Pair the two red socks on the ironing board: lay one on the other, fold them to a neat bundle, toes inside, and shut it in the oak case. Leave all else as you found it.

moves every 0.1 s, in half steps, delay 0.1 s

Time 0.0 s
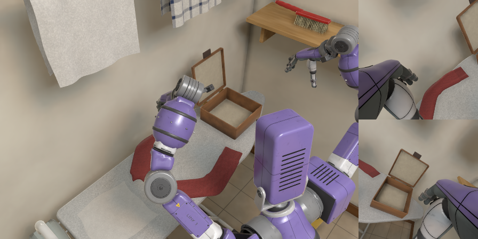C544 R602687492500600500442500581096t515488623i521606624m504606625r487607622e656697451 L488704461500600500558500419096t515512623i521394624m504394625r487393622e478702387

hold
E504511
E515536
E528568
E538593
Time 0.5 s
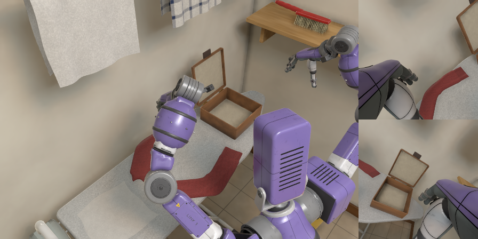C544 R602686492500600500442500581096t515488623i521606624m504606625r487607622e656697450 L488704461500600500558500419096t515512623i521394624m504394625r487393622e478702387

E541600
E535584
E522553
hold
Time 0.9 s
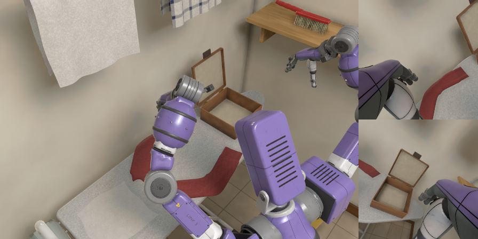C544 R602687492500600500442500581096t515488623i521606624m504606625r487607622e656697450 L488704461500600500558500419096t515512623i521394624m504394625r487393622e478702387

hold
hold
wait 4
Lr500503501
Li501500500m501500500r500525500
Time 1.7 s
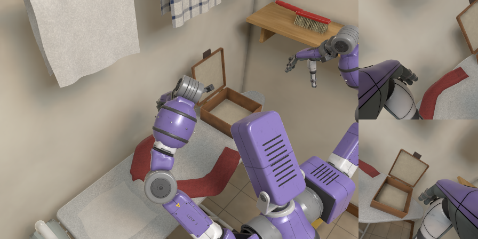C544 R602687492500600500442500581096t515488623i521606624m504606625r487607622e656697451 L488704461500600500558500419096t515512623i521394624m504394625r487393622e478702387

Li502500500m502500500r501555484
Lr502560458
Li502500500r502539446
Lr501512463
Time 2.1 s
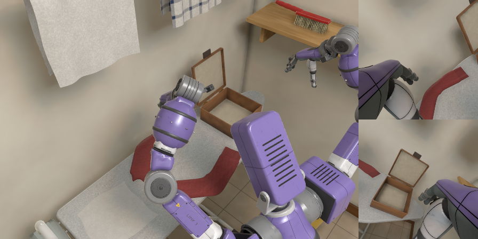C544 R602687492500600500442500581096t515488623i521606624m504606625r487607622e656697450 L488704461500600500558500419096t515512623i523395624m506394625r488447606e478702387

Lr501502483
Lr501500495
hold
Rr500498500
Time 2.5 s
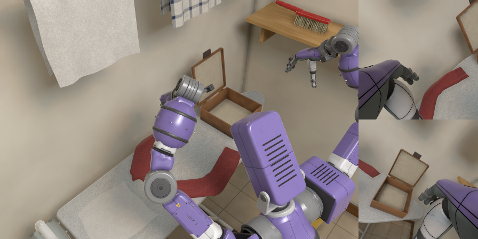C544 R602687492500600500442500581096t515488623i521606624m504606625r487607622e656697450 L488704461500600500558500419096t515512623i524395624m506394625r490460568e478702387

Ri501500500m501500500r500475500
Ri502500500m502500500r501445484
Rr502440459
Rr503461446
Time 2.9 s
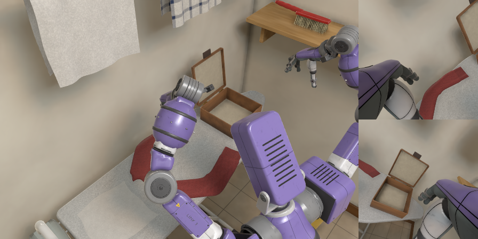C544 R602687492500600500442500581096t515488623i522605624m505606625r488565615e656697450 L488704461500600500558500419096t515512623i524395624m506394625r490459566e478702387

Ri501500500r502488463
Rr501498483
Rr500500495
R498502496t500503501i500494501m500497500 L499502494t500497501i500506501m500503500
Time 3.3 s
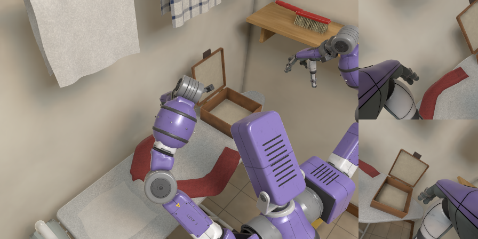C544 R602687492500600500442500581096t515488623i524605624m506606625r490540568e656697450 L488704461500600500558500419096t515512623i524395624m506394625r490459566e478702387

R493510481t500509501i500488501m500491500 L495512478500498500500t500491501i500512501m500509500
R486522462500498500500t500512501i500486501m500488500 L491524456500496500500t500488501i500514501m500512500
R478532442500496500500t500511500i500488500m500488500 L486536431501494498500t500489500i500512500m500512500
R472540426500496500500t500511500i500489500m500488500 L483544412501494498500t500489500i500511500m500512500
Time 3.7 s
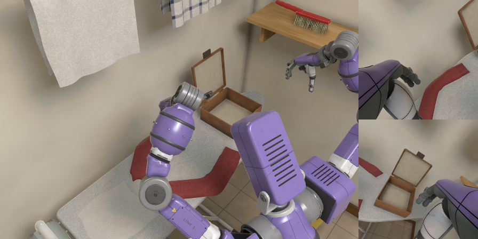C544 R600690486500600500441500581081t515498624i524592626m506596625r490541566e658699450 L486708454500600500560500420081t515502624i524408626m506404625r490459566e474704383

R469542420500496500500t500513500i500489500m501488500 L480546406498494499500t500487500i500511500m500512500
R469544420500494500500t500514500i500489500m501488500 L480548406498492499500t500486500i500511500m500512500
R468544421497494501500t500512500i500488500m500488500 L480550403498492499500t500488500i500512500m500512500e466536413
R472538429497496501500t500511500i500489500m500488500 L480548406498494499500t500489500i500511500m500512500e474536411
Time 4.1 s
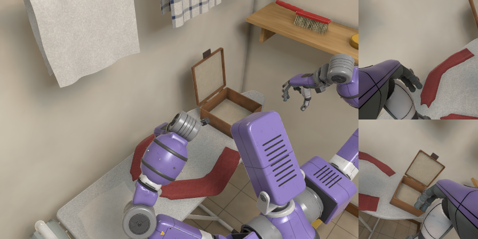C544 R593700469500600501438499579052t515513624i524578626m507582625r490541566e663702449 L482718434500600501564501423052t515487624i524422626m506418625r490459566e463713367

R480532444t500509500i500494500m500489500 L480550406498492499500t500491500i500506500m500510500e480542410
R486520462499498502500t500503500i500496500m500495500 L480550406498492499500t500497500i500504500m500505500e488542409
R492510483t500503500i500499500m500497500 L481548404497492501500t500497500i500501500m500503500
R498502496t500500499i500498500 L483548405498494499500t500500499i500502500
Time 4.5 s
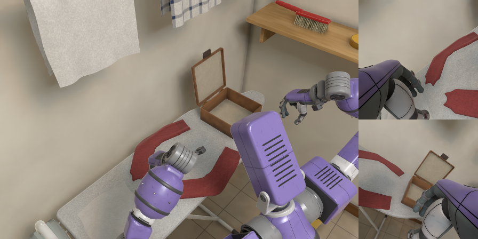C544 R589706458500600500437500578034t515521624i524570626m506570625r490541566e664703447 L478729413500600501568500427034t515479624i524430626m506429625r490459566e458722347

Rt500507499i500496499m500496499r500500498 L482548407498494499500t500493499i499504499m500504499r500500498
Rt500502500i500500499m500499500r500499500 L482544414500494500500t500498500i500500499m501501500r499500500
R500500500t500504499i500498499m500498499r500500499 L486534434498494499500t500495499i500502499m500502499r500500499
Rt500499501i500502501m500502501r500500501 L492524454t500501501i500498501m500499501r500500501
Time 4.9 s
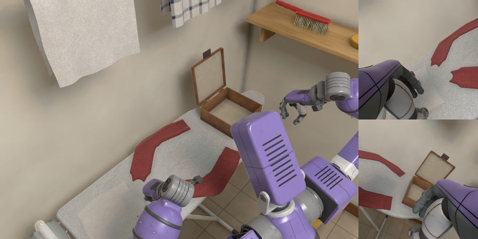C544 R589706458500600500437500578027t515525624i524567625m506568625r490540566e664703447 L474739393500600501572501430027t515475624i523433625m506432625r490459566e461733324

L496512481
hold
Ri500501500 Lt500501500i500499500m500499500
L500498500
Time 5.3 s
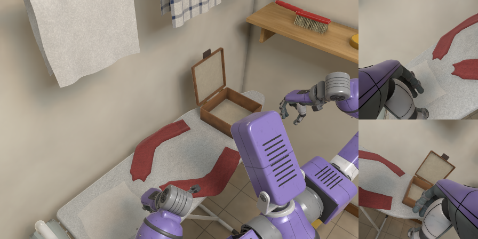C544 R589706458500600500437500578030t515525625i524569626m506570626r490540566e664703447 L473741389501600500572500431029t515475625i523431626m506431626r490459566e464737317

B501499500
B506495502
B515488505
B524480507
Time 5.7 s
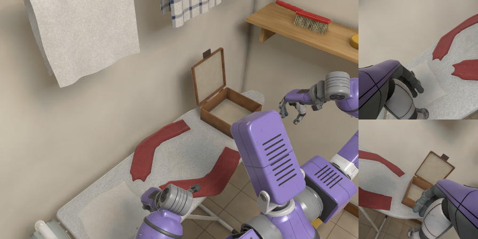C544 R589705459500600500437500577030t515524625i524569626m506570626r490540566e664703448 L474741390501600500573500431030t515476624i523431626m506430626r490459566e464737318

B532474509
L501500506499498502500 B535471511
B537470511
L500500500500500500500 B535472511
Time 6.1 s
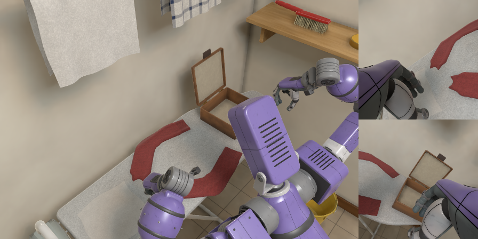C544 R587706478500600500434500575030t515524625i524570626m506570626r490540566e663703467 L474741406500600500575500434030t515476624i523430626m506430626r490459566e466737332

B530476509
B523481507
B514488504
hold
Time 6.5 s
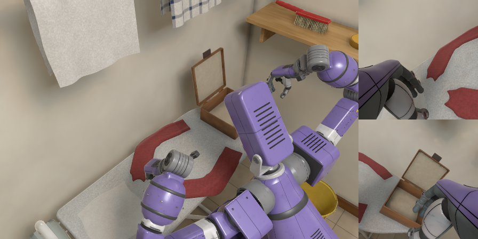C544 R585706495500600500432500574030t515524625i524570626m506570626r490540566e661703486 L474741419500600500577500436030t515476624i523430626m506430626r490459566e468737346

hold
hold
hold
hold
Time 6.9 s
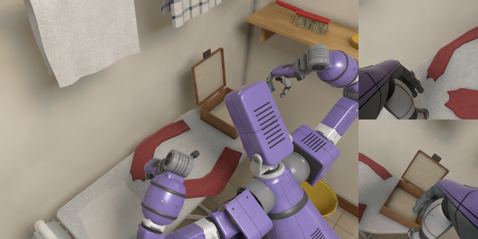C544 R585706494500600500432500574030t515524625i524570626m506570626r490540566e661703488 L474741419500600500577500436030t515476624i523430626m506430626r490459566e468737347

hold
hold
L500498500
R500492500e504492495 L500492500e499496502
R501482498e506480489 L501482498e499488502
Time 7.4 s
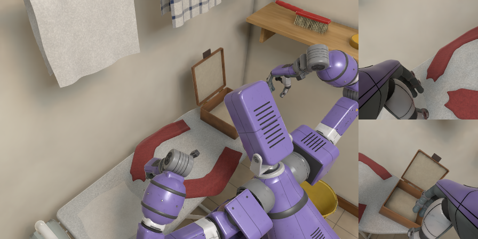C544 R585706495500600500432500574030t515524625i524570626m506570626r490540566e661703488 L474741419500600500577500436030t515476624i523430626m506430626r490459566e468736347

R502472497e507470488 L501474498e499478502
R501464498e507462488 L501464498e499470504
R500458500e505456486 L500456500e496466509
R500452500502500501500e504452485 L500452500e495464514
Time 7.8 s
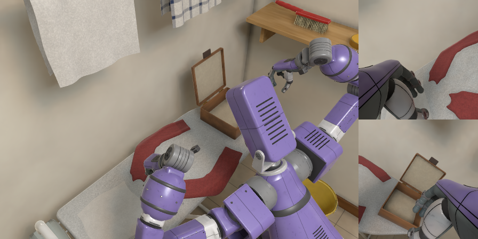C544 R585698494500600500432500574030t515524625i524570626m506570626r490540566e662696486 L474734419500600500577500436030t515476624i523430626m506430626r490459566e467732348

R500454500e504454488 L500454500502500501500e496464509
R500456500e503454490 L500456500e498462506
R500458500e503456490 L500458500e498462506
R500458500e503456490 L500460500e498464506
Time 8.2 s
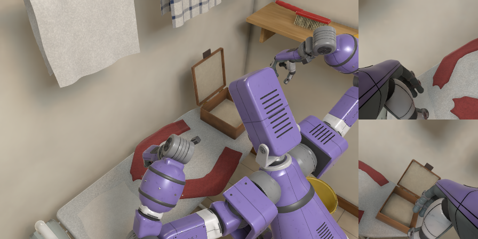C544 R585688494499600501432499574030t515524625i524570626m506570626r490540566e662686483 L474723419500600501577501436030t515476624i523430626m506430626r490459566e467724350

R500458500e503456490 L500458500e498462506
R500460500e503458492 L500460500e499462504
R500458500e503456492 L500458500e499462504
R500458500e502454491 L500458500e499460504
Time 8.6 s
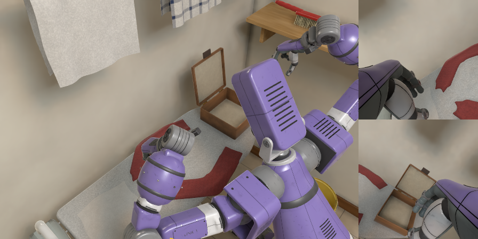C544 R585679494499600501432499573030t515524625i524570626m506570626r490540566e663676481 L474714419500600501577501436030t515476624i523430626m506430626r490459566e466716352

R500460500e504456491 L500460500e500460503
R501460498e504456491 L500460500e502460501
R501458498e503456492 L500458500e503458500
R500452500e503452490 L500452500e503454500
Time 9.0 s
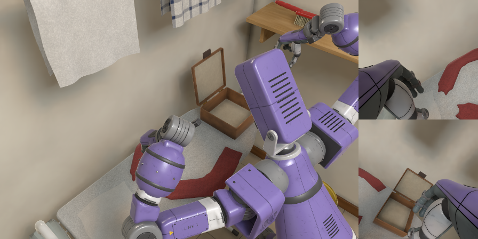C544 R585670494499600501432499574030t515524625i524570626m506570626r490540566e664666479 L474705419500600501577501436030t515476624i523430626m506430626r490459566e466707352

R500456500e503454490 L500456500e504456498
R500462500e504458491 L500460500e504462498
R500464500e506458492 L500464500e503464500
R500462500e506456489 L500464500e503464500
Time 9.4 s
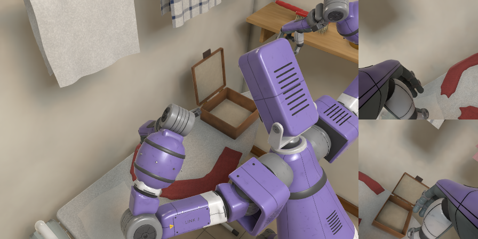C544 R585660494499600500432499574030t515524625i524570626m506570626r490540566e664656476 L474695419500600501577501436030t515476624i523430626m506430626r490459566e467697352

R500460500e507454488 L500460500e504460498
R500462500e506452489 L500462500e504462498
R499468502e508454489 L500468500e504466498
R498478503e509458492 L499478502e507470490
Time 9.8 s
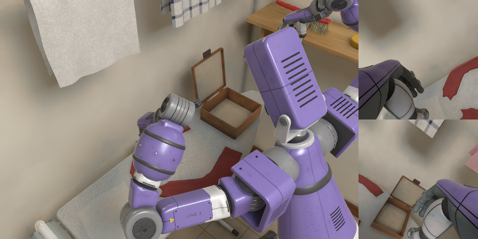C544 R585652494499600501432499574030t515524625i524570626m506570626r490540566e665646474 L474687419500600501577501436030t515476624i523430626m506430626r490459566e468689352

R498488503498500499500e506472495 L498488503498500499500e505480494
R498498503
L499502502
hold
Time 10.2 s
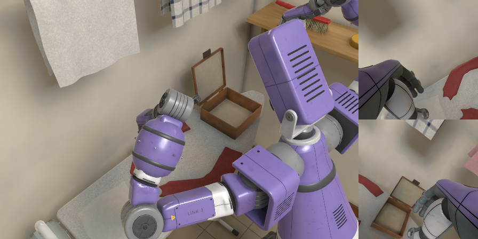C544 R585650495500600500432500574030t515524625i524570626m506570626r490540566e666640473 L474686419501600500577499436030t515476624i523430626m506430626r490459566e469685351

hold
hold
R500498500
R499500502498502503500
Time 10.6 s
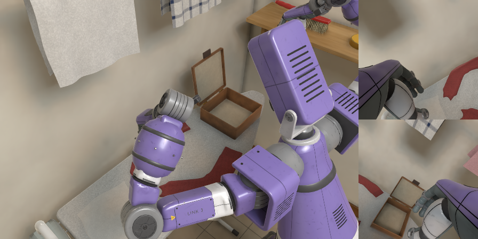C544 R585650495500600500432500574030t515524625i524570626m506570626r490540566e666640473 L474685419500600500577500436030t515476624i523430626m506430626r490459566e469685351

R495506504492504507500
R492512507485508514500e508510503
R490516510477514520500e514516505
R486522512470520527500e516524509
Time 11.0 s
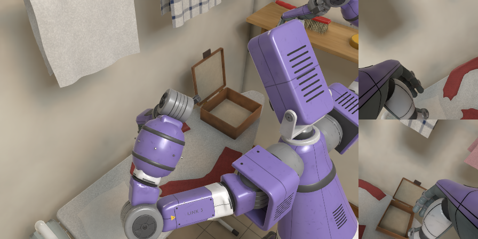C544 R583652496492599491436501577030t515524625i524570626m506570626r490540566e667641474 L473685419500600500577500436030t515476624i523430626m506430626r490459566e469685351

R479526514461522533500e518532513
R474530518450526537500e520540517
R473530520443532540500e520544520
R469532522431536543500e520552523
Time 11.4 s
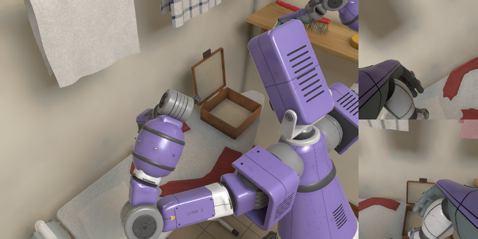C544 R577657498464586464449514585030t515524625i524570626m506570626r490540566e671648476 L474685419500600500577500436030t515476624i523430626m506430626r490459566e469685351

R465530524422538544500e518556523
R461530529412540544500e517564525
R459532532402542544500e514570528
R458534536395542541500e510572527
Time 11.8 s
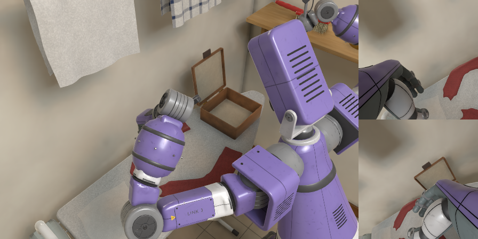C544 R568662503427535441463553577030t515524625i524570626m506570626r490540566e675660482 L474685419500600500577500436030t515476624i523430626m506430626r490459566e469685351

R457540541384542538500
R456550542376538533500
R455560541373534527500e491576528
R453576537367532521500e486576529
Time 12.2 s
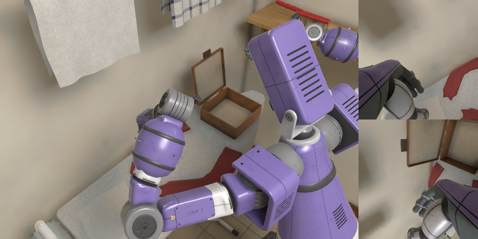C544 R557669512412467467459589521030t515524625i524570626m506570626r490540566e676677488 L474685419500600500577500436030t515476624i523430626m506430626r490459566e469685351

R449588529365528517500e480576527
R445602517364522511500e475572527
R444614501366518505500e469568525
R445620484371516499500
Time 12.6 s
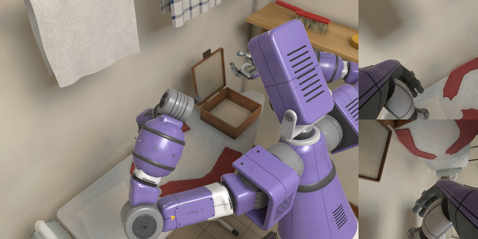C544 R546689520416455530446563444030t515524625i524570626m506570626r490540566e671694495 L474685419500600500577500436030t515476624i523430626m506430626r490459566e469685351

R448620466380512493500
R453620450387510491500
R459614437397510488500
R465608427405508484500
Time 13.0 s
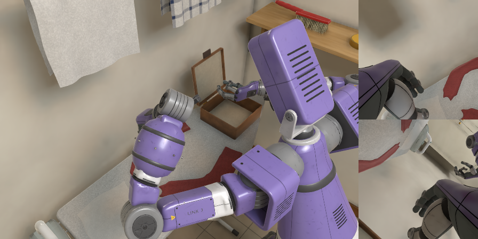C544 R535718513420502560440500420030t515524625i524570626m506570626r490540566e662708499 L474685419500600500577500436030t515476624i523430626m506430626r490459566e469685351

R473596423414508481500e462528514
R480580426427506481500e465518514
R487568430439504482500e469518512
R494558438450504483500e474516508
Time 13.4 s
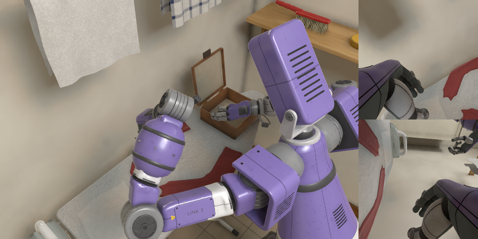C544 R529739496427547549433463436030t515524625i524570626m506570626r490540566e654716502 L474685419500600500577500436030t515476624i523430626m506430626r490459566e469685351

R497544450464504485500e480510507
R497530463473502490500e484506505
R500518477483502492500
hold
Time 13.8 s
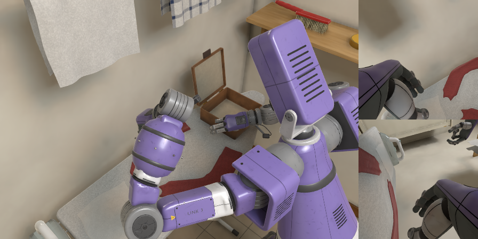C544 R529749485433565536428454448030t515524625i524570626m506570626r490540566e649719503 L474685419500600500577500436030t515476624i523430626m506430626r490459566e469685351

R501500498
hold
hold
R490500510494508495500 L492526511500498500500e505504484
R478498519486518492500 L484554525e508510476
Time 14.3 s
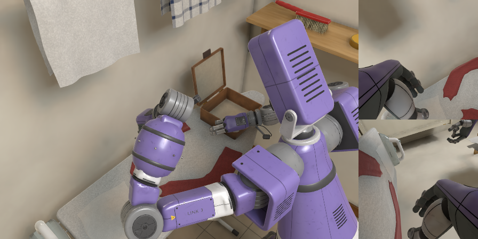C544 R529749485435567535426455450030t515524625i524570626m506570626r490540566e649719503 L473686420500600500577500436030t515476624i523430626m506430626r490459566e469685351

R465498527480526487500 L474580535500496500500e508516479
R459498535475532484500 L468598543500494500500
R456496539472536481500 L465608547500494500500
R455496541470538480500 L467610548502496501500
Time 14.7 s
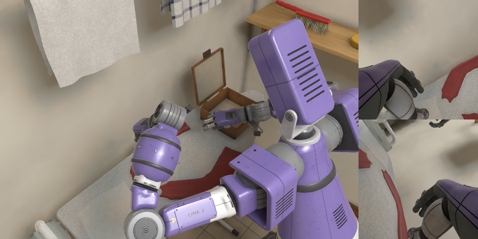C544 R522750492450579535413457475030t515524625i524570626m506570626r490540566e639721506 L467705428500600499579499439030t515476624i523430626m506430626r490459566e470688347

R455496541472538481500 L467608548502496501500
R455496541472538481500 L466610549502494501500
R455496541472538481500 L466608549502494501500
R455498541472538481500 L466610549502494501500
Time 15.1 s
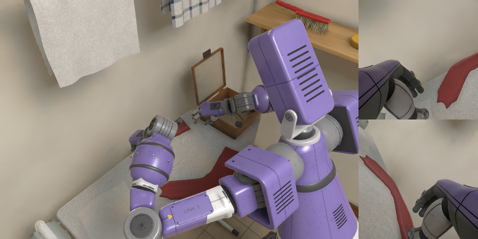C544 R512749500472592527406469510030t515524625i524570626m506570626r490540566e622721509 L460728438500600499581499442030t515476624i523430626m506430626r490459566e469696350

R455498541472538481500 L467610545
R453502543472538481500e418482499 L469616542502496501500
R451520546473536483500e423486493 L473612537
R451542549475532484500e426498482 L478610533
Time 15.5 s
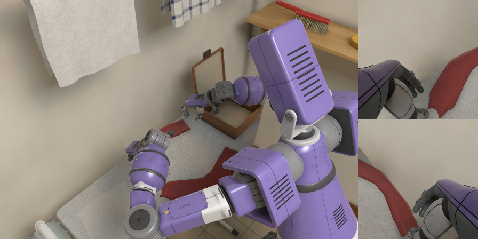C544 R503750509492599510410488542030t515524625i524570626m506570626r490540566e604719510 L453753448500600499583499444030t515476624i523430626m506430626r490459566e468706357

R459566542486522489500e445512477 L484588525
R468584533494512495500e463524475 L490566517
R478578523e478526479 L494534508
R486556515 L499510502500498500500
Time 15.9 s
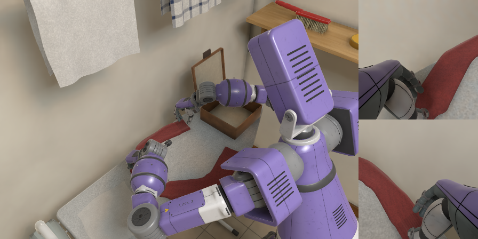C544 R495765517501600499417501555030t515524625i524570626m506570626r490540566e591721505 L450770452500600500583500444030t515476624i523430626m506430626r490459566e470715363

R495530506
L500500500
R500500500
hold
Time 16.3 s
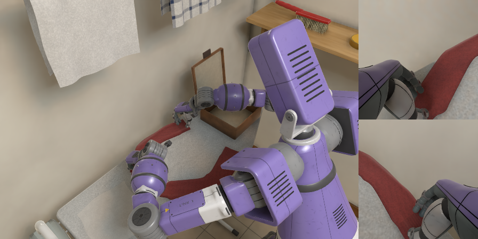C544 R494771518500600500417500555030t515524625i524570626m506570626r490540566e590723503 L450771452500600500583500445030t515476624i523430626m506430626r490459566e470715363

R500502500 L500502500
R502514501 L502512501
R503524502 L503524502
R502528501 L502528501
R500526500 L500526500
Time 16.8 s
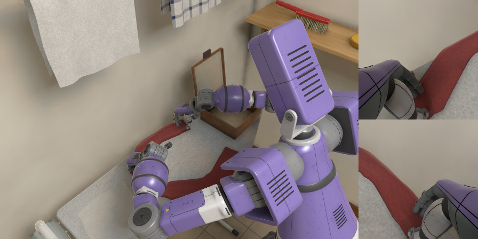C544 R494774519500600500417500555030t515524625i524570626m506570626r490540566e590725502 L450774453500600500583500445030t515476624i523430626m506430626r490459566e470716363

R500518500 L500518500
R500510500 L500510500
hold
R501510498500502497500 L500508500
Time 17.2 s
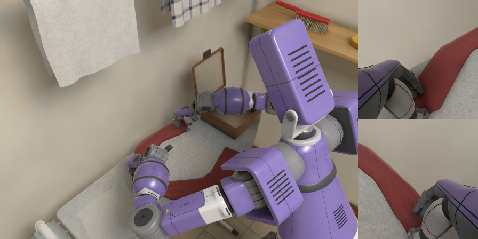C544 R494776518499600500416499555030t515524625i523569625m506569625r490540566e590726502 L450777453499600500583501445030t515476624i523431625m506431625r490459566e471718364

Rm500501500 Li501500500
Lm501500500
hold
Rt500500499
Rt500504500i500497500m500498500 Lt500497500i500502500m500502500
R502508501t500505500i500495500m500495500 Lt500495500i500504500m500505500
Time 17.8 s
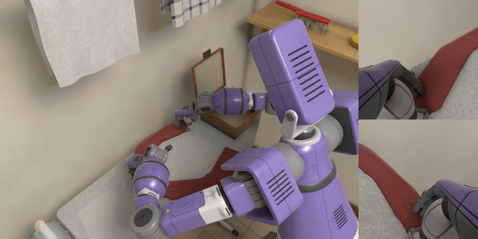C544 R494776518500600501417499556030t515524624i523569625m506569625r490540566e590726501 L450777453499600500583501445030t515476624i524431625m507431625r490459566e471718364

hold
Rt500505500i500494500m500495500 Lt500495500i500505500m500505500
Rt500505500i500493500m500495500 Lt500495500i500505500m500505500
Rt500505500i500498500m500495500 Li500506500m500505500
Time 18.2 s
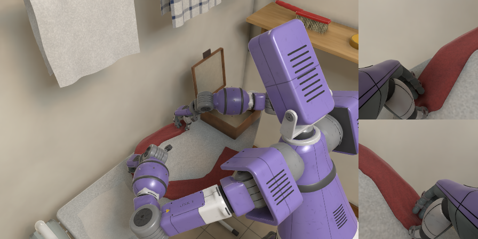C544 R493776519499600501417499556022t515529625i524567626m506565625r490540566e590726502 L450777453499600500583501445023t515472624i524433626m507435625r490459566e471718364

Rt500505500i500499499m500495500 Lt500496500i500501500m500505500
Rt500505500m500495500 L504508498t500495500m499505500
Rt500505500m500495500 L504508498498502499500t500495500m499505500
Rt500506500m500494500 Lt500495500m500505500
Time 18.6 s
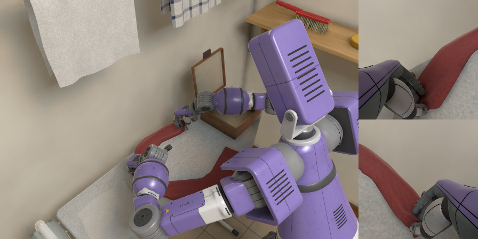C544 R493776519499600501417499556014t515534625i524567626m506560626r490540566e590726502 L450776453499600501584501445015t515467625i524434626m507441625r490459566e471718364

Rt500506500m500494500 Lt500495500m500506500
Rt500507499m500499499 Lt500495500m500506500
Rt500508499 Lt500495500m500501500
Rt500507499 Lt500494500m500500499
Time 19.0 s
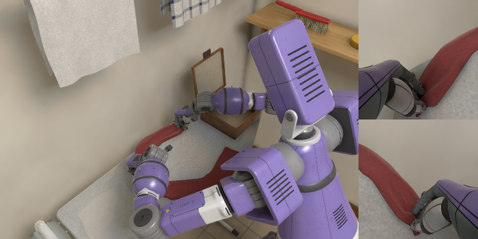C544 R494776519500600501417499556007t515539625i524565625m507556626r490540566e590726502 L450776453499600501583501444007t515462625i524435626m506445626r490459566e471718364

Rt501504499i500499500m500498500 Lt500493500
Rt501508497i500496499m500495499r500500498
Rt502512495i499494499m499493498r500500497 Lt500496498i500503499m500502499
Rt501513494i499494498m499493497 Lt501491497i499507499m499507498r500500499
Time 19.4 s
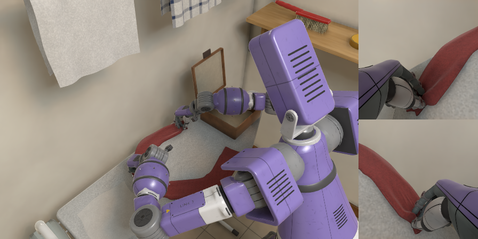C544 R494776518500600500417500556003t515542625i524565625m507557625r490540566e590726502 L450776453499600501583501444003t515457626i524434626m507444626r490459566e471718364

Rt501512495r500500497 Lt501487495i499509498m499509497r500500497
Rr500500497 Lt502485495i499509498m499509497
Lr500500497
Rr500500497 Lr500500497
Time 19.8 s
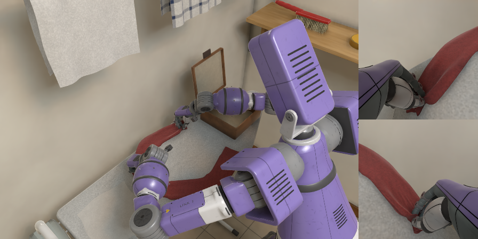C544 R494777518500600501417500556000t516544624i523561624m506556625r490541562e590726501 L450777453499600500583501444000t516454624i523441625m506446625r490459564e471718364

Lt500488495i499505499m500508497
Rr500501497 Lr500500497
Rr500501497 Lt500488495r500500497
Li499506498
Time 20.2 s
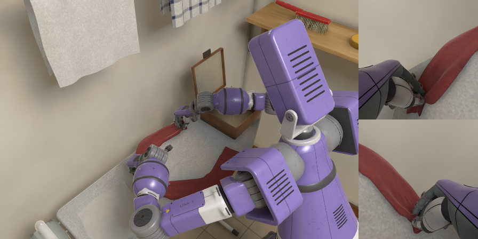C544 R494777518500600501417500556000t516544624i523561624m506556625r490541559e590726501 L450777453499600500583501444000t516451624i523440625m506450625r490459561e471718364

Rr500501498 Lt500489496r500499497
hold
Rr500502499
Lr500499499
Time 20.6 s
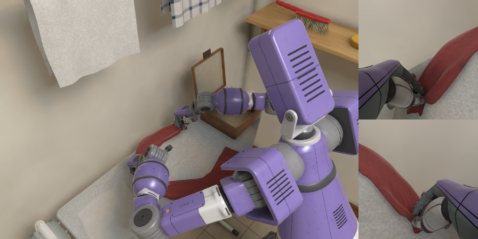C544 R494777518500600501417500556000t516544624i523561624m506556625r490542556e590726501 L450777453499600500583501444000t517451624i524440625m506450625r490458557e471718364

hold
Lr499499499
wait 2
L501498498t500492497i499505499m500503498r500500501
L501488498498498499500t499506501i500498500m500493500r501501504
L498482499t498521501i500491500m500484500r501503507
L500484500t498526501i500488500m501480501r500501506
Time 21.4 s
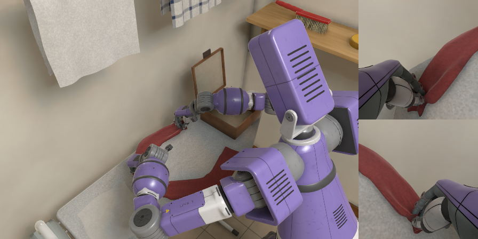C544 R494777518500600501417500556000t516544624i523561624m506556625r490544555e590726501 L450775453500600500583500445000t517451624i524440625m506449624r490458557e470717363

L500496500t498524500m500484501r500501506
L499508502t500513499r500500504
L499514502
L500516500t500501500m500499500
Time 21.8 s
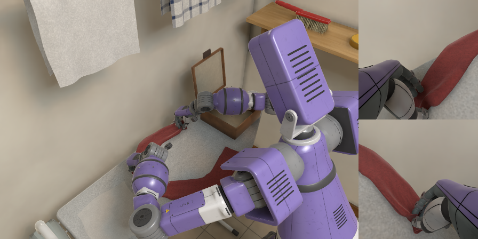C544 R494777518500600501417500556000t516544624i523561624m506556625r490544555e590726501 L450774453500600500583500445034t515478625i524428626m506429625r490460565e470717363

L500516500
L500514500
hold
hold
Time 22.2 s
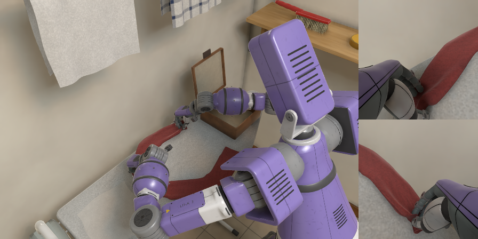C544 R494777518500600501417500556000t516544624i523561624m506556625r490544555e590726501 L450777453499600500583501445035t515479625i524428625m506429625r490460566e471718364

Lm500499500
Lt500496500i500503500m500503500
Lt500494500i500505500m500504500
hold
Lt500495500i500505500m500505500
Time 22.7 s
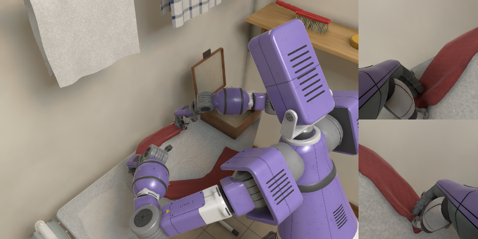C544 R494777518500600501417500556000t516544624i523561624m506556625r490544555e590726501 L450777453499600501584501445029t515475625i524429626m506431625r490460566e471718364

L503508500t500495500i500506500m500505500
Lt500495500i500501500
Lt500496500m500505500
Lt500495500m500505500
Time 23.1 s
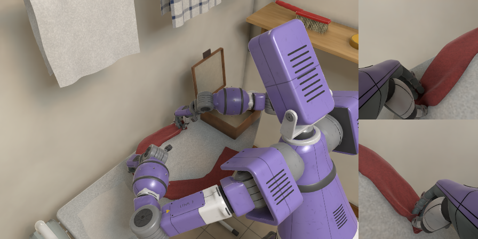C544 R494777518500600501417500556000t516544624i523561624m506556625r490544555e590726501 L450776453499600501584501445021t515469625i524431626m506436625r490460566e471718364

Lt500495500m500505500
Lt500495500m500505500
Lt500495500m500505500
Lt500495500m500506500
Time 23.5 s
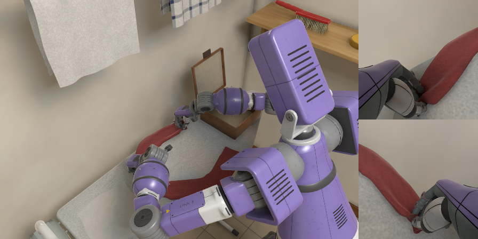C544 R494777518500600501417500556000t516544624i523561624m506556625r490544555e590726501 L450777453499600501584501445013t515464625i524430626m507440626r490460566e471718364

Lt500495500m500503500
Lt500495500m500501500
Lt500493500
hold
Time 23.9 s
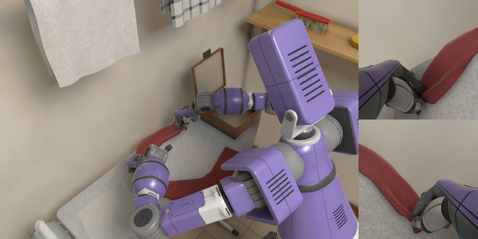C544 R494777518500600501417500556000t516544624i523561624m506556625r490544555e590726501 L450776453499600500584501445007t515459625i524431626m507442626r490460566e471718364

Li500501500m500502499
Lt500493497i500506499m499506498
Lt501489495i499508498m499509497r500500497
Lt501486494i499509498m499510496
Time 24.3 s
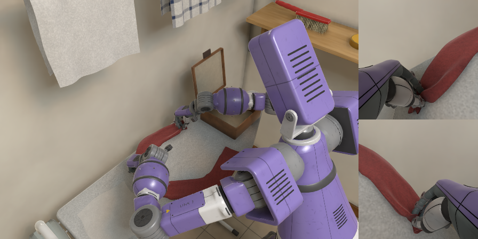C544 R494777518500600501417500556000t516544624i523561624m506556625r490544555e590726501 L450777453499600500583501445002t515455625i524433625m507442626r490460566e471718364

Lr500500497
Lr500500497
Lm499510497
R503502500498500499500 L502502497498500496500r500500497
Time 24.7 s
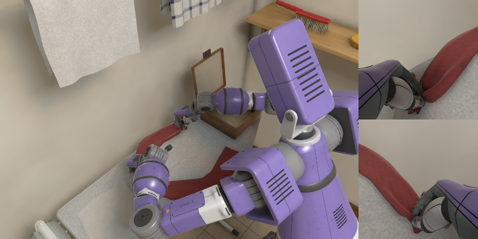C544 R494777518500600501417500556000t516544624i523561624m506556625r490544555e590726501 L450777453499600500583501445000t515455624i523437624m506442625r490459561e471718364

R506476495496500495500 L504478495495500494500r500499497
R512446491494502491500 L506448492493502490500
R513422490491502488500 L509422492492504487500r500499497
R516412485488502486500 L510410490491504486500
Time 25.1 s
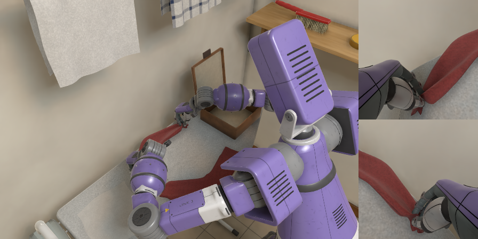C544 R495769517504600497417505556000t516545624i523561624m506556625r490544555e590724503 L451769452505600497583494444000t515455624i523438624m506443626r490459558e470716363

R515408484489502484500 L510408490489502484500r500499498
R519410482489504484500e482448514 L511410488488502483500e487462510
R531424468488504483500e495456514 L520424480488506483500r500499499
R547440457488506483500 L531438468488508483500
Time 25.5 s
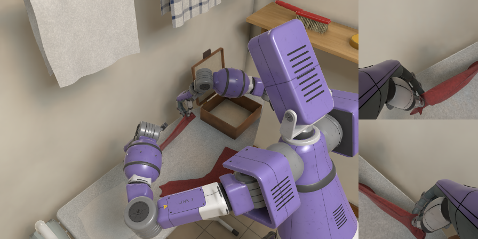C544 R500749513515598489420518557000t516545624i523561624m506556625r490544555e587714506 L454749449516598489580480443000t515455624i523438624m506443626r490458556e467708365

R558468446488508486500 L541468461488508486500
R564488438487510488500 L547488457488508489500
R567502437488510489500 L549500454488508489500
R568504436490508487500e531508508 L547502453488510489500
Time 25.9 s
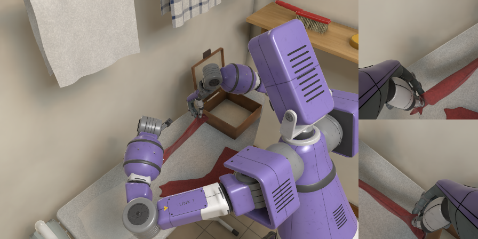C544 R513743500523595479426531560000t516545623i523561624m506556625r490544555e590711508 L464743440524595479574468441000t515455624i523438624m506443626r490457555e467703361

R569504434490510487500e534486515 L549502454490510487500
R568504436488510489500e537466520 L549502454490510487500
R569504434487510488500i500498500e536462519 L550504453488510489500
R569504434487510488500e531464515 L549504454490508490500
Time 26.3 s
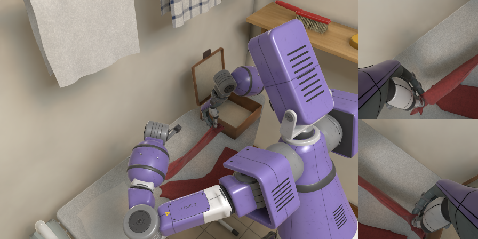C544 R528743486529591471433541562000t516545623i523561624m506556625r490544555e598709512 L475743429530590470566457438000t515455624i523438624m506443626r490457555e468701355

R569504434488510489500e529474511 L549502454490508490500
R568504436488510489500e524478508 L547502453490510490500
R568504436488510489500e521480506 L547502453490510487500
R570506433487510488500e518494503 L550502453490508487500
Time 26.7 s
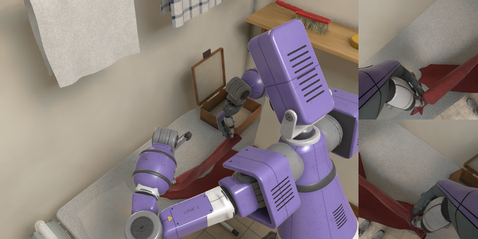C544 R544743471534586461441551563000t516545623i523561624m506556625r490544555e605702514 L486743418534585461558448437000t515455624i523438624m506443626r490457555e470699348

R569504434487508488500 L551502455488508489500
R567510437488508489500 L547510457488510489500
R549534454492508491500 L534534471492508491500
R527558477493506492500 L516556492495506494500
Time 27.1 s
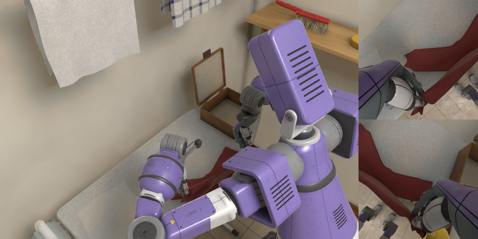C544 R558745457537580453450560562000t516545623i523561624m506556625r490544555e608703515 L497745408538579452549439438000t515455624i523438624m506443626r490457555e472696343

R498564513498504496500 L489562522500504497500
R473560543503504502500 L469560549503502502500
R463550553508504506500 L460550557508502506500
R465544551511502508500 L460544557511504508500
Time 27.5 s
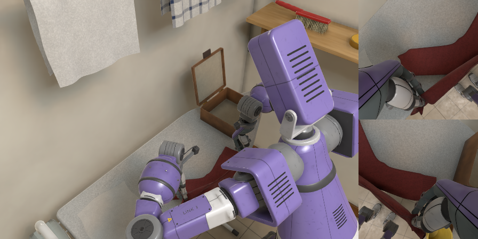C544 R557758461536579451453561564000t516545623i523561624m506556625r490544555e612710513 L494758414537579451547438437000t515455624i523438624m506443626r490457555e471702347

R471546543513502510500 L466546549514504511500
R476548532514504511500 L473548540514502511500
R476544532514502511500e504510498 L473544537514502511500e499512512
R478534533513500510500e504506498 L474534535513500510500
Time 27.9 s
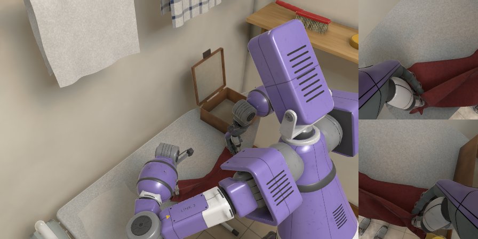C544 R550769470530586459450551570000t516545623i523561624m506556625r490544555e613714512 L486768425531585458549448430000t515455624i523438624m506443626r490457555e470709353

R478526533511500508500e506514495 L475526534513500510500
R480520530508502506500e504514495 L480520527510500507500
R490510517505502504500 L489510514505500504500
R496502505
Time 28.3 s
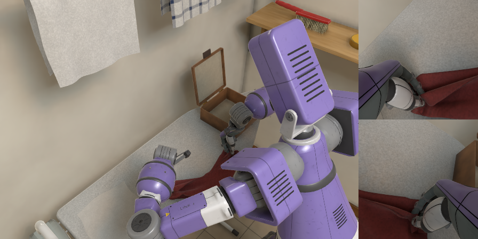C544 R545774478525590465448544574000t516545623i523561624m506556625r490544555e613716512 L481774431526590464552456427000t516455624i523438624m506443626r490457555e470711356

R500500500502500501500 L498500499502500501500
hold
L500500500
hold
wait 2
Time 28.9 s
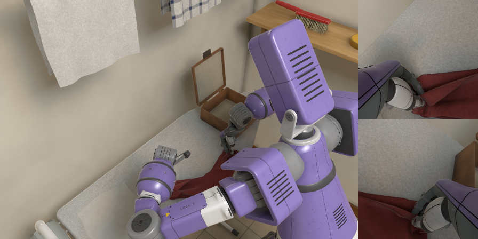C544 R545774478525591465448543574000t516545623i523561624m506556625r490544555e614716512 L481774432525590465552457426000t516455624i523438624m506443626r490457555e470711356

R500496500t500509496 L500496500t501488495m500508496
R499492502t500498499i500504500m500502499r500498503 L499492502t500499499i500497500m501499498r500501503
R498488503t499480501i500514501m500516500r500497506 L498488503t499519501i501487501m501485499r500502507
R498484503t499469501i500519501m500523500r500497510 L498484503t499530500i501482501m500478499r500501507
R499474502t499471501i500516501m500521501 L498474503t499531500m500478500r500500506
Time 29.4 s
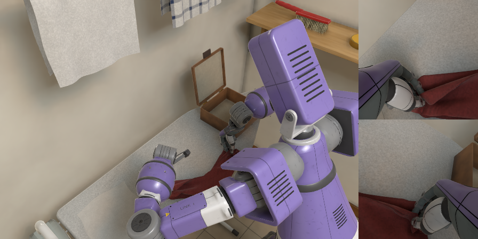C544 R545773478525591466448542574006t516541623i523565625m506560625r490542558e613715512 L481772432525590465552457426005t516457624i523434625m506440625r490458558e470711356

R499468502499496502500 L499468502500504500500t500519499i500492500m500488500r500501505
R502478501500478507500 L498478499505522496500
R504492498500456513500t500498500 L500492497512544494500
R508500496498446516500 L499500494515556494500
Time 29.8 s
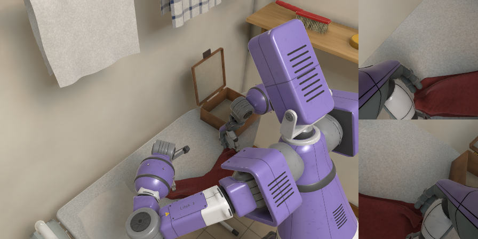C544 R545767479525591467442541570052t515513624i523581626m506580625r490540566e615713513 L480767432524591465546458422052t515486624i524419625m507419625r490460566e470709355

R510502497497442518500 L498502493518558493500
R510500497498440519500 L498502493518558493500
R508500496500440517500e542486501 L498502493518560493500
R508502496500440517500e537484500 L498500493518562493500
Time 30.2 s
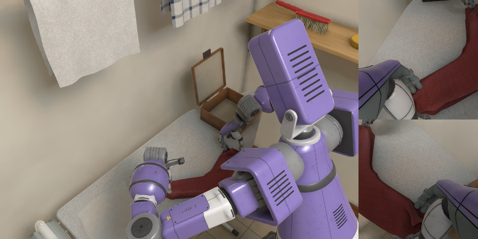C544 R547767478525594477413532537053t515513624i523581626m506581625r490540566e625712513 L480767431513594468506467406053t515487624i524419625m507419625r490460566e471706350

R510500497498442519500 L498500493516562492500
R511500498498440519500 L498502493516562492500
R511502498500440517500 L498502493516560495500
R510502497500440517500 L496502492516562495500
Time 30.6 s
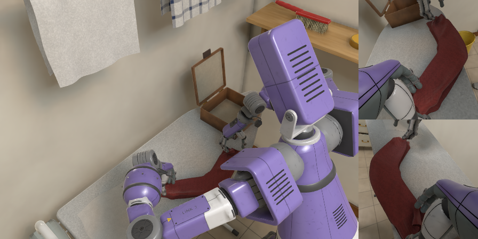C544 R548767478520597488402519494053t515513624i523581626m506581625r490540566e633709512 L479767430506597476461480410053t515487624i524419625m507419625r490460566e471706349

R510502497497440518500 L496500492518562493500
R510502500497440518500 L498500493516562492500
R510500500498438519500 L498502493516562492500
R510500500501440518500 L496502492518560493500
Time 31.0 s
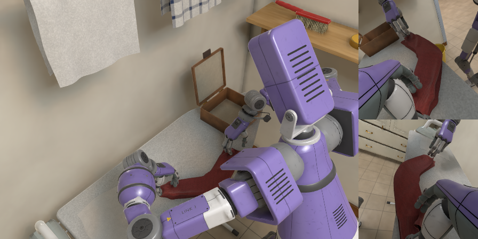C544 R550768478511599493413506451053t515513624i523581626m506581625r490540566e636708512 L478768428502599487423494437053t515487624i524419625m507419625r490460566e471709351

R511502498500440517500 L496502492516560495500e494510525
R508502499499448514500 L496502492514552495500
R506504499500458513500e489502502 L495504496511542496500
R502514501501474508500 L496514502507526498500
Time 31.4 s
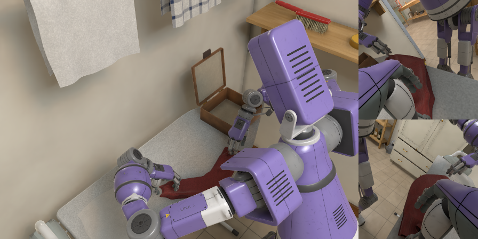C544 R552768477500600495442496419053t515513624i523581626m506581625r490540566e635710511 L477768427504600498403504475053t515487624i524419625m507419625r490460566e470711357

R494526505 L498528509
R486528509 L498528516
R476520512 L497520525
R474510515 L496510532
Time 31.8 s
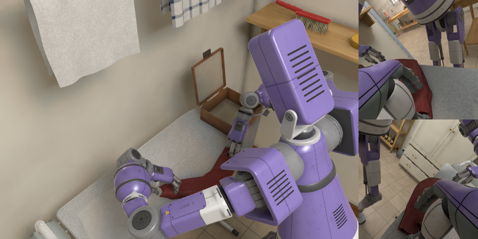C544 R551772478497600495452494413053t515513624i523581626m506581625r490540566e632712511 L477773429505600501401506486053t515487624i524419625m507419625r490460566e470715361

R474504515500500500500 L496502532
R475500514 L496498529
R477494510 L498496523
R490486503 L504486511
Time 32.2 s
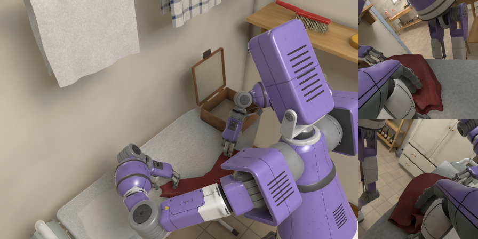C544 R545774482497600495452494413053t515513624i523581626m506581625r490540566e627714512 L476774436505600501401505486053t515487624i524419625m507419625r490460566e470717368

R504480495 L512480497
R506486495 L510486493
hold
L500500500
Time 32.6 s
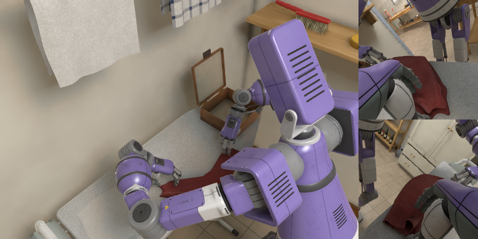C544 R544771481497600495452495413053t515513624i523581626m506581625r490540566e626713512 L477771436505600501401505486053t515487624i524419625m507419625r490460566e469716367

hold
R501500498t500503500i500497500m500497500 L501502498t500496500i500503500m500503500
R509512494t500506500i500495500m500495500 L508514493t500493500i500505500m500505500
R516526492500502500500m500495500 L512526487i500505500
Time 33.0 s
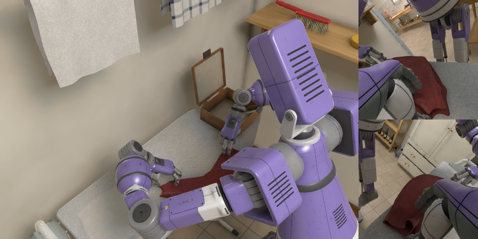C544 R544771481497600495452494413053t515513624i523581626m506580625r490540566e627713512 L477771436505600501401505486052t515487624i524420625m507420625r490460566e469716367

R514528491t500505500i500495500m500495500 L511528486i500505500m500505500
R509522494t500504500i500495500m500495500 L507522490t500496500i500505500m500505500
R504512498t500504500i500494500m500495500 L504512498i500505500m500505500
R500506497t500504500i500494500m500495500 L504504501t500497500i500505500m500505500
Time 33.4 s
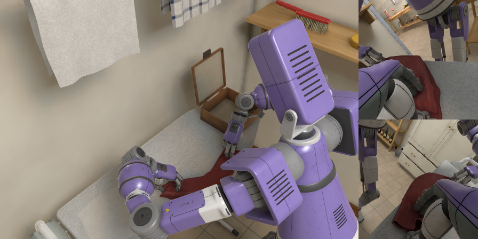C544 R547776480497600495451494413040t515519624i523574626m506574625r490540566e629715511 L480776434505600501401505486039t515480624i524426625m506426625r490460566e470718365

R498504496498500499500t500504500i500494500m500495500 L507504500t500496500i500505500m500505500
Rt500504500i500494500m500495500 L507504500501498498500t500496500i500505500m500505500
R498504499t500504500i500493500m500495500 L507504500500498497500t500496500i500505500m500505500
R498504496497500500500t500504500i500493500m500494500 L507504500500500497500t500495500i500505500m500505500
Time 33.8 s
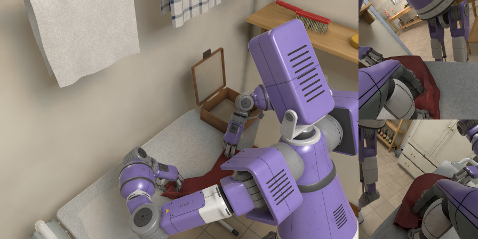C544 R547776479497600494451494413031t515523624i523569626m506569626r490540566e629715511 L481776434506600501401506486032t515478624i524431625m507432625r490460566e471718364

R498504496496502502500t500504500i500492499m500494500e502498501 L509504502501502496500t500495500i500505500m500505500
R500504497496502502500t500505500i500492499m500494500 L509504502500500493500t500494500i500505500m500505500
R500504497496500502500t500505500i500492499m500494500 L510504503500500493500t500496500i500505500m500505500
R497504498495500504500t500505500m500494500 L510506503500500493500t500498499i500505500m500505500
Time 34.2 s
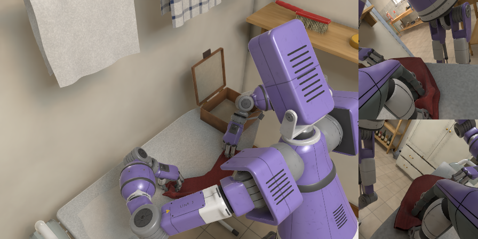C544 R546776478496600492450491414020t515527625i524561626m506563626r490540566e629715511 L482776434508600502401509486024t515477625i524437625m507438625r490460566e471719365

R497504498492500504500t500505500i500494500m500494500 L510506503502500491500i500505500m500505500
R498504496492500504500t500506500i500494500m500494500 L510506500501500488500i500505500m500505500
R498506496492500504500t500506500i500494500m500494500 L510508500501500488500i500506500m500505500
R498506496492500504500t500506500i500493499m500493499 L509508502501502488500t501497500i500506500m500505500
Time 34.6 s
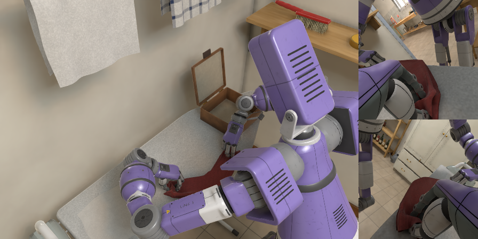C544 R546776477493599487451485414009t515532625i524555626m506556626r490540566e629716511 L484776435514599503402514485020t514479624i524443626m507444625r490460566e471719365

R498506496492500504500t500507500i500494499m500493499 L512508501500502490500t501497500i500506500m500505500
R497506498493500502500t500508499m500493498 L509510502500500490500i500506499m500505500
R498508499496500502500t500507498i499497499m500497498 Lm500505500
Rt500513496i498494498m499494497r500500499 Lt501490499i499502499m500502499
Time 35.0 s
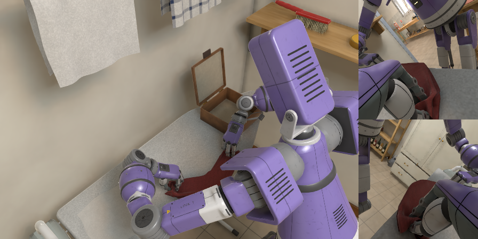C544 R545776476490598482451480415003t515533626i525550626m507552627r490540566e630717510 L485775435519598503403519486015t515480625i524450626m507450626r490460566e471720365

R500508497t501518495i497492497m499491496r500500497 Lt501484498i498504499m499504498r500500497
Rt501519494i497491496m499490495 Lt502479496i498506497m499505496
Rr500500497 Lm499505497r500500497
Rr500500497 Lt502486497m499505498r500500497
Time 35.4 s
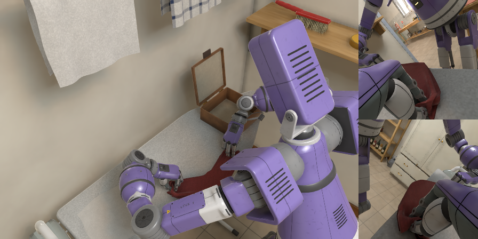C544 R545776476490598482451479415001t515534626i525550626m507551627r490540563e630718510 L486776435520598503403520486004t514472624i523454624m506453624r490460564e471720365

Lr500500497
Rr500500497 Lm500505498r500500497
Rr500501497 Li498505498r500500497
Lm500506497
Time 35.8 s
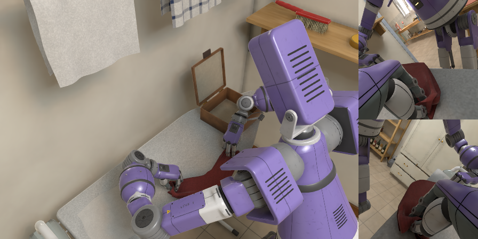C544 R545776476490598482451479415001t515534626i526550625m507551627r490540560e630718510 L486776435520598503403520486002t515471624i524454624m505453625r490460561e471721365

Rr500501498 Lr500499497
Rr500501498 Lt501486497
hold
Rr500501499 Lr500499499
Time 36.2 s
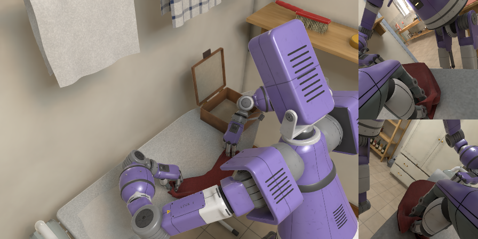C544 R545776476490598482451479415001t515534626i526550625m507551627r490542557e630718510 L486776435520598503403520486002t515471624i524454624m506453625r490459557e471721365

Rr500501499
Lr500498499
hold
R494506505 L500506507
R484500521 L488500523
R475496537i496491497 L475496537
R471496543 L471496543t501486496m499507497e496500549
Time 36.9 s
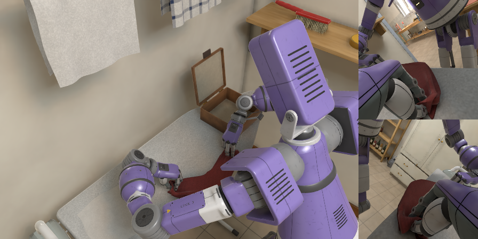C544 R544776478490598482451479415001t515535626i526550625m507552627r490543556e629718510 L485776437520598503403521486002t515471624i524454624m506453625r490457556e471721368

R470498540 L472498541
R474500538 L474500538
R480500530 L485492531498500506500
R488502516 L504470518497500518500
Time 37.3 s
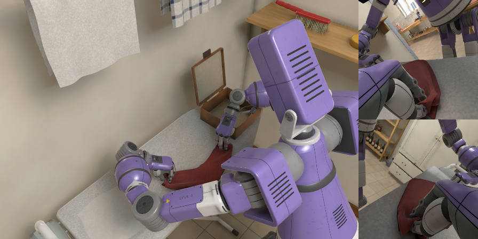C544 R538775487490598481451479415001t515534626i525549625m507551626r490543556e622718511 L479775446521598503403521486002t515471624i524454624m506453626r490457556e471722379

L529456504495500526500
R501500498 L553452499496500532500
L567460500496500532500
L576472504496500532500
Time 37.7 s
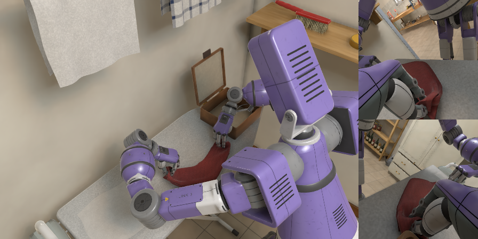C544 R536775489490598482451479415001t515534626i525549625m507551626r490543556e621719511 L483767448503600500401503486002t515471624i524454624m506454625r490457556e469718377

L578496506495500534500
L577520507493500537500
L564538508493500537500e507512548
L542546507495500534500
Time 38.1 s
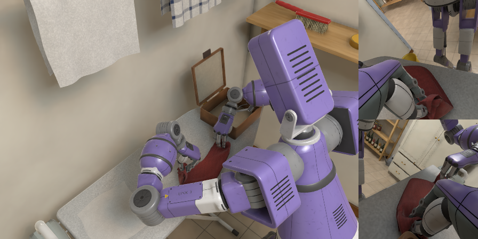C544 R536775489490598482451479415001t515534626i525549625m507551626r490543556e621719511 L499765449476597496404475486002t515471624i524454624m506454625r490457556e469717381

L520538503498500523500
L507518500
L503504500
L500500500500500500500
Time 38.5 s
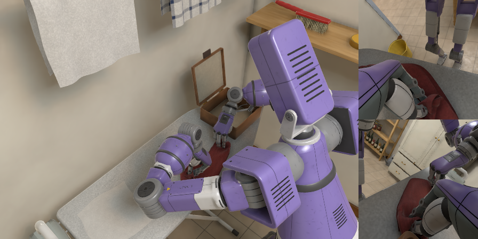C544 R536775489490598482451479415001t515534626i525549625m507551626r490543556e621719511 L505773450459591494410458487002t515471624i524454624m506454625r490457556e471720387

hold
hold
L500498500t501487496i498503499m499503497r500500501
R500496500 L500494500t501494498i500493501m500493499r500502504
R498474493507510498500e508476509 L503488500t500502500i501483502m500481501r500500506
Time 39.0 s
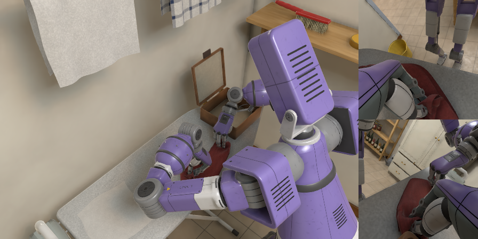C544 R536775489490598482451479415001t515534626i525549625m507551626r490543556e621719511 L505772450459591494410458487002t515471624i524454624m506454625r490457556e471720387

R494448488513520492500e516456515 L504482501t500506500i501479501m501480500r500502508
R490430477516526489500e510448517 L504474501t500508501i500481499m500482500r500502507
R482424467517528488500 L498466499501500496500t500505500i499489499m500492500r500502504
R477426458515528486500 L476458495502500477500r500501502
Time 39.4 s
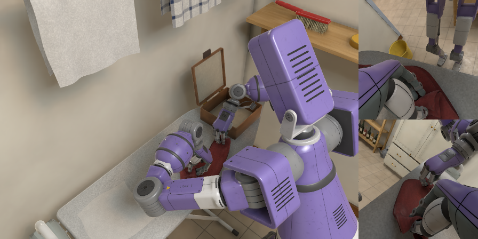C544 R535765486493599491440489421001t515534626i525549625m507551626r490543556e623711513 L505768450459591494410458487025t515474624i524434626m506433625r490459564e470719388

R472430447514530485500 L452450491506498455500
R468440439512530484500 L433448483511488448500
R465448434511528486500 L427452474513474452500
R464458431511526486500 L435464464508458469500
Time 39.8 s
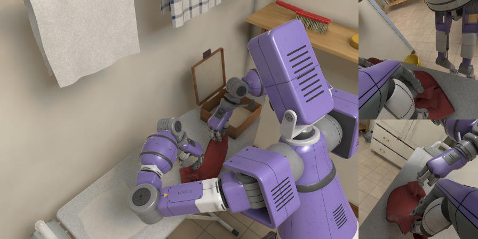C544 R529750476503600503424505436001t514534626i525549625m507551626r490543556e614700516 L497758448485599497403485482031t515476624i523430625m506430625r490460566e468714377

R461466429509526484500 L441476456504444488500t500499500
R455472427508528483500e392456474 L446484452501436498500
R449480427509528482500 L449486452500434500500
R438492439509530482500 L447486453500436500500
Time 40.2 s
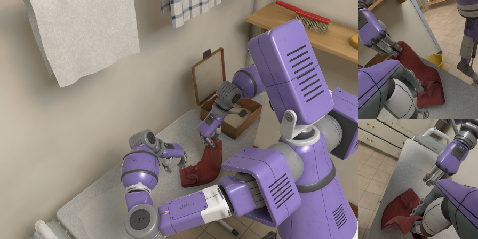C544 R521742461516598509414518453000t514534626i525548625m507551626r490543556e594691513 L485752439500600500416500446030t515476624i523430625m506430625r490460566e469707356

R427502454507530480500 L447486453500436500500
R420514470507530480500 L450484453500436500500
R416524482506528482500 L450484453500438500500
R418536489504522485500 L449486455500436500500
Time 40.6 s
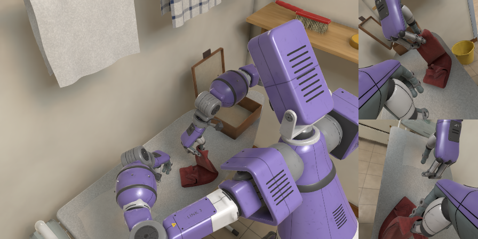C544 R506742450533594509410534475000t514534625i525548625m507551626r490543556e570687501 L473748429500600500452500412030t515475624i523430625m506430625r490460566e475694338

R427548491502514491500 L451486456500438500500
R448564493502508497500e461546456 L460488463500448500500
R474572498e483558475 L472492474500464500500e523474475
R512570504e514564505 L485496486500482500500e512490487
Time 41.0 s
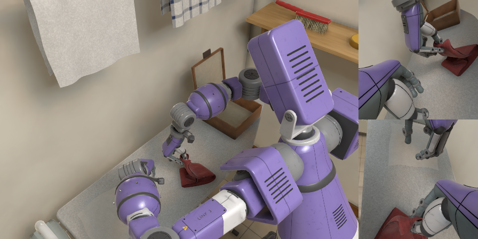C544 R491752447542590506411543487000t513534625i525548625m507551626r490543556e556693487 L463745419500600500495500400030t515475624i523430625m506430625r490460566e483682327

R544560508e536556529 L494498495500494500500e505498494
R554550511 L500500500
R546540509
R526524505
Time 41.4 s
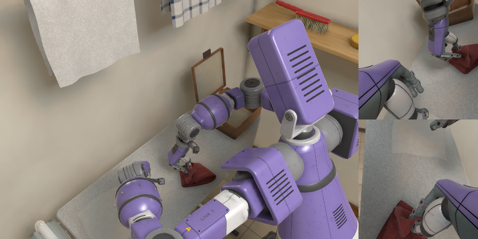C544 R498766449542591507410542487000t513534625i525548625m507551626r490543556e562704491 L461745418500600500504500400030t515475624i523430625m506430625r490460566e484681326

hold
hold
hold
R500500500499500502500
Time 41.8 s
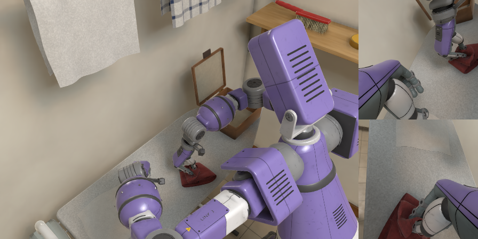C544 R501769449541591507410542487000t513534625i525548625m507551626r490543556e564706493 L461745417500600500504500400030t515475624i523430625m506430625r490460566e484681326

R504500501498500509500t502512497i499500500m500499499r500500501
R510502503497500518500t501487502i503523505m501523504r500498505
R515504504497500528500t501461499i502547502m500548501r500500507
R518504503495500534500t501453498i502550499m499550499r500498508
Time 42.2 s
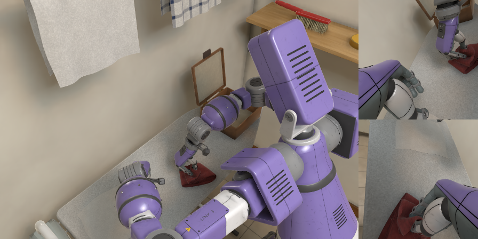C544 R502769450532594505407533486015t514531626i526559628m508562628r490542559e567707496 L461745417500600500504500400030t515475624i523430625m506430625r490460566e484681326

R518504503494500535500i498538495m498541494
R516504502495500531500i494527492m498527492r500498504
R517500500495500526500i495513495
R516496502496500522500i498502499m500499500r500500501
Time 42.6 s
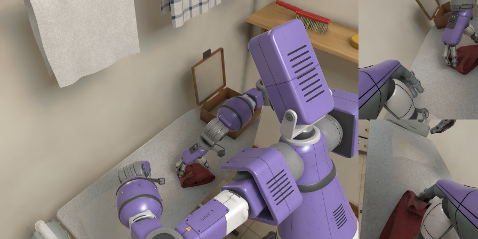C544 R505770450508600502401508485096t515489623i523609623m506613623r490540566e580712503 L461745418500600500504500400030t515475624i523430625m506430625r490460566e484681326

R515490504498500513500i501495502m501492503
R512484501m501491504
R504472501e500478507
R500466500500504500500e492474507
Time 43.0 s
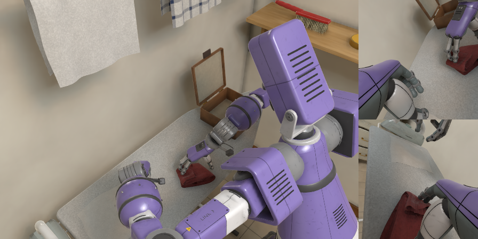C544 R508767450500600500401500485096t515488623i523607624m506607625r490540566e587714506 L461745418500600500504500400030t515475624i523430625m506430625r490460566e484681326

R497476500500522500500
R496490499500540500500
R494496498501554498500
R492498497500562497500
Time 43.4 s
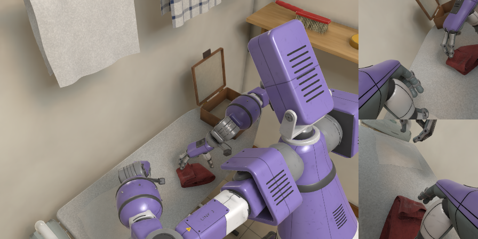C544 R507762450500600500400500507096t515488623i523606624m506607625r490540566e584713505 L461745418500600500504500400030t515475624i523430625m506430625r490460566e484681326

R493498500500564500500
R493500500502566501500e453518460
R494498498501564498500
R494498498501564498500
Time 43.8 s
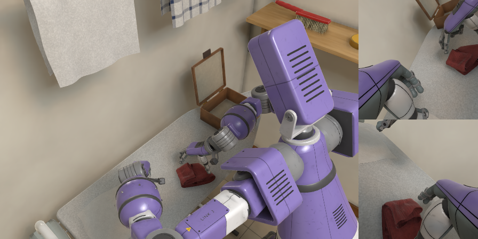C544 R505762450500600500415500553096t515488623i523606624m506606626r490540566e575718498 L461745418500600500504500400030t515475624i523430625m506430625r490460566e484681326

R494498498500566500500e450508453
R494498498500566500500e445480459
R493498500501564498500e447466463
R493498500501564498500e448450466
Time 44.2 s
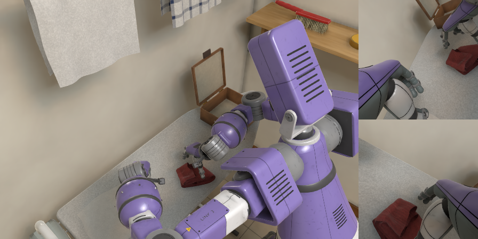C544 R504761450500600499451501587096t515488623i523606624m506606626r490540566e564719488 L461745418500600500504500400030t515475624i523430625m506430625r490460566e484681326

R494498501500552500500e457444473
R497496500502538501500e470454480
R498498499500520500500
hold
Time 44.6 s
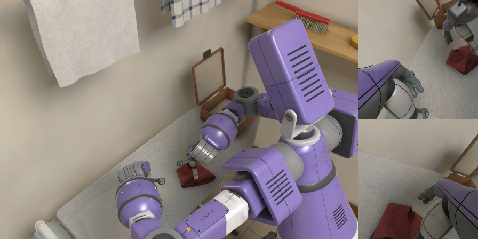C544 R503761450500600500484500599096t515488623i523606624m506606626r490540566e555708482 L461745417500600500504500400030t515475624i523430625m506430625r490460566e484681326

hold
R500500500500500500500
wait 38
R500504500500498500500
R503520500502486501500
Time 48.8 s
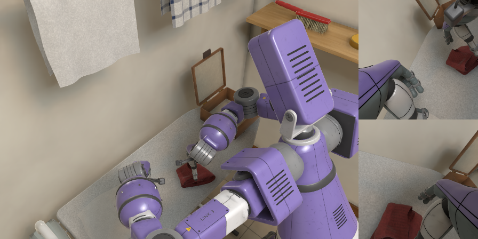C544 R503761450500600500485500599096t515488623i523606624m506606626r490540566e555708482 L461745418500600500504500400030t515475624i523430625m506430625r490460566e484681326

R504538498503474500500
R503546500502480501500e515534504
R500550500e517552498
R500548500500498500500e514552491
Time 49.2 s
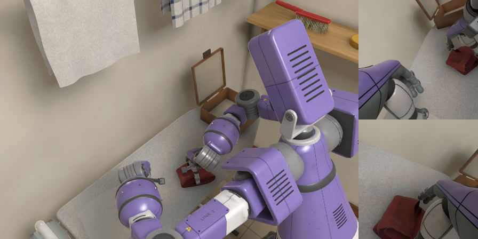C544 R504769450500600501472499596096t515488623i523606624m506606626r490540566e557712483 L461745418500600500504500400030t515475624i523430625m506430625r490460566e484681326

R500542500e516546489
R500522500e510526493
R500508500
hold
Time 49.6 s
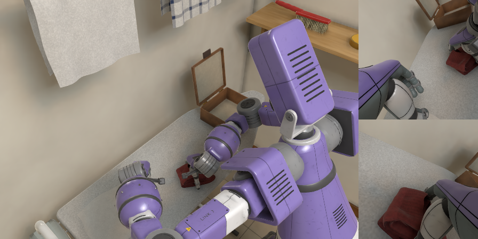C544 R504776450500600501472499596096t515488623i523606624m506606626r490540566e560721481 L461745418500600500504500400030t515475624i523430625m506430625r490460566e484681326

hold
hold
R501504498t500508502i500493502m500497500
R501508498t500510502i500491502m500495500e505516496
Rt500509501i500492501
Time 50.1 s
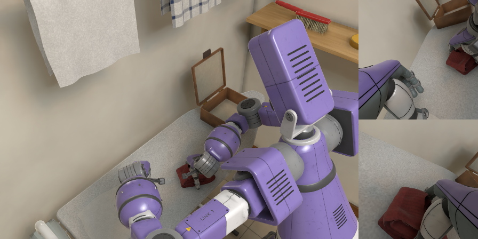C544 R504777449500600501472499596096t515491624i523603625m506605625r490540566e560721481 L461745418500600500504500400030t515475624i523430625m506430625r490460566e484681326

R502504501t500505500i500496500m500495500
Rt500504500i500497499m500494500
Rt500506500i500496500e505512496
Rt500507500i500495500m500494500
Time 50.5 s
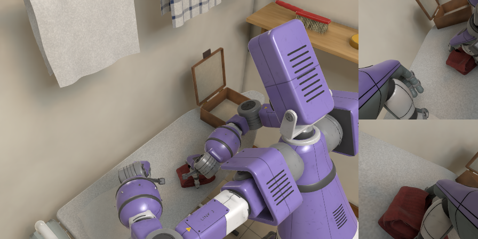C544 R504777450500600501472499596087t515497624i523596625m507602625r490540566e561723481 L461745417500600500504500400030t515475624i523430625m506430625r490460566e484681326

Ri501494500m500494500
Rt500508501m500494501
Rt500508501i500495500m500494501
Ri500494500m500494500
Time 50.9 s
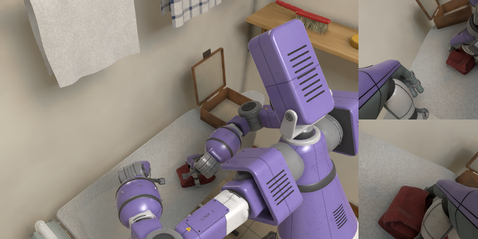C544 R504777449500600501472499596078t515501624i524590625m506597625r490540566e561724480 L461745417500600500504500400030t515475624i523430625m506430625r490460566e484681326

Rt500506500i500494500
R500504500502500501500i500495500m500495500
Ri500494500m500495500
Rt500506500m500495500
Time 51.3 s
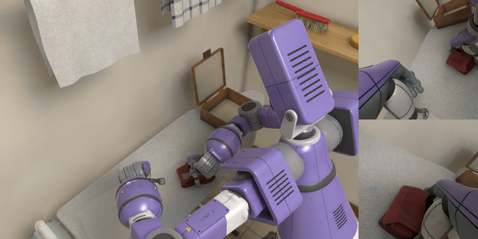C544 R504777449499600501472499596070t514503624i524584625m506591625r490540566e561724480 L461745417500600500504500400030t515475624i523430625m506430625r490460566e484681326

Rt501507500i500495500m500495500
Ri500495500m500495500
Rt501507500i500495500m500495500
Rt500507500i500495500m500495500
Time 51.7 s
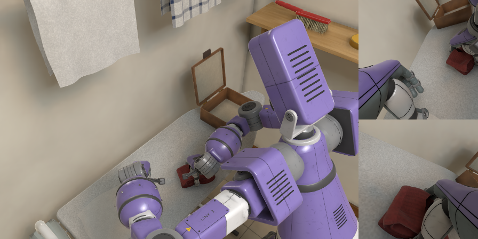C544 R504777449499600501472499596062t515505624i524579625m506585625r490540566e561724480 L461745417500600500504500400030t515475624i523430625m506430625r490460566e484681326

Ri500495500m500495500
Rt500507500i500495500m500495500
Rt500507500i500495500m500496500
Ri500495500m500496501
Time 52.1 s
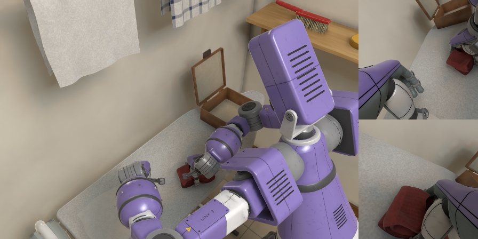C544 R504777449499600501472499596054t515508624i524576625m506579625r490540566e561724480 L461745417500600500504500400030t515475624i523430625m506430625r490460566e484681326

Rt500507501i500495500m500496501
Ri500494500m500495500
Ri500494500m500494500
Rt501506500i500494500m500494500
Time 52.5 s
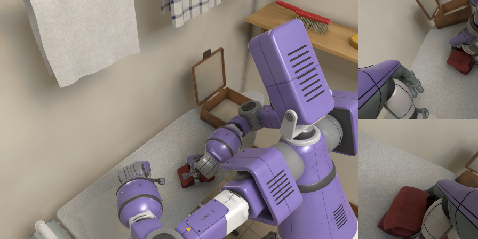C544 R504777449499600501472499596046t514511625i524570626m506574626r490540566e561724480 L461745417500600500504500400030t515475624i523430625m506430625r490460566e484681326

Ri499494500m500495500
Rt501506500i499494500m500494500
Ri500493500m500494500
Rt500507500i500493500m500494500
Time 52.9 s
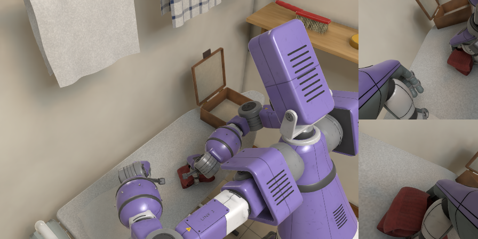C544 R504777449499600501472499596039t515513625i524565626m506568626r490540566e561724480 L461745417500600500504500400030t515475624i523430625m506430625r490460566e484681326

Rt500507500i500492499m500494500
Rt500508500i499491499m500494500
Rt500508500i499491499m500494500
Rt500508499i500493499m500494499
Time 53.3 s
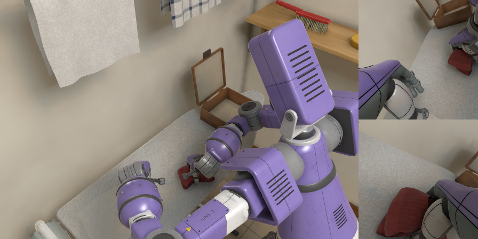C544 R504777449499600501472499596028t514517625i524557626m506561626r490540566e561724480 L461745417500600500504500400030t515475624i523430625m506430625r490460566e484681326

Rt501509499i500493499m500493499
Rt501510499i500493499m500494499
Ri499494499m500495500
Rt500509500i499494499m500495500
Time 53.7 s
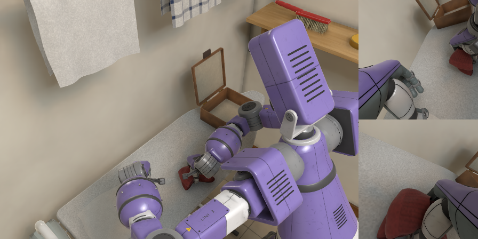C544 R504777449499600501472499596018t515520625i525552626m507554625r490540566e561724480 L461745417500600500504500400030t515475624i523430625m506430625r490460566e484681326

Rt500509500m500494500
Rt500504500m500494500
R500508503t501511498i499496499m499497498
Rt501517497i498494498m499495497r500500497
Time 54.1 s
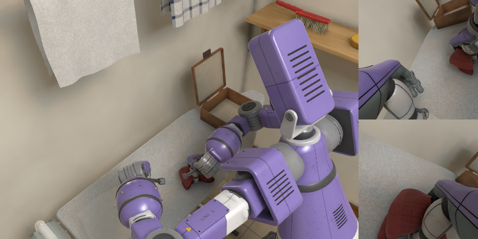C544 R504776449499600501472499596014t514520625i524549625m507549626r490540566e561724480 L461745417500600500504500400030t515475624i523430625m506430625r490460566e484681326

Rt502522495i497492497m499494496
Rr500500497
Rm499494497r500500497
Rr500500497
Rr500500497
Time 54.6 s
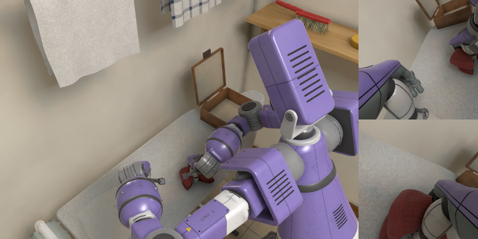C544 R504777449499600501472499596008t515524625i524548625m506548625r490540562e561724480 L461745417500600500504500400030t515475624i523430625m506430625r490460566e484681326

Rr500500497
hold
Rr500501497
hold
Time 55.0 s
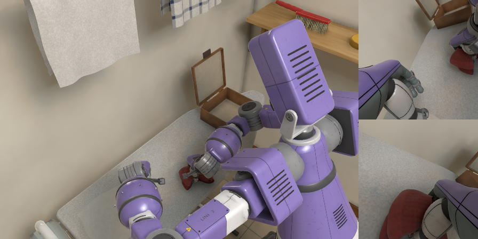C544 R504777449499600501472499596008t515524625i524548625m505548625r490540559e561724480 L461745417500600500504500400030t515475624i523430625m506430625r490460566e484681326

hold
Rr500501499
hold
Rr500501499
Rr500501499
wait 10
R504476505
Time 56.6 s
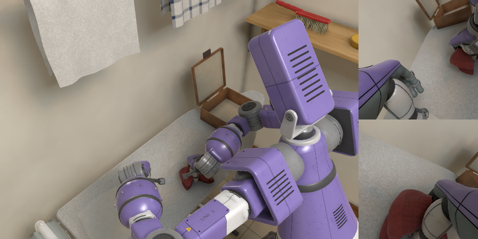C544 R504777449499600501472499596008t515524625i524548625m505548625r490543555e561724480 L461745417500600500504500400030t515475624i523430625m506430625r490460566e484681326

R506442509e492468517
R504410511t502518496e481422528
R506396515e481392533
R512388524e493386537
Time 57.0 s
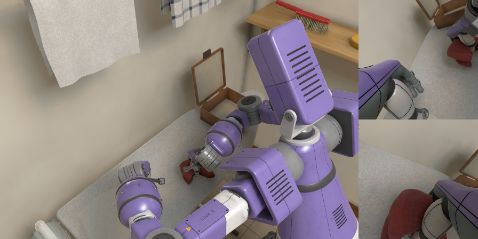C544 R504766451499600501472498596008t514525625i524548625m505548625r490543555e560716484 L461745418500600500504500400030t515475624i523430625m506430625r490460566e484681326

R519394534498496499500e512396541
R529414554498492499500e538396556
R540436574500488497500e563392562
R549464589500484497500e588408566
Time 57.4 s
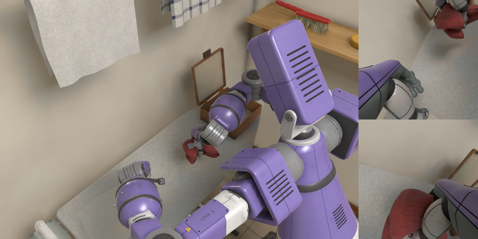C544 R509743459499600501469498595008t514525625i524548625m505548625r490543555e563692494 L461745417500600500504500400030t515475624i523430625m506430625r490460566e484681326

R551486595500482500500e604442565
R555500601498482499500
R553502599498482499500
R554504602500482500500
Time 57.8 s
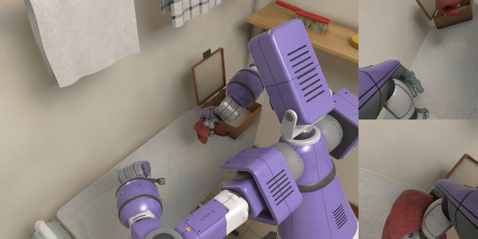C544 R520739479500600501457499590008t515525625i524548625m505548625r490543555e585679508 L461745418500600500504500400030t515475624i523430625m506430625r490460566e484681326

R555506601501480498500
R555506601501480498500
R553506599500482500500
R553506599500482500500
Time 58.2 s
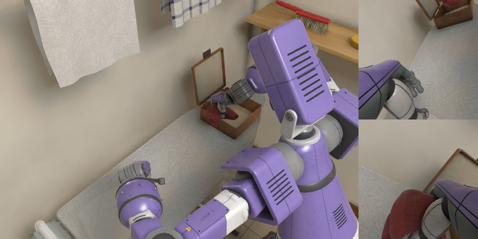C544 R532740502500600501444499583008t516525625i524548625m505548625r490543555e613682516 L461745418500600500504500400030t515475624i523430625m506430625r490460566e484681326

R554504598500482500500
R554504598500482500500e589506484
R553504597501482498500e570502483
R543504579501484498500
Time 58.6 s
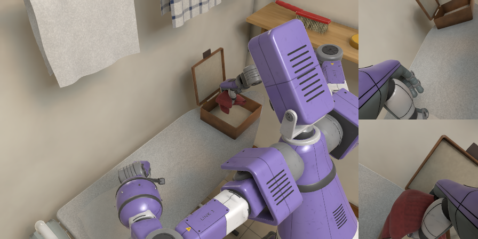C544 R544741523500600500433500574008t517525625i524548625m505548625r490543555e635684514 L461745418500600500504500400030t515475624i523430625m506430625r490460566e484681326

R530504557500488500500
R516502529
hold
hold
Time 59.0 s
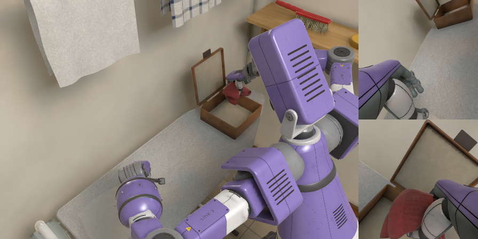C544 R551742536500600500427500568008t517525625i524548625m505548625r490543555e644685512 L461745418500600500504500400030t515475624i523430625m506430625r490460566e484681326

hold
hold
hold
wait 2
R499522502500498500500
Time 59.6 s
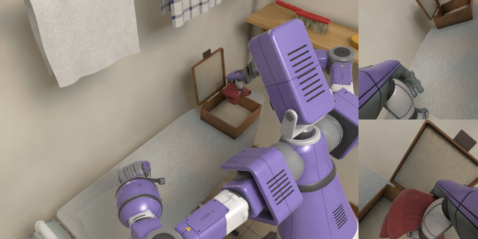C544 R551741536500600501427500568008t517525625i524548625m505548625r490543555e644685512 L461745418500600500504500400030t515475624i523430625m506430625r490460566e484681326

R499544502
R499558502
R499564502499498502500
R500566500
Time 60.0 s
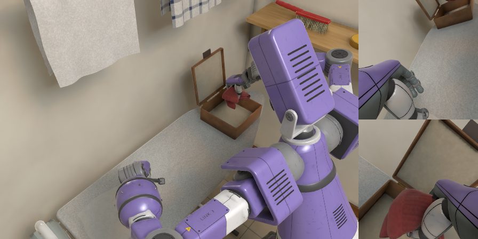C544 R550750537500600501427500568008t517525625i524548625m505548625r490543555e643688512 L461745418500600500504500400030t515475624i523430625m506430625r490460566e484681326

R500568500e489518504
R500566500
R500564500
R500556500
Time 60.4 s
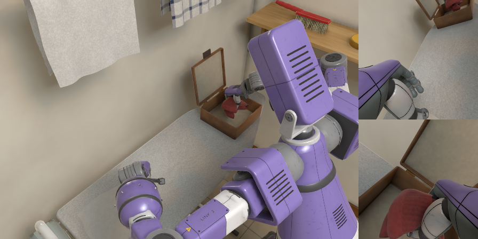C544 R550764537500600500426500567008t517525625i524548625m505548625r490543555e640693513 L461745417500600500504500400030t515475624i523430625m506430625r490460566e484681326

R500546500
R500526500
hold
hold
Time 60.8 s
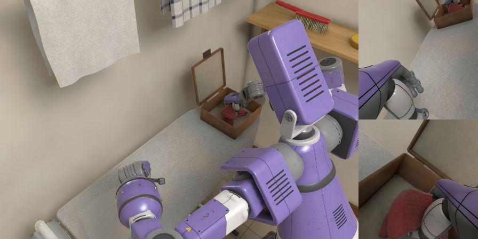C544 R550774537500600500426500567008t517525625i524548625m505548625r490543555e639698513 L461745418500600500504500400030t515475624i523430625m506430625r490460566e484681326

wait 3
Rt499510497i500502500m501504500r500499503
Rt498496500i503523504m501521502r500499505
Rt498486500i501528501m501532501r500496507
Rt498482500i500533499m500527499r500497507
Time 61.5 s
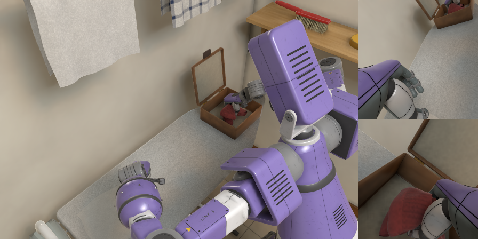C544 R550774537500600500426500567013t517527624i525554627m506554626r490542558e639698513 L461745417500600500504500400030t515475624i523430625m506430625r490460566e484681326

Rt499486499i497520496m500518498r500499506
Rt500495499i498509498m500508499
Rt500499500i499500499
hold
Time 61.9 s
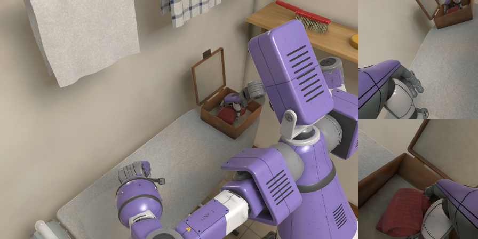C544 R550774537500600500426500567059t515509624i524585625m506583625r490540566e639698513 L461745418500600500504500400030t515475624i523430625m506430625r490460566e484681326

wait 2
R500498500
hold
R500498500
R500496500
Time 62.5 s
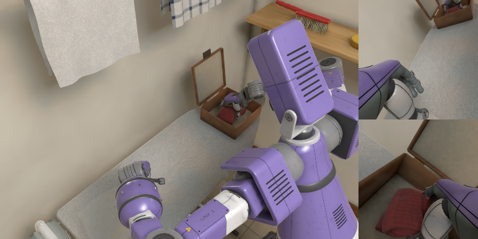C544 R550774537500600500426500567059t515510624i524583625m507584625r490540566e639698513 L461745418500600500504500400030t515475624i523430625m506430625r490460566e484681326

R500492500
R500488500
R500476500
R500464500
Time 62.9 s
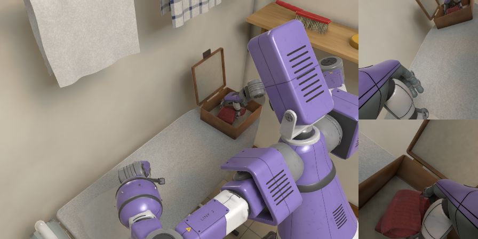C544 R550772536500600500426500567059t515510624i524583625m507584625r490540566e639697513 L461745418500600500504500400030t515475624i523430625m506430625r490460566e484681326

R504450498
R506442495e515470496
R512446487
R522460481
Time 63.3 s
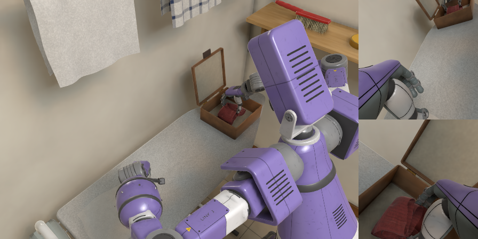C544 R551762536500600500426500567059t515510624i524583625m507584625r490540566e642693512 L461745418500600500504500400030t515475624i523430625m506430625r490460566e484681326

R524494478
R523526480
R515548486
R508556493
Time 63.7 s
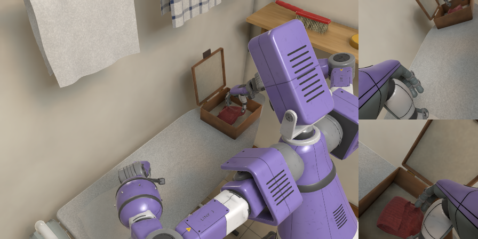C544 R556760532500600500426500567059t515510624i524583625m507584625r490540566e647692510 L461745417500600500504500400030t515475624i523430625m506430625r490460566e484681326

R502548497
R501532498
R499498502
R498464503
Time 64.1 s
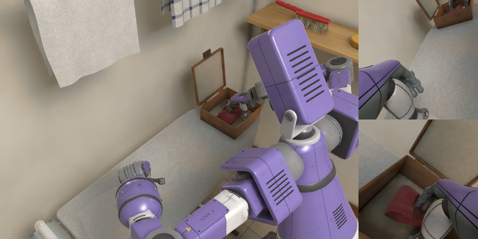C544 R557770531500600500426500567059t515510624i524583625m507584625r490540566e647696510 L461745418500600500504500400030t515475624i523430625m506430625r490460566e484681326

R492430507i500500501e503470500
R487408510e499460502
R485406514
R485414514
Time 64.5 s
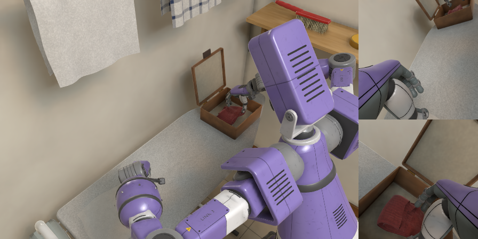C544 R555756532500600500426499567059t515510624i524583626m507584625r490540566e647690510 L461745417500600500504500400030t515475624i523430625m506430625r490460566e484681326

R486432512
R490456507
R494476505
hold
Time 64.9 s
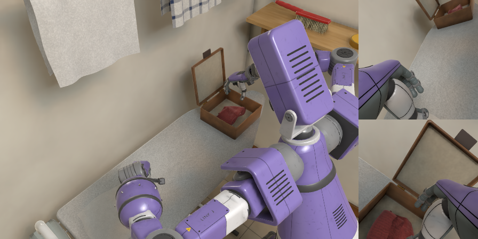C544 R552741535500600500426500567059t515510624i524583626m507584625r490540566e646686511 L461745417500600500504500400030t515475624i523430625m506430625r490460566e484681326

hold
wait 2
R499496502t500501500
R492476507502494504500t500506500i500494499m500494500
R484448515506486509500t500512500i500489499m500489500
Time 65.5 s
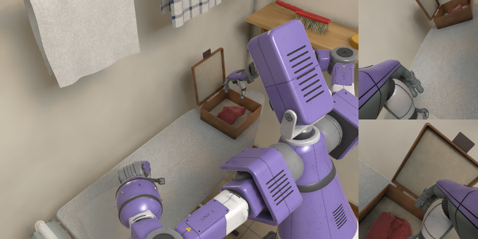C544 R552740535500600500426500567059t515510624i524583626m507584625r490540566e646685511 L461745418500600500504500400030t515475624i523430625m506430625r490460566e484681326

R478422523508480513500t501504500i500499500m500498500
R474406528510476517500i500499500m500499500e500476497
R471396533510474520500t500502500i500497500m500497500e500474497
R469398532511474518500m500495500
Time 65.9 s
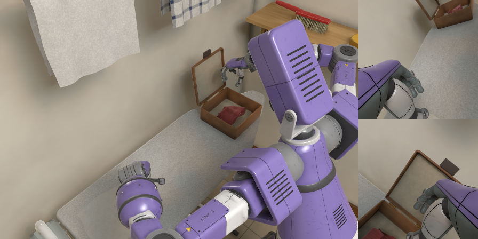C544 R547724540490599505418489556047t515516624i524578625m507578625r490540566e646682510 L461745418500600500504500400030t515475624i523430625m506430625r490460566e484681326

R469400532510472517500t500504500m500495500
R464400535510474517500t500503500m500499500
R453418547509478514500t501508499i499496500m500497500r500500498
R437440561507482510500t500501500i499500500m499500500r499500500
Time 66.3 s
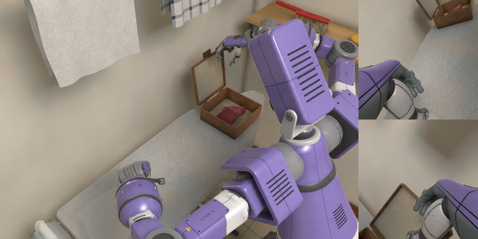C544 R539702547475596509411474537038t515520624i524573625m507573625r490540566e642678511 L461745418500600500504500400030t515475624i523430625m506430625r490460566e484681326

R425470571503490502500t500505499i500497500m500497500r500500499e398484516
R424494573500498497500t499497500i500501500m500501500r500500501e386482510
R443512553498500489500e399490502
R471522526498502483500
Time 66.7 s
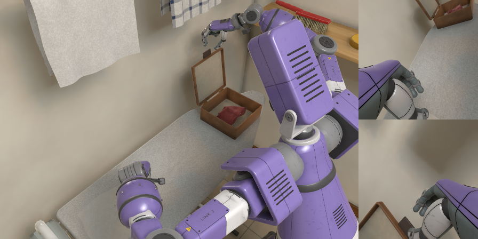C544 R524693562472596508409471528032t515524624i524571625m506571625r490540565e620674515 L461745418500600500504500400030t515475624i523430625m506430625r490460566e484681326

R490520510498502486500
hold
R502502501
hold
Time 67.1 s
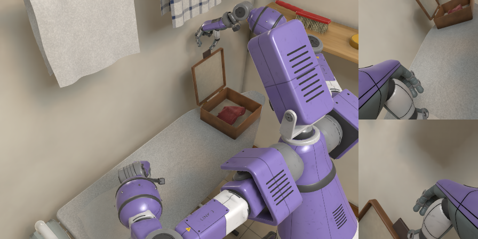C544 R520697565480598506407479529036t515521624i523572625m506573625r490540566e610673514 L461745417500600500503500400030t515475624i523430625m506430625r490460566e484681326

R500504500
R500516497497500490500
R500532497494498481500
R500538497494498478500
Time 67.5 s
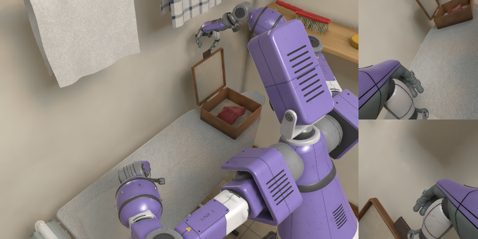C544 R521698565483598505406482529036t515521624i523572625m506573625r490540566e609673514 L461745417500600500504500400030t515475624i523430625m506430625r490460566e484681326

R504536495494500481500
R512518487498496493500
R521502478500490503500
R534496468503484510500
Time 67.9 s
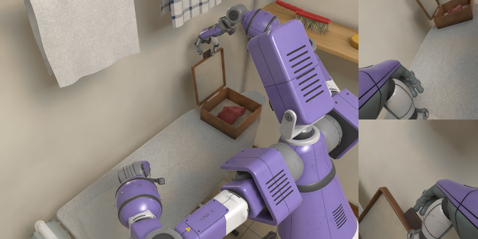C544 R522705563494600502404494528036t515521624i523572625m506573625r490540566e605674514 L461745418500600500504500400030t515475624i523430625m506430625r490460566e484681326

R541496458502480514500e585514506
R551500451502476517500e596518502
R558504446501472518500
R565506439500468523500
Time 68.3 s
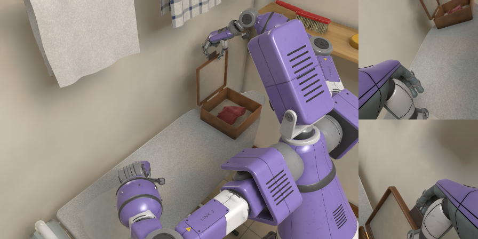C544 R530705555485599503402485514036t515521624i523572625m506573625r490540566e623677515 L461745418500600500504500400030t515475624i523430625m506430625r490460566e484681326

R567510437499466524500
R572518436497466528500
R573528435494464528500
R574538438493462527500e578532466
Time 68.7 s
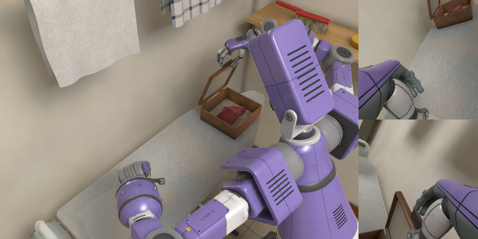C544 R544707541467594497406467490036t515521624i523572625m506573625r490540566e644686511 L461745418500600500504500400030t515475624i523430625m506430625r490460566e484681326

R571546441490462527500
R565556446490462527500
R560568453489462524500
R553578459486464522500
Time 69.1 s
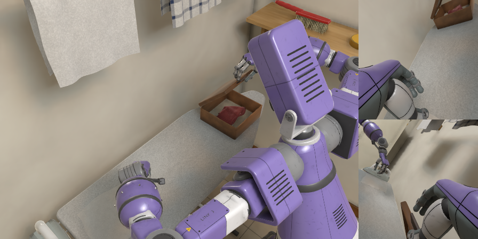C544 R559716527452585481421448467036t515521624i523572625m506573625r490540566e659693504 L461745417500600500504500400030t515475624i523430625m506430625r490460566e484681326

R546584465487464520500
R539586474487466518500e477552508
R530586480486470515500e468564509
R521582486491480508500e476558502
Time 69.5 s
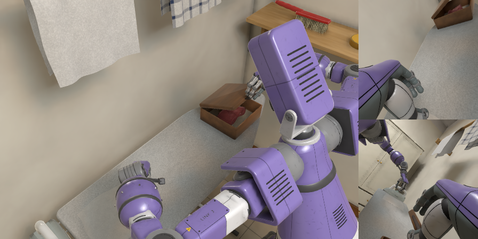C544 R569733518447575460441433454036t515521624i523572625m506573625r490540566e660701503 L461745417500600500504500400030t515475624i523430625m506430625r490460566e484681326

R513568490e488546496
R508556493e493536492
R504546495500500500500e493530492
R501534498e494522495
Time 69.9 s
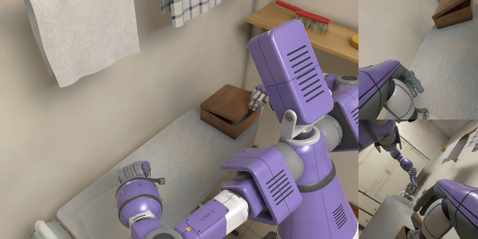C544 R573748515448571453448429452037t515521624i523572625m506573625r490540566e656711502 L461745417500600500504500400030t515475624i523430625m506430625r490460566e484681326

R500526500e495518496
R500518500t501501501e497514498
R500510500e498512496
R500508500e498510496
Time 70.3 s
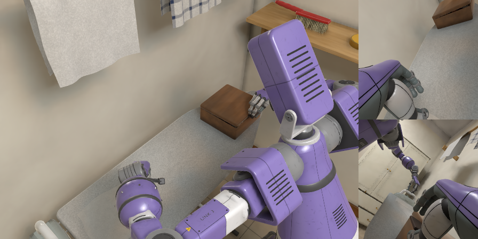C544 R573754515448571452448429452037t515520624i523572625m506573625r490540566e655716501 L461745418500600500504500400030t515475624i523430625m506430625r490460566e484681326

R500510500t500502500e498510496
R500510500e498510496
R500508500e498510496
R498508499e498512496
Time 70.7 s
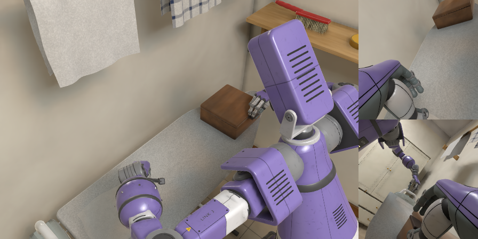C544 R573756515448571453448429452036t515521625i523572625m506573625r490540566e654718501 L461745418500600500504500400030t515475624i523430625m506430625r490460566e484681326

R498508499t500501499e498512496
R500508500e496510495
R503506500t500499499e498510496
R506504495t500499500e505506494
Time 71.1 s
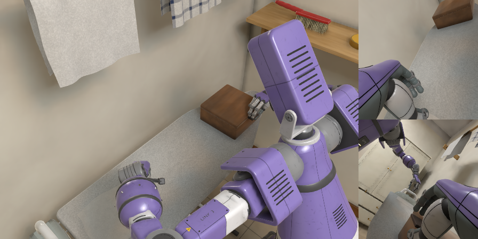C544 R573758515448571453448429452035t515523624i523572625m506573625r490540566e654721500 L461745417500600500504500400030t515475624i523430625m506430625r490460566e484681326

R512502487e516502489
R530500473e536494479
R545496459e555486469
R549464457502504497500e571456465
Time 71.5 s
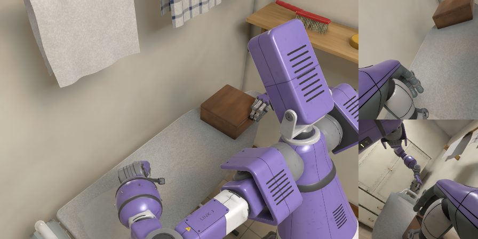C544 R577759511448571453448429452036t515522624i523572625m506573625r490540566e658721497 L461745418500600500504500400030t515475624i523430625m506430625r490460566e484681326

R543436459505508494500e575422469
R523446475505508494500e550426483
R506472492502508494500e525448493
R499480502502508494500e510464500
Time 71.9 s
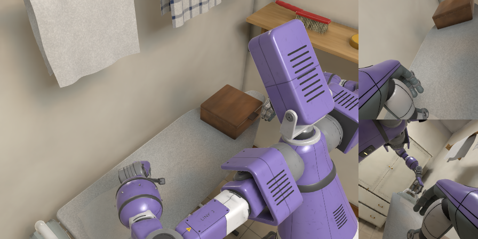C544 R585749504448574458443433453036t515522624i523572625m506573625r490540566e672708491 L461745417500600500503500400030t515475624i523430625m506430625r490460566e484681326

R503484502503508492500e515462494
R506482502505510494500e515460494
R498482499504508495500e510462500
R492482494504504495500e508484496
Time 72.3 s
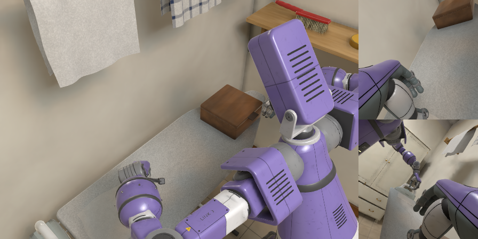C544 R586745504449578464436438455036t515522624i523572625m506573625r490540566e675699490 L461745418500600500504500400030t515475624i523430625m506430625r490460566e484681326

R492484494505504494500e513520482
R498482499505508494500e516546472
R499478502506512492500e515548469
R496468502508516489500
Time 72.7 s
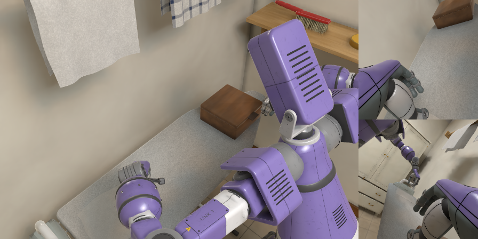C544 R585741504452582468431442456036t515522624i523572625m506573625r490540566e677701487 L461745418500600500504500400030t515475624i523430625m506430625r490460566e484681326

R496468502508516489500
R499484502505508494500
hold
R500500500
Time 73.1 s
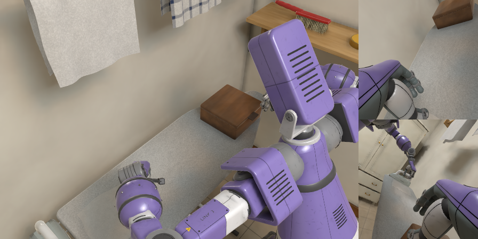C544 R584736504455587478423450460036t515522624i523572625m506573625r490540566e680706482 L461745417500600500504500400030t515475624i523430625m506430625r490460566e484681326

hold
hold
hold
hold
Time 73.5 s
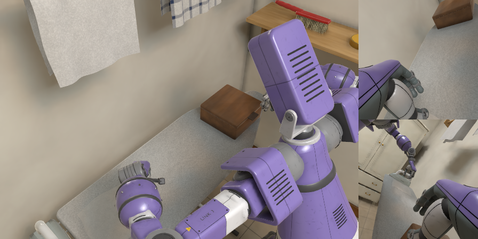C544 R584736504455586477423450460036t515522624i523572625m506573625r490540566e680706482 L461745417500600500504500400030t515475624i523430625m506430625r490460566e484681326

hold
hold
hold
hold
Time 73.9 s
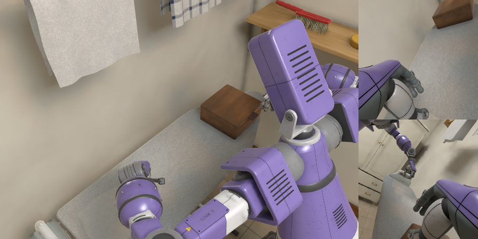C544 R584736504455586477423450460036t515522624i523572625m506573625r490540566e680706482 L461745418500600500504500400030t515475624i523430625m506430625r490460566e484681326

done
